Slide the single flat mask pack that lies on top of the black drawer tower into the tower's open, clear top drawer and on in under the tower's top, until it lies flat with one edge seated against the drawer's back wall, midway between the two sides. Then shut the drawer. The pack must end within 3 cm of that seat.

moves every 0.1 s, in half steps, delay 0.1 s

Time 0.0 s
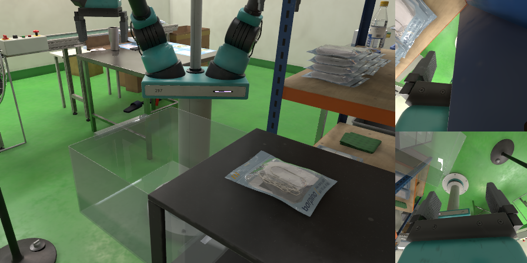C526 R439535460501600499400501498094 L561520510500600500400500498094

hold
R510502492499502496500
R526508480496506491500
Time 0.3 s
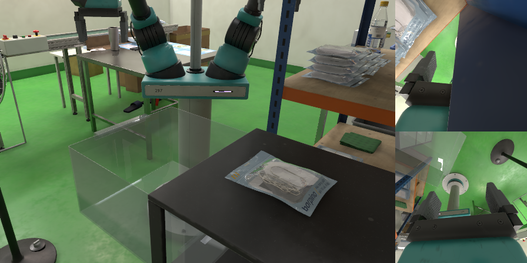C526 R440536459502600499400502499094 L561520511500600500400500498094

R546514466493508485500
R566518453491512477500
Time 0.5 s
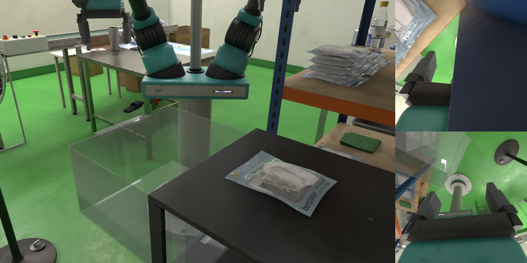C526 R445537456507600496400507502094 L561520511500600500400500498094

R576522445490516473500
R579522440489516470500
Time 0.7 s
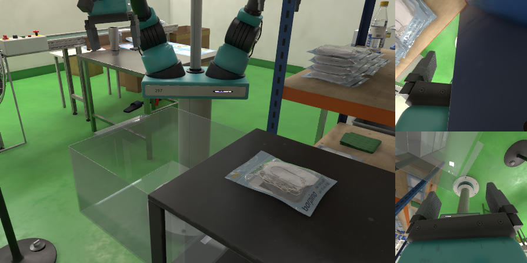C526 R451539451514599493401514506094 L561520511500600500400500498094

R581522440487516470500
R581522438487518470500
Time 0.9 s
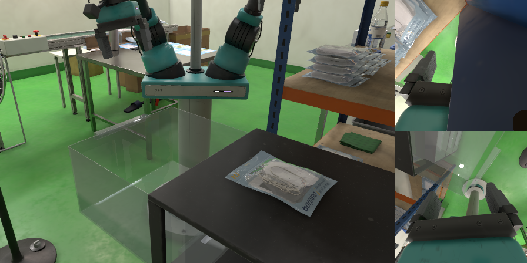C526 R462542443527596487405528512094 L561520510500600500400500498094

R579520440487518470500
R577520441487518468500
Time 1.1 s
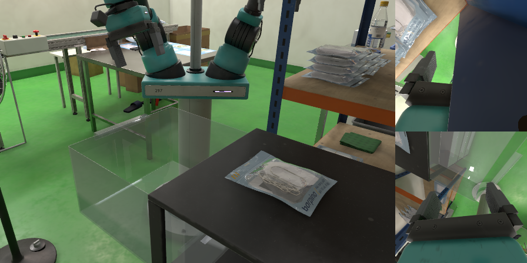C526 R470544437536591481409539517094 L561520510500600500400500498094

R577518441487516468500
R575518441487516470500
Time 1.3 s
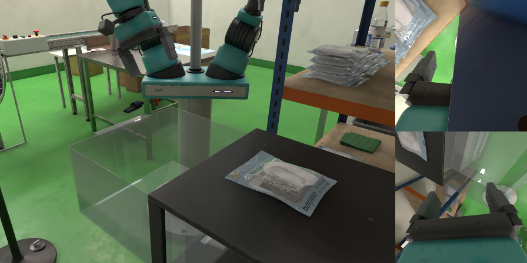C526 R477545432543587476414548519094 L561520511500600500400500498094

R576518443487518470500
R577518441487518470500
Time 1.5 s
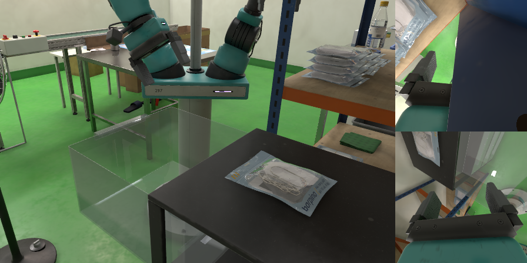C526 R487548424552579467423560523094 L561520511500600500400500498094

R577518441487518470500
R573518441487516470500
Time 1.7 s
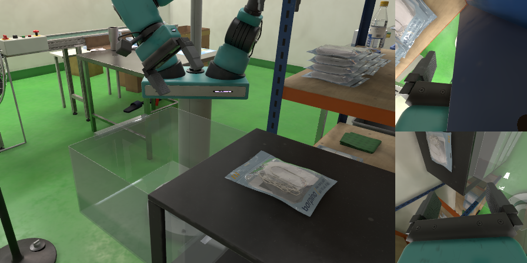C526 R493549419556574462429567524094 L561520510500600500400500498094

R575518441487516468500
R575518439487518468500
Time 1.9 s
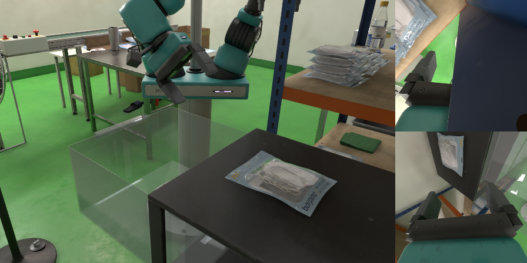C526 R503552411563563454441577525094 L561520511500600500400500498094

R577518439487518468500
R577520439487518470500
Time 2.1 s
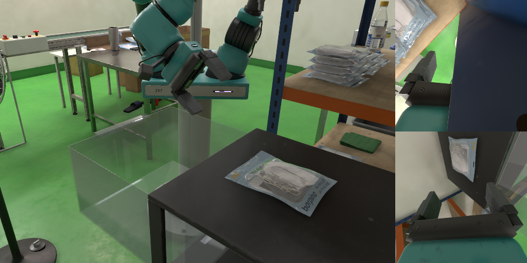C526 R511554404566553447453584525094 L561520511500600500400500498094

R579520438487518470500
R575518441488516472500
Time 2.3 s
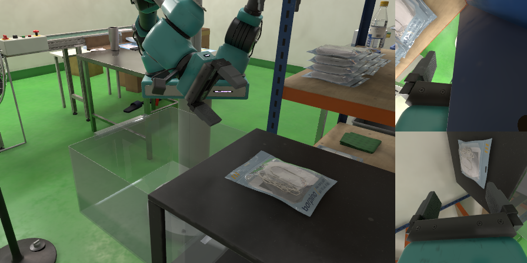C526 R518555399568546442461589525094 L561520511500600500400500498094

R564516447489514476500
R547510461490510482500
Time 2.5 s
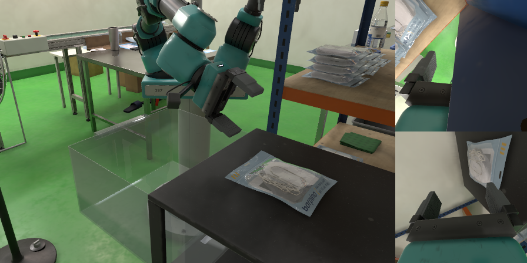C526 R527557392568535436473594522094 L561520511500600500400500498094

R528506476494506489500
R512502489497504495500
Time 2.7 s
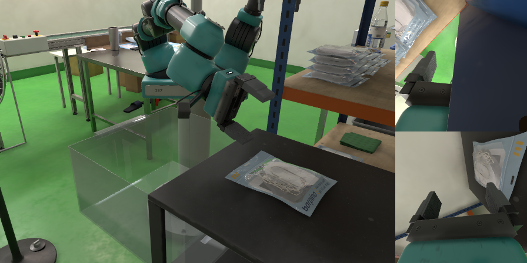C526 R530558389568530433478595521094 L561520510500600500400500498094

hold
hold
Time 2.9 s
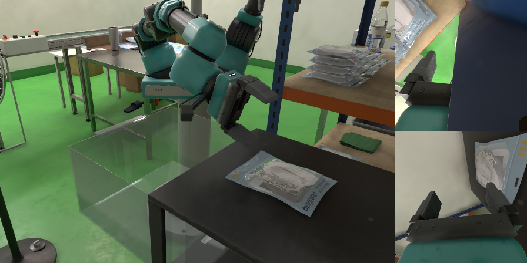C526 R531558389568529433479596521094 L561520511500600500400500498094

R500502500
R505508497497502497500
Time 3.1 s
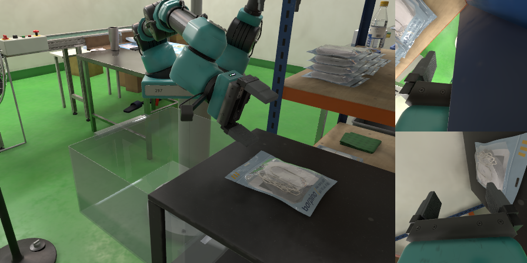C526 R531558389568529433479596520094 L561520511500600500400500498094

R512516491492506493500
R517528484490508490500
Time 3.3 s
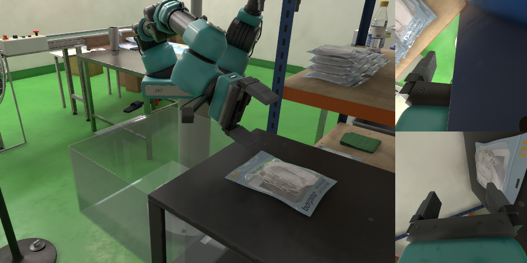C526 R532560388567526431482597518094 L561520511500600500400500498094

R519532482487510488500
R517540486490508490500
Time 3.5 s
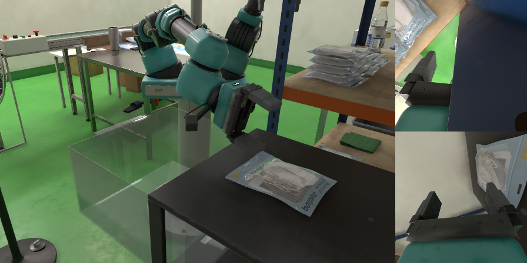C526 R534563386566520427487598515094 L561520510500600500400500498094

R510538492492506493500
R503536495
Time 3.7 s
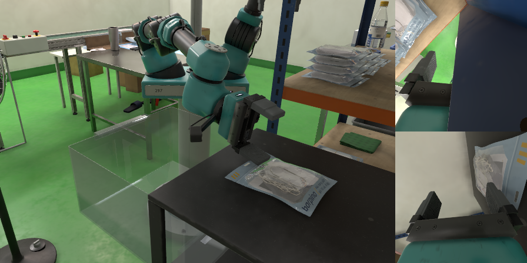C526 R536568385564516425490599512094 L561520510500600500400500498094

R500528500
R493518508
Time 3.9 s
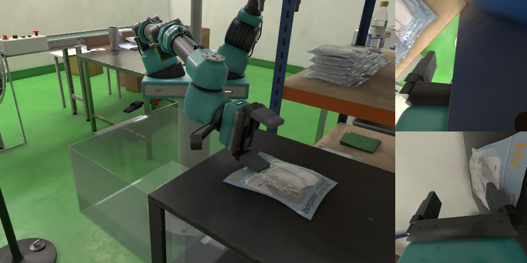C526 R536571385564515425490599512094 L561520511500600500400500498094

R483506514
R476504520
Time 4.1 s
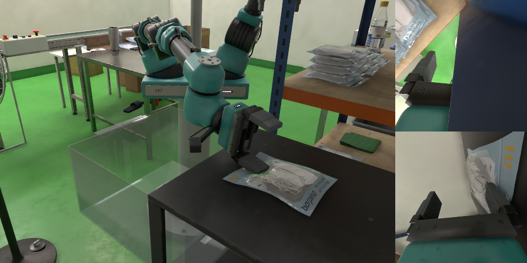C526 R534571386564515425490599511093 L561520511500600500400500498094

R472504524
R472504524
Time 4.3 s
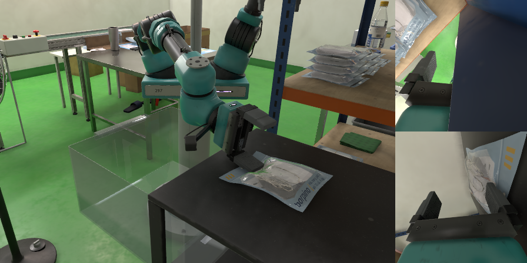C526 R531571388564515424490599511093 L561520511500600500400500498094

R476500520
R484484512
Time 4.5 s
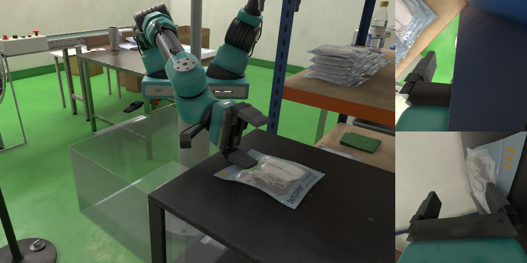C526 R529571390564515424490599511093 L561520511500600500400500498094

R493466508502498502500
R500454502502490500500
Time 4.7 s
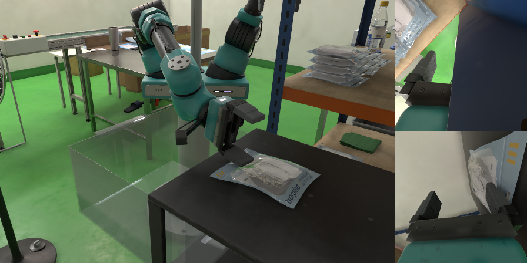C526 R528568391564515425490599512094 L561520510500600500400500498094

R503452497500482500500
R503464497500480500500
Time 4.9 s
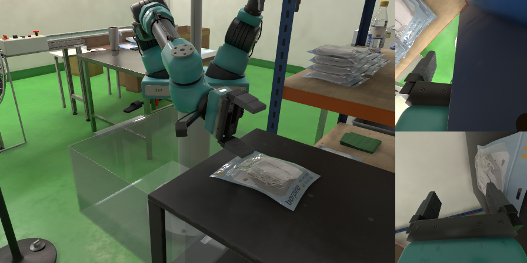C526 R528562391569515429489599511094 L561520510500600500400500498094

R503474497500484500500
R502488498
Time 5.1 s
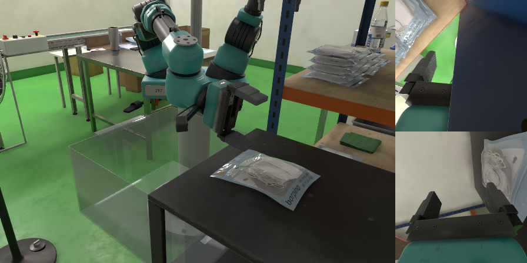C526 R528560390573515434489599510094 L561520511500600500400500498094

R502496500500496500500
hold
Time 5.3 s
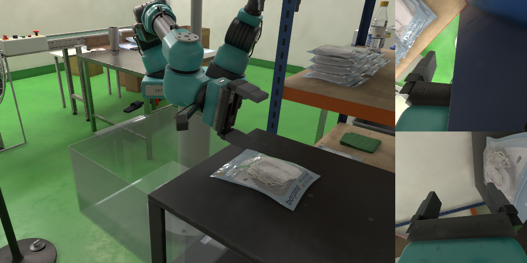C526 R529559390574515435488599510094 L561520511500600500400500498094

hold
R511512494500504500500
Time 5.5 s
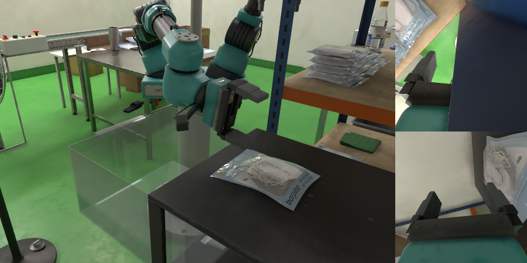C526 R529559390575515435488599510094 L561520511500600500400500498094

R520526488
R522540489500504500500
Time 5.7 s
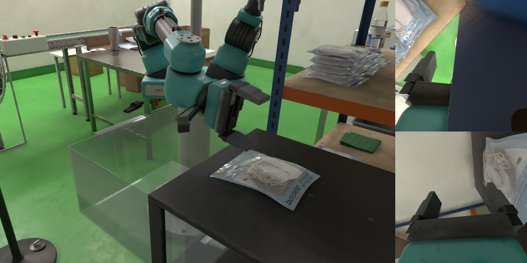C526 R531562389574516434488599511094 L561520511500600500400500498094

R516544490500504500500
R511540494
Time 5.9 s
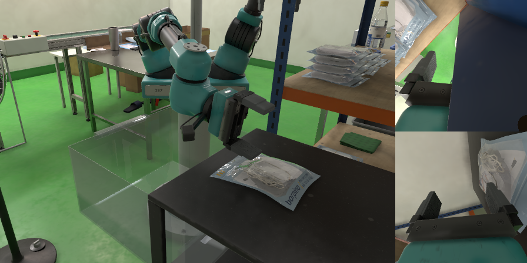C526 R533567388573516433489599511094 L561520511500600500400500498094

R504532499
R491518506
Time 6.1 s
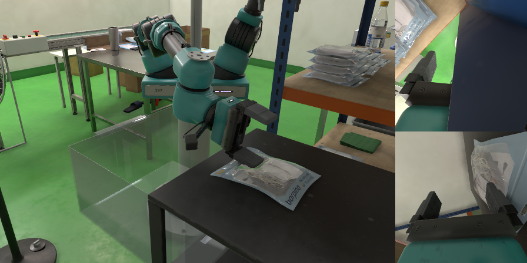C526 R533570388572516433489599511094 L561520511500600500400500498094

R483508514
R474502522
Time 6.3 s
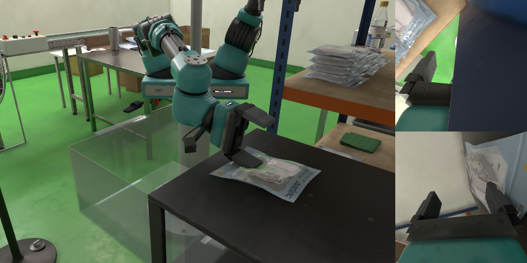C526 R532571389572515433489599511093 L561520511500600500400500498094

R465502528
R456502534
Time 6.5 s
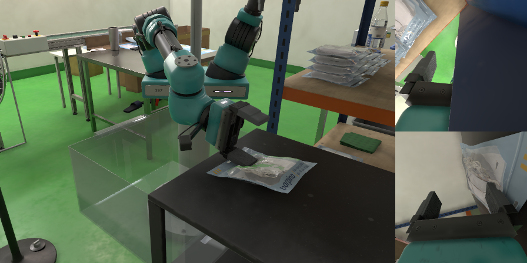C526 R528571392572515433489599510093 L561520511500600500400500498094

R453502539
R450502541
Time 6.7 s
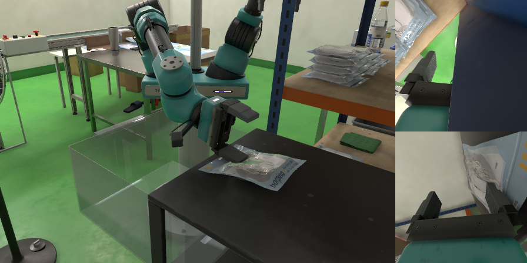C526 R523571396572515432489599510093 L561520511500600500400500498094

R450502543
R453502539
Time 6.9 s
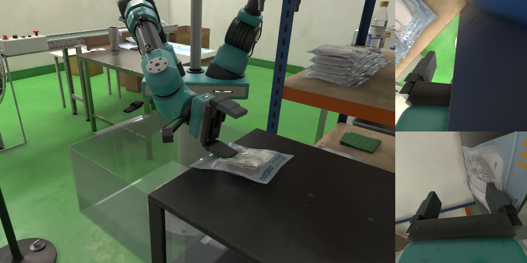C526 R519571399572515432489599510093 L561520511500600500400500498094

R462502533
R469502525
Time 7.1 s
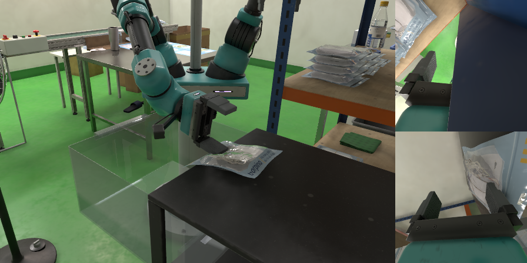C526 R514571404572515432489599510094 L561520511500600500400500498094

R476500520
R486488511
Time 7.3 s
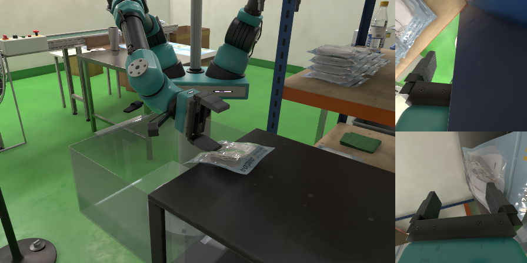C526 R511571406572515432489599511094 L561520511500600500400500498094

R493474506
R488466511
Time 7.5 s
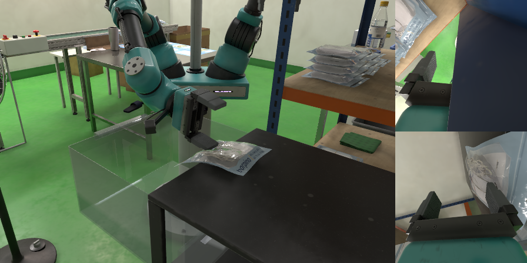C526 R510568407572515433489599511094 L561520511500600500400500498094

R477470519
R465482528503498503500
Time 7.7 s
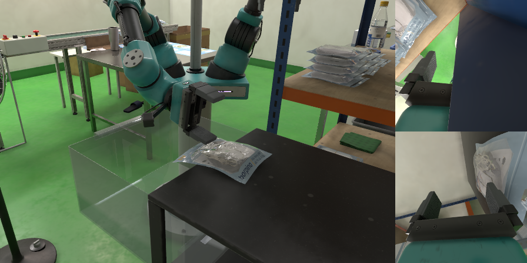C526 R508564409572516433489599511094 L561520511500600500400500498094

R457496536506494507500
R452504541508492510500
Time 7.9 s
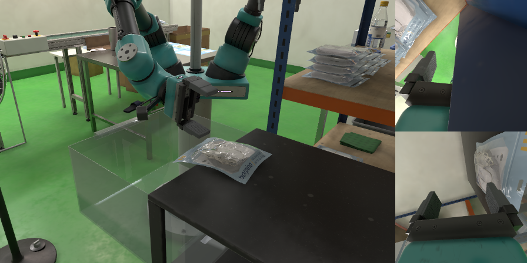C526 R504564412573519434486598512094 L561520511500600500400500498094

R455512538511492512500
R469522527
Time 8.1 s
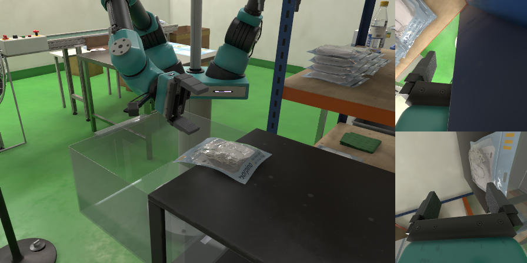C526 R498565417574524437481597516094 L561520511500600500400500498094

R484528514503498503500
R493520506
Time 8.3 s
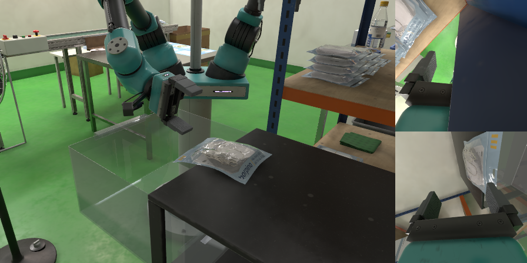C526 R496568419574526438480597517094 L561520510500600500400500498094

hold
hold
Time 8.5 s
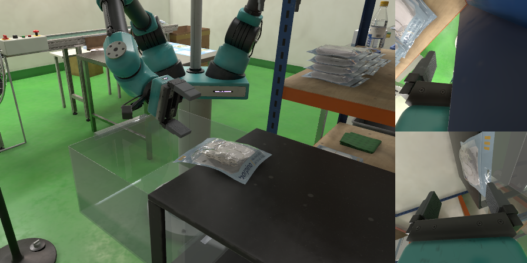C526 R496569419574526438480597517094 L561520511500600500400500498094

hold
R501516496500496500500
R500534492500492500495
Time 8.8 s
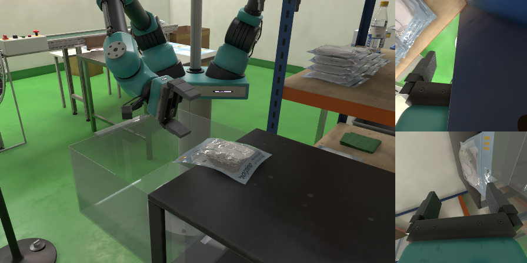C526 R496569419574526438480597516094 L561520511500600500400500498094

R499556486500488500500
R502564481500488498484
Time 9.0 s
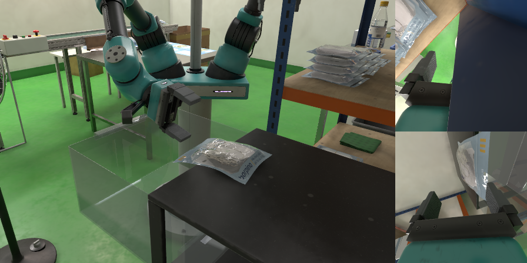C526 R496574417577526441479597516090 L561520511500600500400500498094

R513562475500488498500
R524544470500490500484
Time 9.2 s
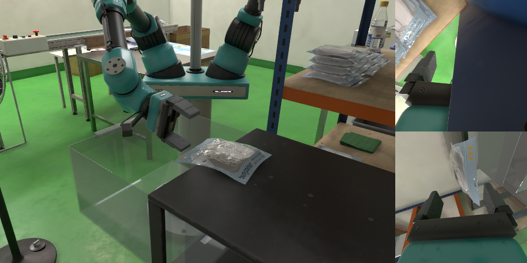C526 R497581415579526445479597515078 L561520511500600500400500498094

R535526472
R537510474500500500485
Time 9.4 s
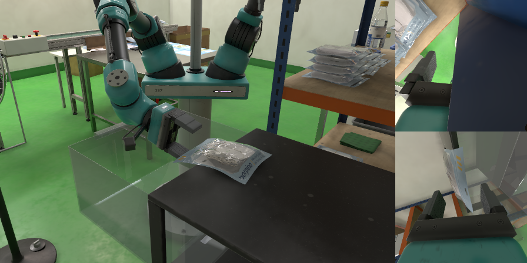C526 R500585412581526448478597514065 L561520511500600500400500498094

R536502476
R530502479
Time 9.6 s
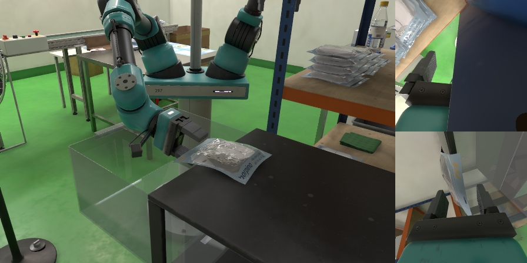C526 R503586410581526448478597514056 L561520511500600500400500498094

R518500488
R505500497
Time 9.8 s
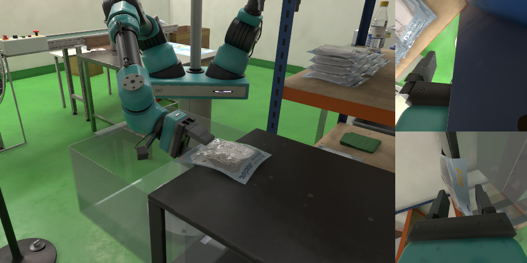C526 R507586407581526448478597514054 L561520511500600500400500498094

hold
R500500500500500500460
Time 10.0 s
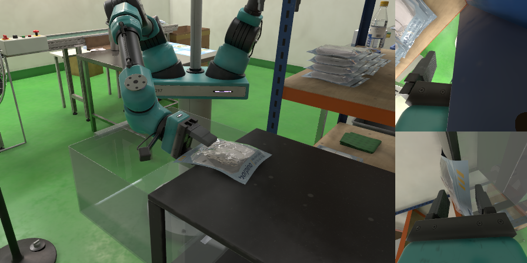C526 R507586407581526448478597514054 L561520510500600500400500498094

R500500500500500500460
R500500500500500500460
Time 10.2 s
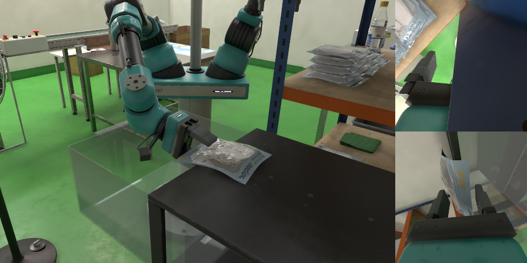C526 R507586407581526448478597514051 L561520511500600500400500498094

R500500500500500500460
R500500500500500500490
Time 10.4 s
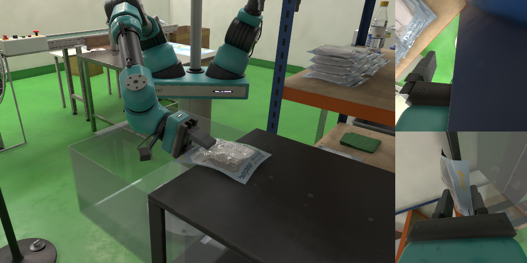C526 R507586407581526448478597514029 L561520511500600500400500498094

R500500500500500500490
R500500500500500500490
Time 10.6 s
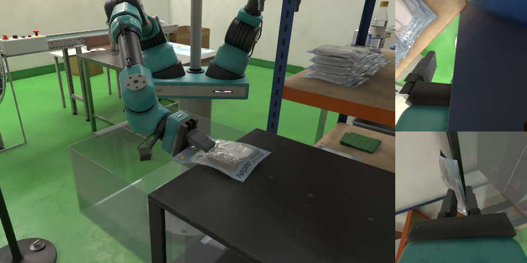C526 R507586407581526448478597514023 L561520511500600500400500498094

R500500500500500500490
R500502500500500500493
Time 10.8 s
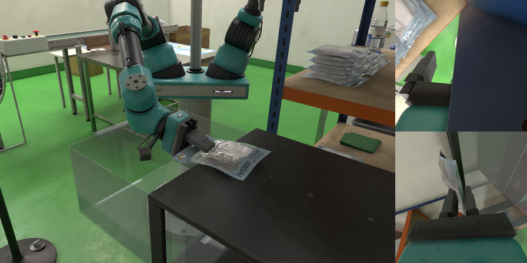C526 R507586407581526448479597514012 L561520511500600500400500498094

R500502500500500500494
hold
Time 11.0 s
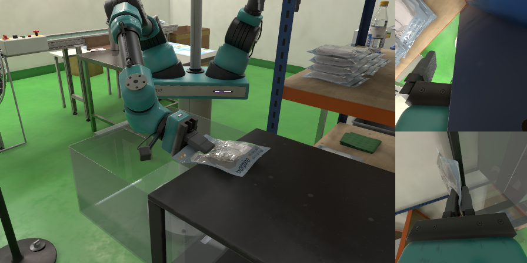C526 R507586407581525448479597514005 L561520511500600500400500498094

hold
hold
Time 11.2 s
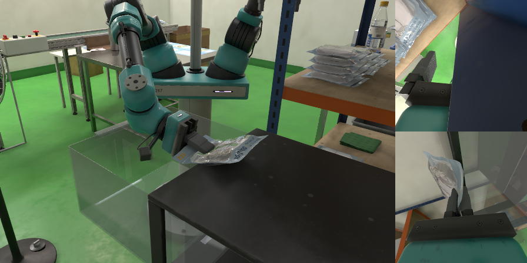C526 R507586407581525448479597514005 L561520511500600500400500498094

hold
hold
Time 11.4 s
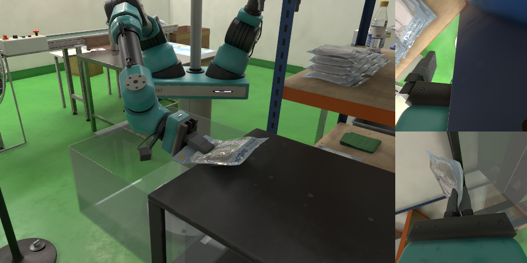C526 R507586407581525448479597514005 L561520511500600500400500498094

hold
hold
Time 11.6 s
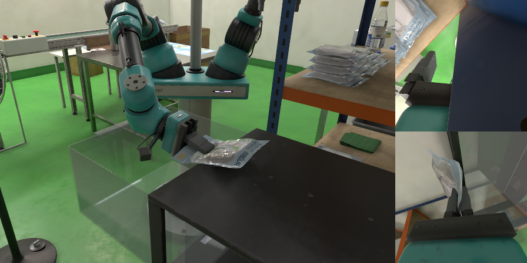C526 R507586407581525448479597514005 L561520511500600500400500498094

hold
hold
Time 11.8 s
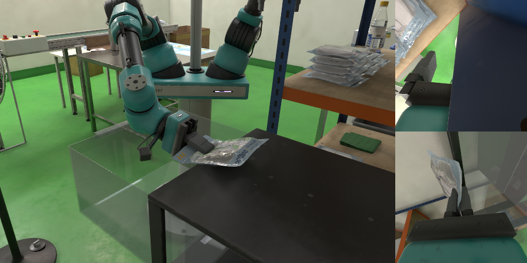C526 R507586407581525448479597514005 L561520511500600500400500498094

hold
hold
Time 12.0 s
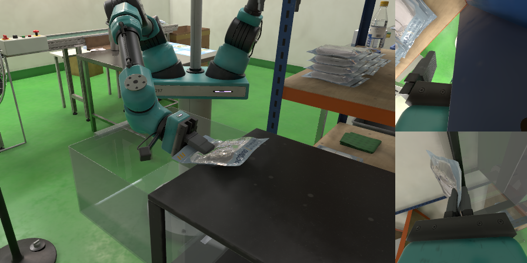C526 R507586407581525448479597514005 L561520511500600500400500498094

hold
hold
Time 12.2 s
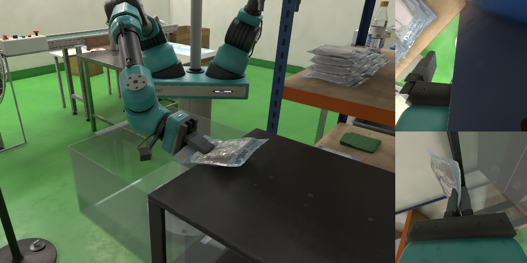C526 R507586407581525448479597514005 L561520511500600500400500498094

hold
hold
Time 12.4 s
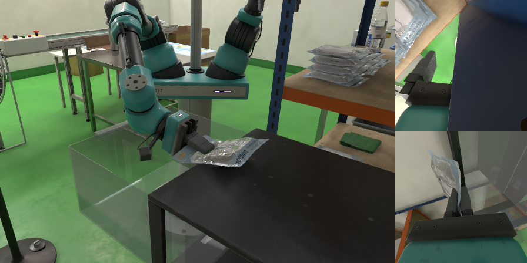C526 R507586407581525448479597514005 L561520511500600500400500498094

hold
hold
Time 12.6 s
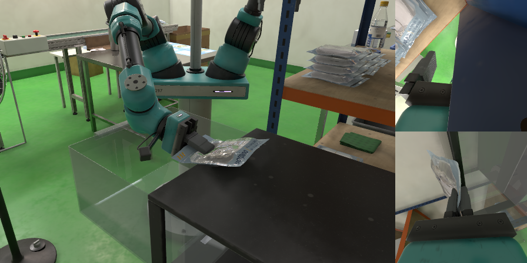C526 R507586407581525448479597514005 L561520511500600500400500498094

hold
hold
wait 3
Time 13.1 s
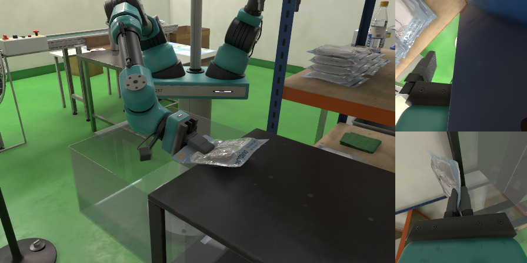C526 R507586407581525448479597514005 L561520511500600500400500498094

hold
hold
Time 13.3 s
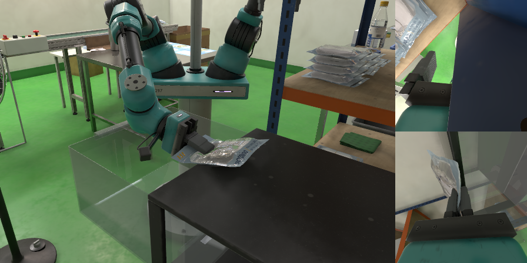C526 R507586407581525448479597514005 L561520511500600500400500498094

hold
hold
hold
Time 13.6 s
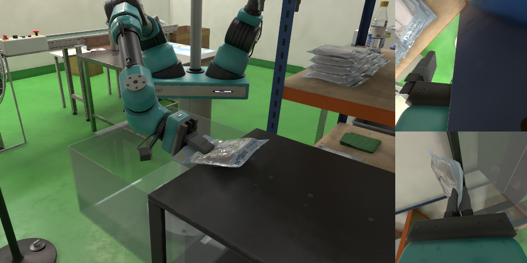C526 R507586407581525448479597514005 L561520511500600500400500498094

hold
hold
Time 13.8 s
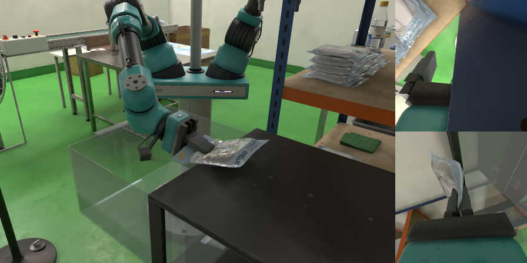C526 R507586407581525448479597514005 L561520511500600500400500498094

hold
hold
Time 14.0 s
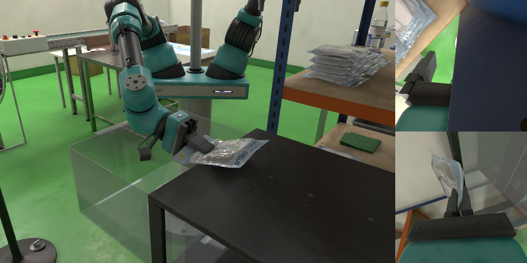C526 R507586407581525448479597514005 L561520511500600500400500498094

hold
hold
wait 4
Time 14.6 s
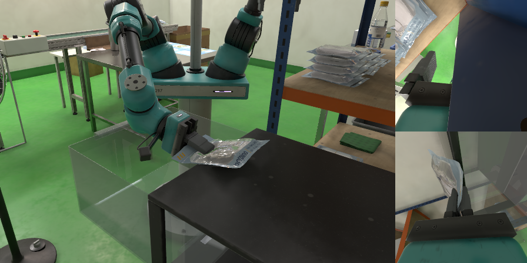C526 R507586407581525448479597514005 L561520511500600500400500498094

hold
hold
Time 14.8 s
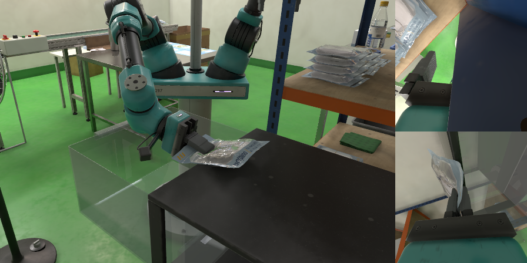C526 R507586407581525448479597514005 L561520511500600500400500498094

hold
hold
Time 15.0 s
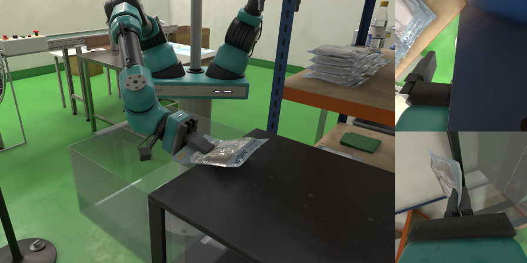C526 R507586407581525448479597514005 L561520511500600500400500498094

hold
hold
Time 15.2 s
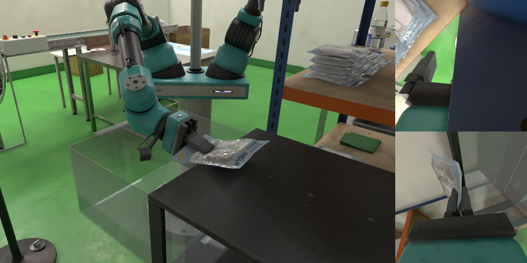C526 R507586407581525448479597514005 L561520511500600500400500498094

hold
hold
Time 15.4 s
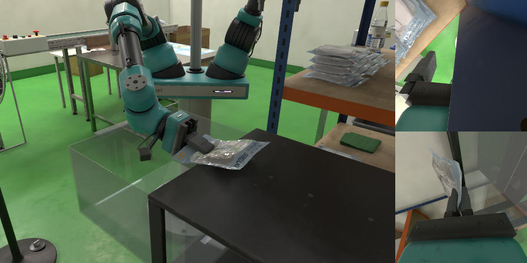C526 R507586407581525448479597514005 L561520511500600500400500498094

R486490511
R469480525500500502500
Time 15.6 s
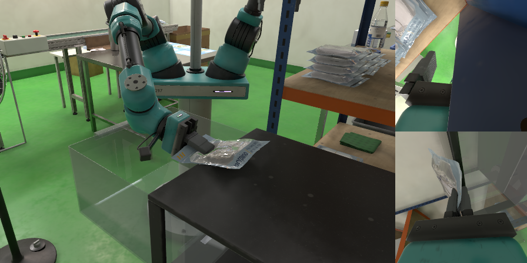C526 R507586407581525448479597514005 L561520510500600500400500498094

R447474540503504505500
R436476553506508509500
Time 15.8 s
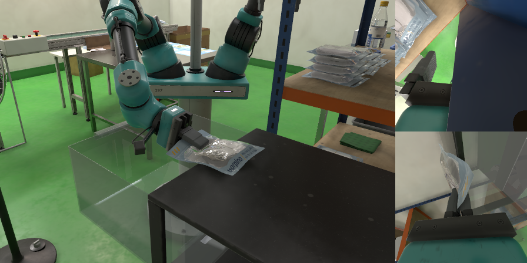C526 R501583412580527447477596515004 L561520510500600500400500498094

R427478563508512510500
R426486563508512510500
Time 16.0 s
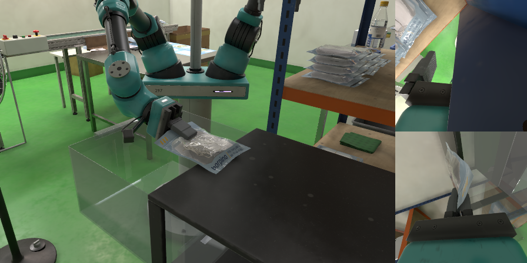C526 R493581418577532444474595519004 L561520510500600500400500498094

R438488552506510509500
R458492535506506507500
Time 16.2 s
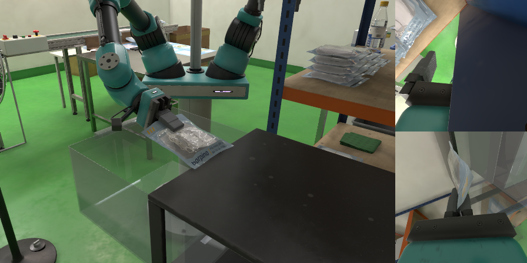C526 R486579424573535441472594522004 L561520510500600500400500498094

R478496519
hold
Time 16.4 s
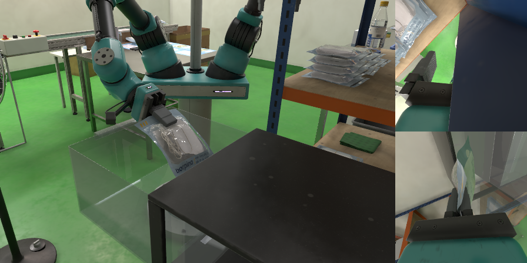C526 R483579427572537441471593524004 L561520511500600500400500498094

hold
hold
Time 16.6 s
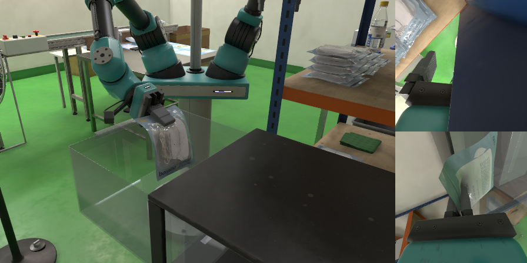C526 R483579427572538441471593524004 L561520511500600500400500498094

hold
hold
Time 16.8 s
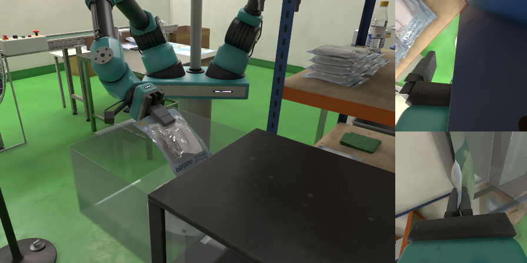C526 R483579427572538441471593524004 L561520511500600500400500498094

hold
hold
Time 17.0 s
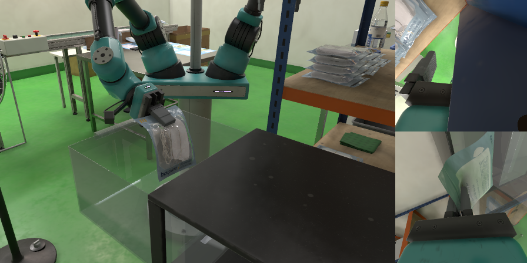C526 R483579427572538441471593524004 L561520511500600500400500498094

hold
hold
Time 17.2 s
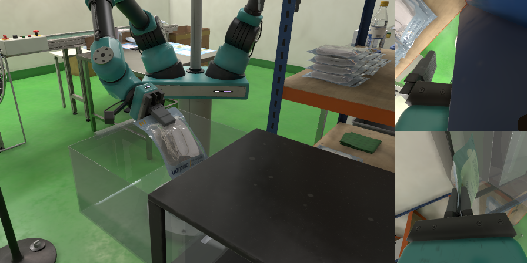C526 R483579427572538441471593524004 L561520511500600500400500498094

hold
hold
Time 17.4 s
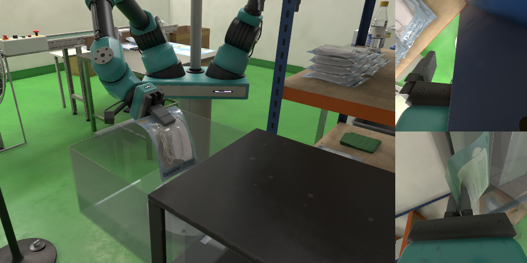C526 R483579427572538441471593524004 L561520511500600500400500498094

hold
hold
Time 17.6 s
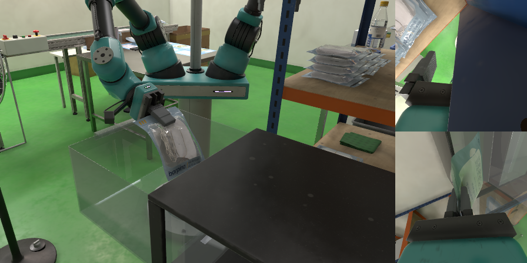C526 R483579427572538441471593524004 L561520511500600500400500498094

hold
hold
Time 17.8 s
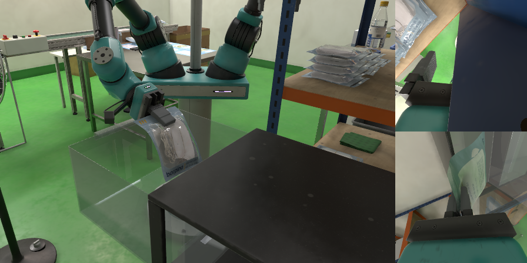C526 R483579427572538441471593524004 L561520511500600500400500498094

hold
hold
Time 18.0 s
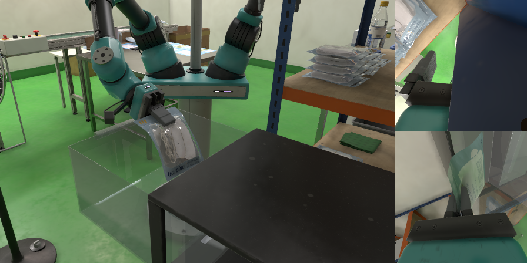C526 R483579427572538441471593524004 L561520511500600500400500498094

R512512491503502503500
R524528480506502507500
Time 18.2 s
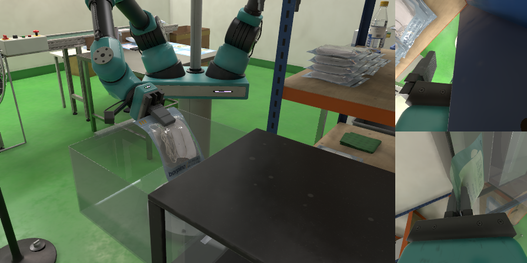C526 R484580426571539441470592525004 L561520511500600500400500498094

R540548469509500512500
R551562460512500516500
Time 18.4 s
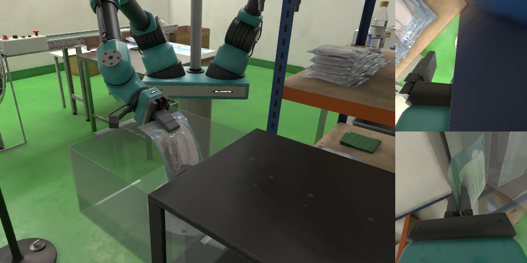C526 R487583424570542442468591527004 L561520511500600500400500498094

R560570456514500517500
R556574457514500517500
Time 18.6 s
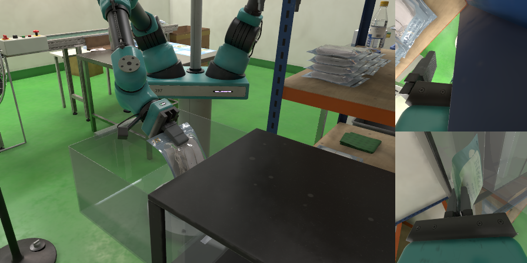C526 R494592418567551446461586532004 L561520511500600500400500498094

R548584465514502519500
R532590477514502517500
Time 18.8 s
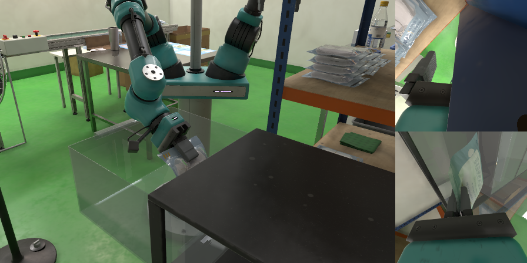C526 R500601414563558449455581537004 L561520511500600500400500498094

R507586494514502517500
R483578514514502517500
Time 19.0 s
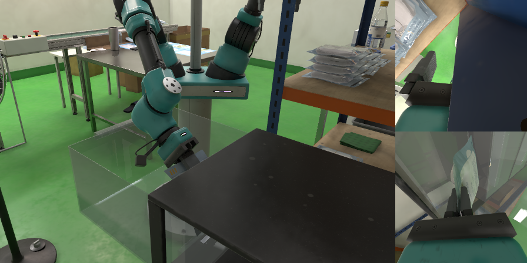C526 R501611413559565452450576542004 L561520510500600500400500498094

R474568522512500518500
R476568521512500516500
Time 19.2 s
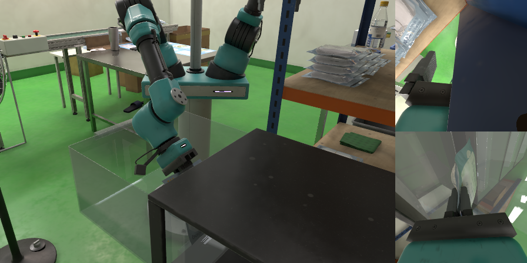C526 R498618416555571455446571545004 L561520510500600500400500498094

R486568511509500512500
R498564500506500507500
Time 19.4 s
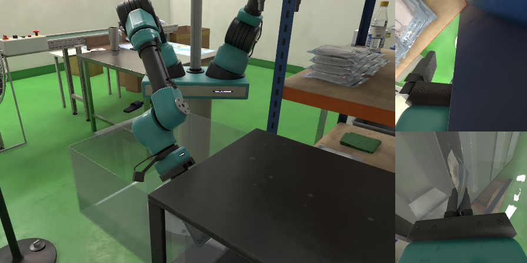C526 R497626417551575458442566548004 L561520511500600500400500498094

R514552491503500505500
R523534481
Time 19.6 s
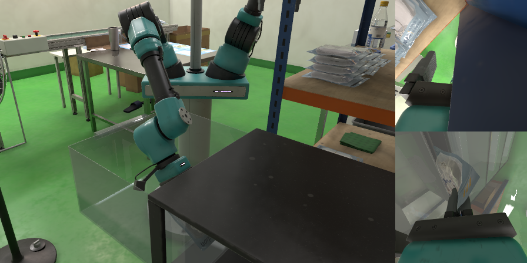C526 R498632416550576459441565548004 L561520511500600500400500498094

R526518478
R523508481
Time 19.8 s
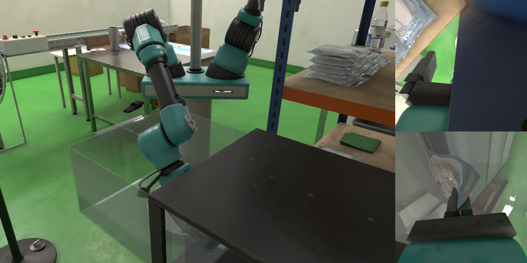C526 R500634414550577459441564549004 L561520511500600500400500498094

R514500489
hold
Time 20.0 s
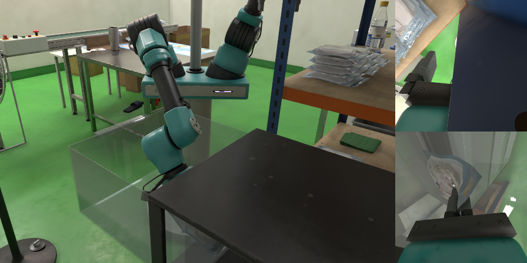C526 R502634412550577459441564549004 L561520511500600500400500498094

hold
hold
hold
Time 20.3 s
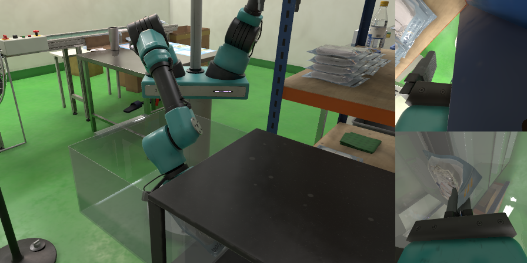C526 R502634412550577459441564549004 L561520511500600500400500498094

R500500500500500500526
hold
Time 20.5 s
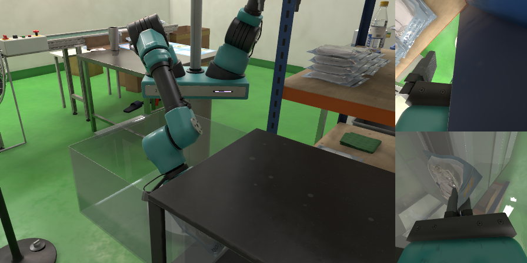C526 R502634412550577459441564548004 L561520511500600500400500498094

hold
hold
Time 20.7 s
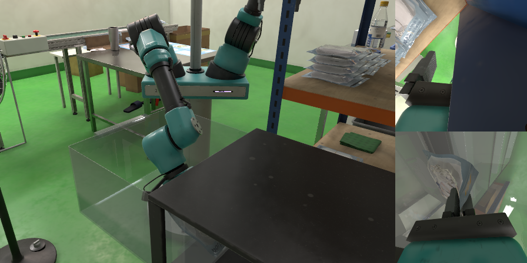C526 R502634412550577459441564549014 L561520511500600500400500498094

hold
hold
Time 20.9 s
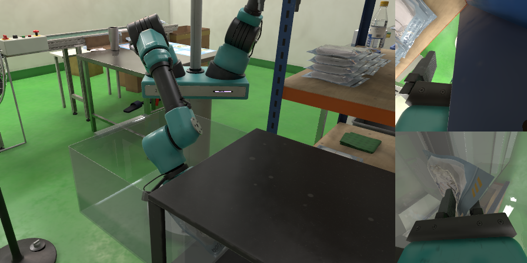C526 R502634412550577459441564548030 L561520511500600500400500498094

hold
hold
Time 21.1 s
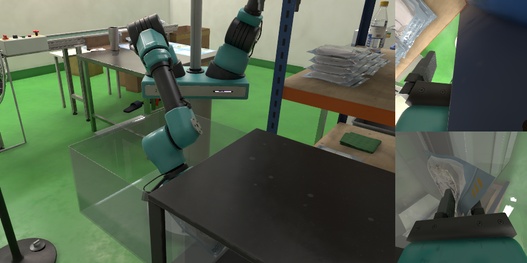C526 R502634412550577459441564548030 L561520511500600500400500498094

hold
hold
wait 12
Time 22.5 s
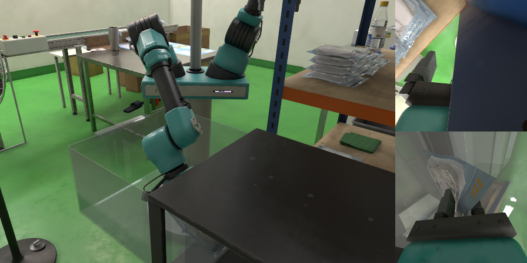C526 R502634412550577459441564548030 L561520511500600500400500498094

hold
hold
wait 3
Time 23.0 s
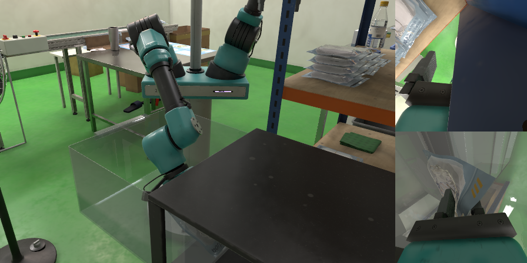C526 R502634412550577459441564548030 L561520511500600500400500498094

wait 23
R500500502500500500504
R490498510
R477496519500502500504
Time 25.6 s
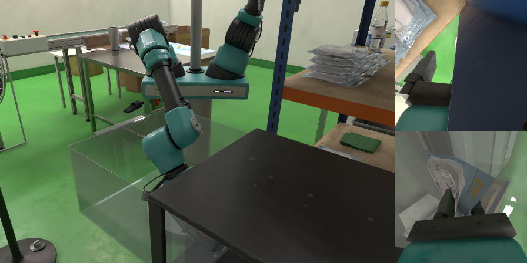C526 R502634412550577459441564548034 L561520511500600500400500498094

R468490523
R465482528
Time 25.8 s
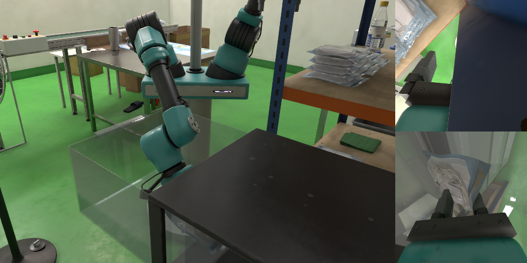C526 R499634415549577459441564549038 L561520511500600500400500498094

R463464528
R465444528
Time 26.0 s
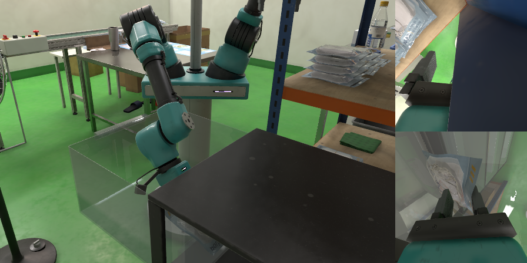C526 R496632417549576458441564549038 L561520510500600500400500498094

R474422520
R483408514
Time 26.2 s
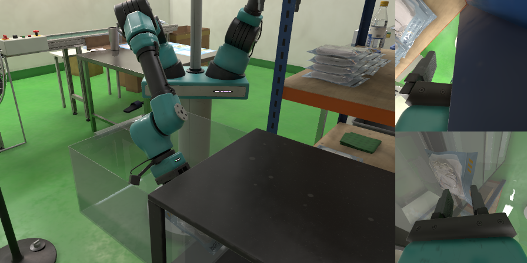C526 R492624421549576458441564549038 L561520511500600500400500498094

R486400511
R486400511
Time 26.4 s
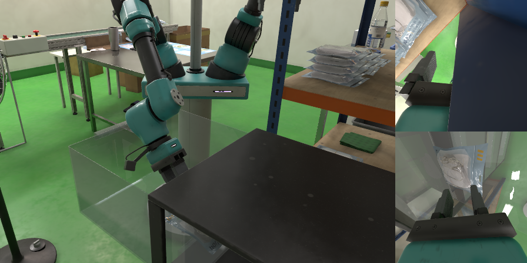C526 R490613423549576458441564549038 L561520511500600500400500498094

R486404511
R486408511
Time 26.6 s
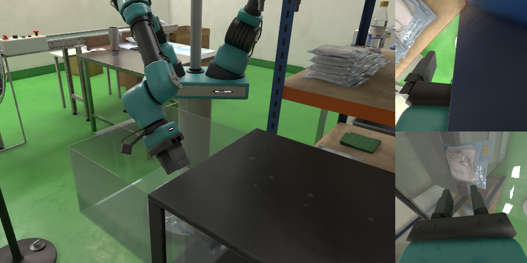C526 R489605424549577458441564549038 L561520511500600500400500498094

R490428508
R493450506
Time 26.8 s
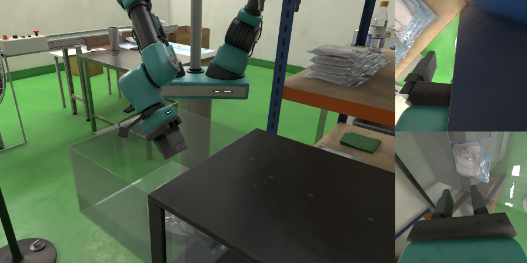C526 R487593425549577459441564549038 L561520511500600500400500498094

R497476503
hold
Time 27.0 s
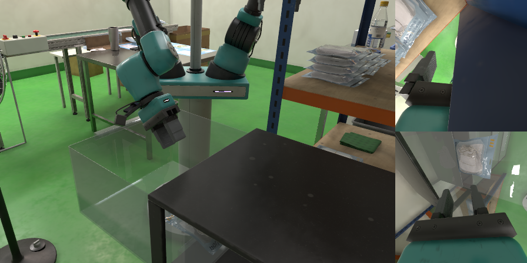C526 R486589426549577459441564549038 L561520511500600500400500498094

hold
hold
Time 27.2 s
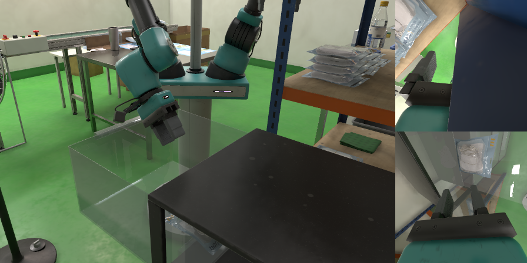C526 R486588426549577459441564549038 L561520511500600500400500498094

R490486508
R477470519500498498500
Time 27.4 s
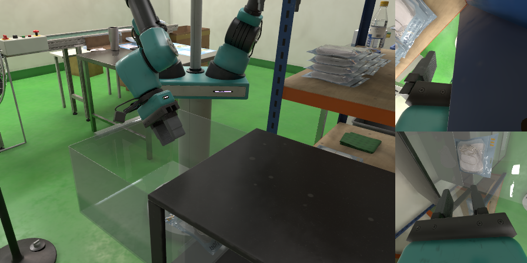C526 R485587427549577459441564549038 L561520510500600500400500498094

R456460534497498497500
R439462548497500497500
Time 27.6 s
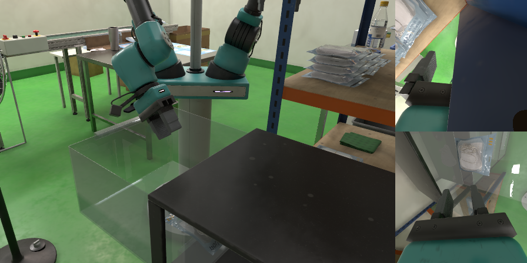C526 R481583430551576458441565548038 L561520510500600500400500498094

R425474559
R422492566499500496500
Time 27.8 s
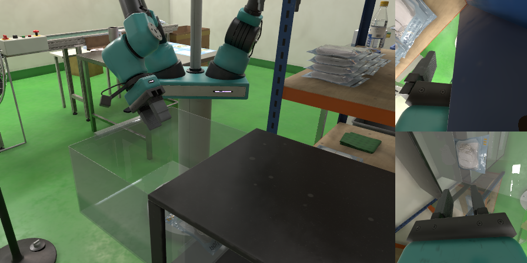C526 R473580436551575457442566547038 L561520511500600500400500498094

R418500567499500496500
R418500565499500496500
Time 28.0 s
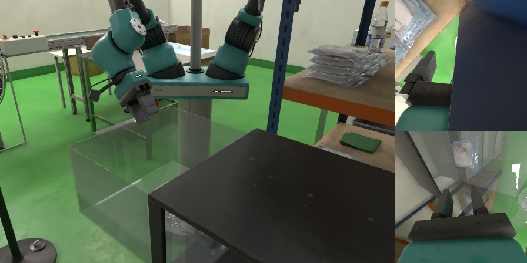C526 R464580444552574457443568547038 L561520511500600500400500498094

R418502567
R417502569498498498500
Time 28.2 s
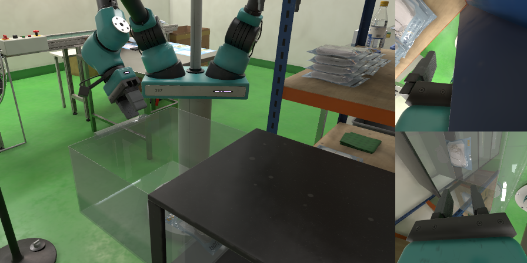C526 R458580449553573456444568547038 L561520511500600500400500498094

R420508566497498497500
R423520561499500496500
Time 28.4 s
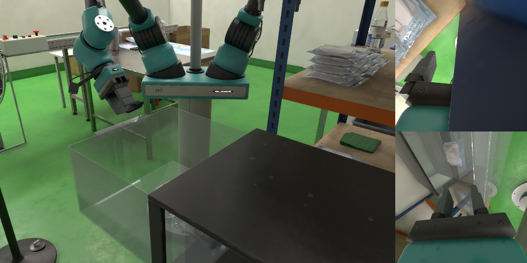C526 R449580457553572456444569545038 L561520511500600500400500498094

R443550547500500498500
R465578530
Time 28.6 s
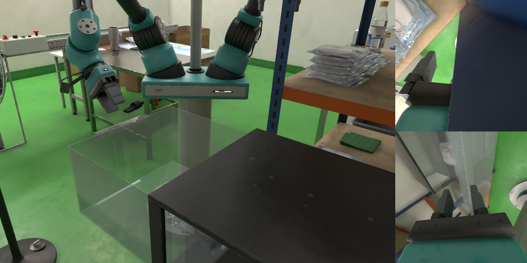C526 R440585464554571455445571545038 L561520511500600500400500498094

R490590510
R509576492
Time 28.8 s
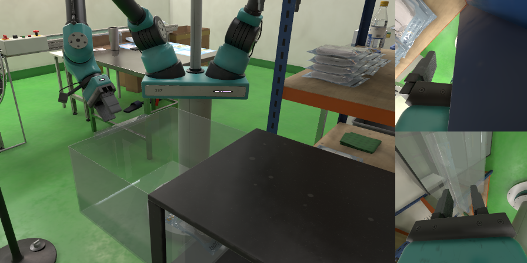C526 R438592465554571455445570545038 L561520511500600500400500498094

R524548480
R536516470
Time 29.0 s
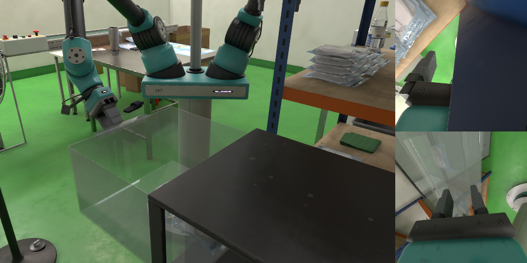C526 R441601463554571455445570545038 L561520511500600500400500498094

R552502456
R564502447
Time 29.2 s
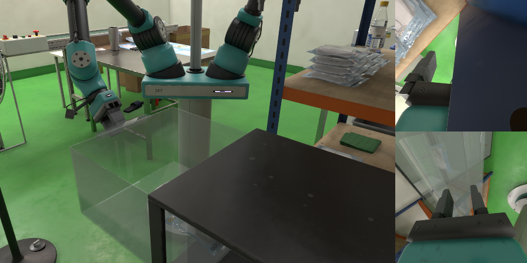C526 R446601459554571455445570545038 L561520511500600500400500498094

R575500441
R575500439
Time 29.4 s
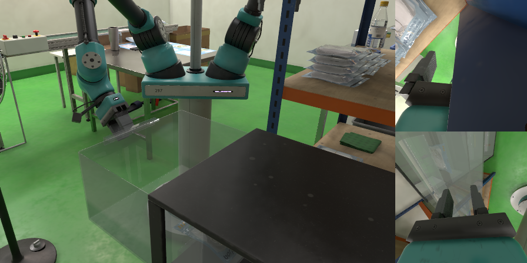C526 R454601452554571455445570545038 L561520511500600500400500498094

R576500437
R577500439
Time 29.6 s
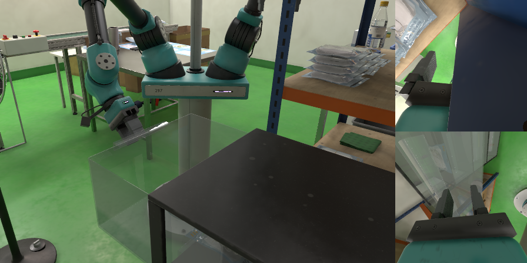C526 R462601446554571456445570545038 L561520511500600500400500498094

R577500439
R578500436
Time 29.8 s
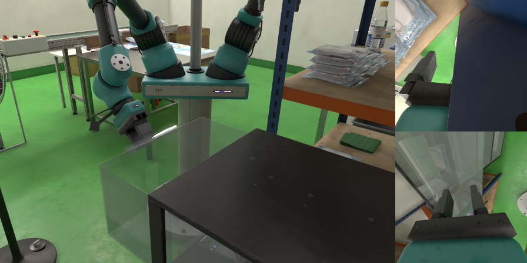C526 R470601439554571455445570545038 L561520511500600500400500498094

R578500436
R577500439
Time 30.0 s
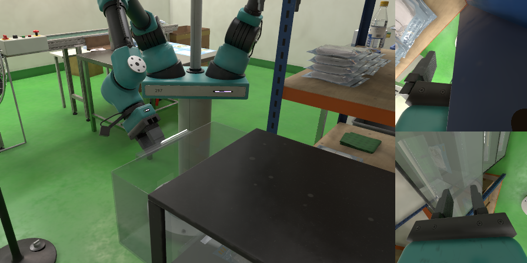C526 R478601432554571456445570545038 L561520511500600500400500498094

R576500437
R573500439
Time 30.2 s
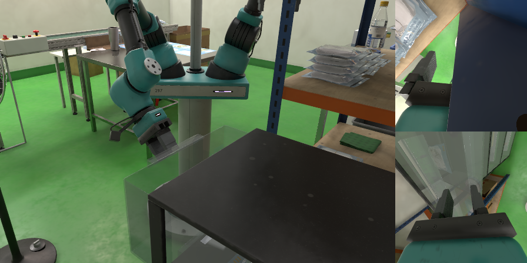C526 R485601427554571456445570546038 L561520511500600500400500498094

R561500450
R547500461
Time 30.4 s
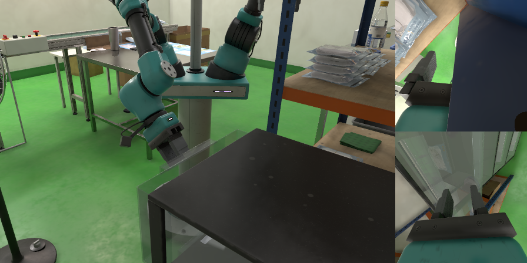C526 R492601421554571456445570546038 L561520511500600500400500498094

R533500474
R524500480
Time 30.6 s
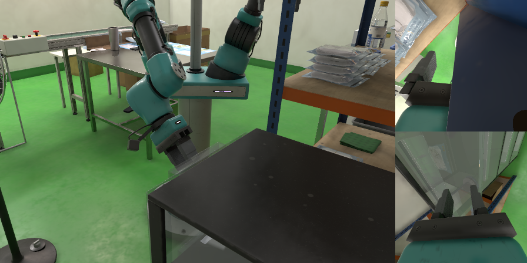C526 R497601417554571456445570546038 L561520511500600500400500498094

R521500483
R519500486
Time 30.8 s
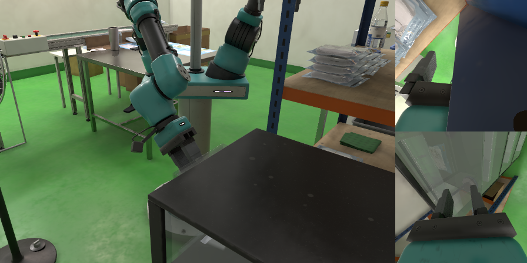C526 R499601415554571456445570546038 L561520511500600500400500498094

R510500492
hold
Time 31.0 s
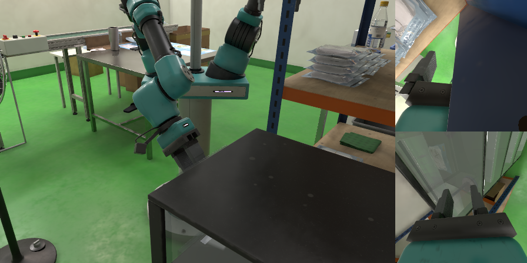C526 R501601414555571456445570545037 L561520511500600500400500498094

hold
hold
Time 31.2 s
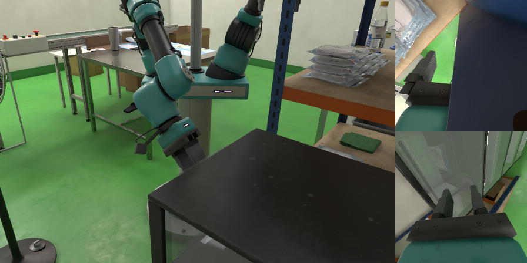C526 R501601414555571456445570545037 L561520511500600500400500498094

R488500511
R471498525498500500512
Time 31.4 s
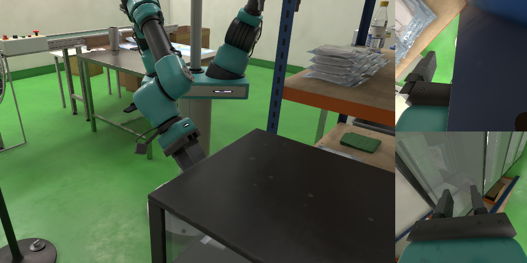C526 R500601415555571456445570545038 L561520511500600500400500498094

R449488538
R437478550500500500531
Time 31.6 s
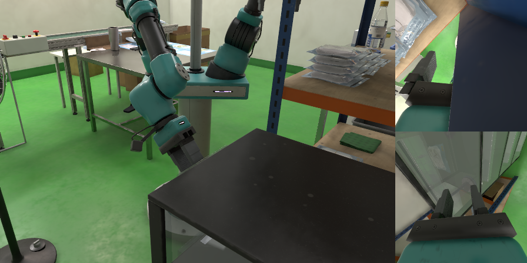C526 R495600419554571455445571545048 L561520510500600500400500498094

R432462553
R439456550502500500523
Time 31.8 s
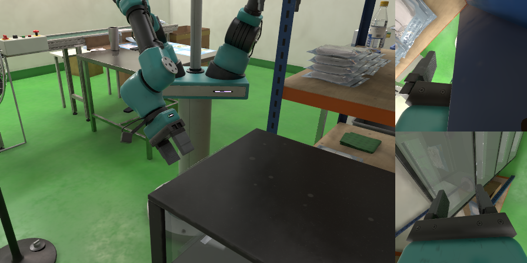C526 R488596425554571455445571545066 L561520510500600500400500498094

R452460541
R465472528
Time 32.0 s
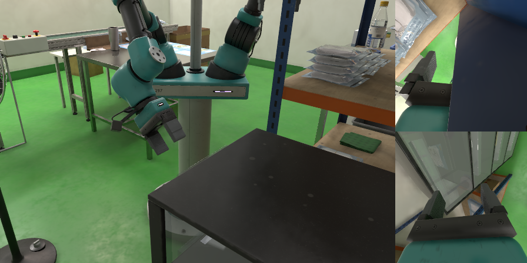C526 R482592429554571455446571545080 L561520510500600500400500498094

R483486514
R495496505
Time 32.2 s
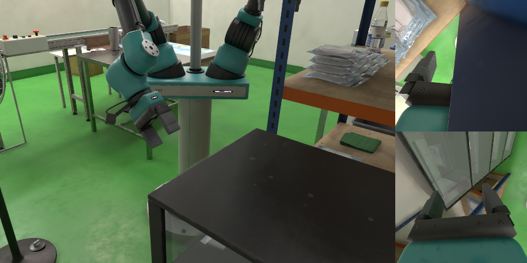C526 R480590431554571455446571545080 L561520511500600500400500498094

hold
hold
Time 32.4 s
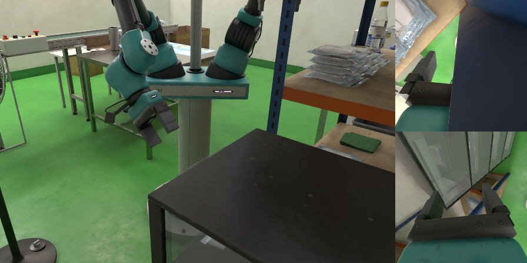C526 R480590431555571455446571545080 L561520511500600500400500498094

hold
hold
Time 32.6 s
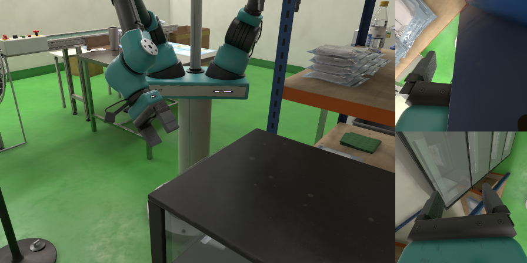C526 R480590431555571455446571545080 L561520511500600500400500498094

hold
hold
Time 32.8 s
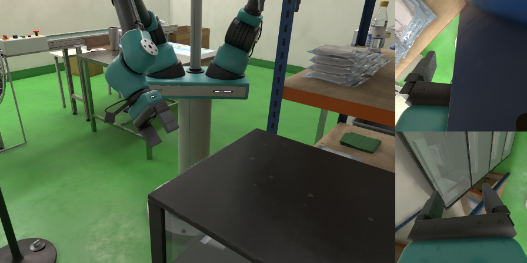C526 R480590431555571455446571545080 L561520511500600500400500498094

hold
hold
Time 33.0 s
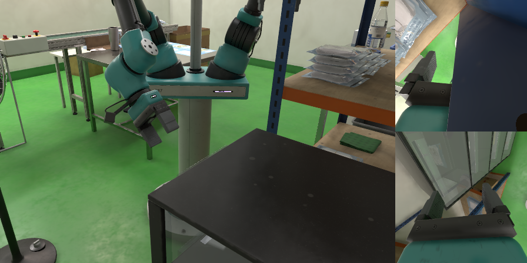C526 R480590431555571455446571545080 L561520511500600500400500498094

done
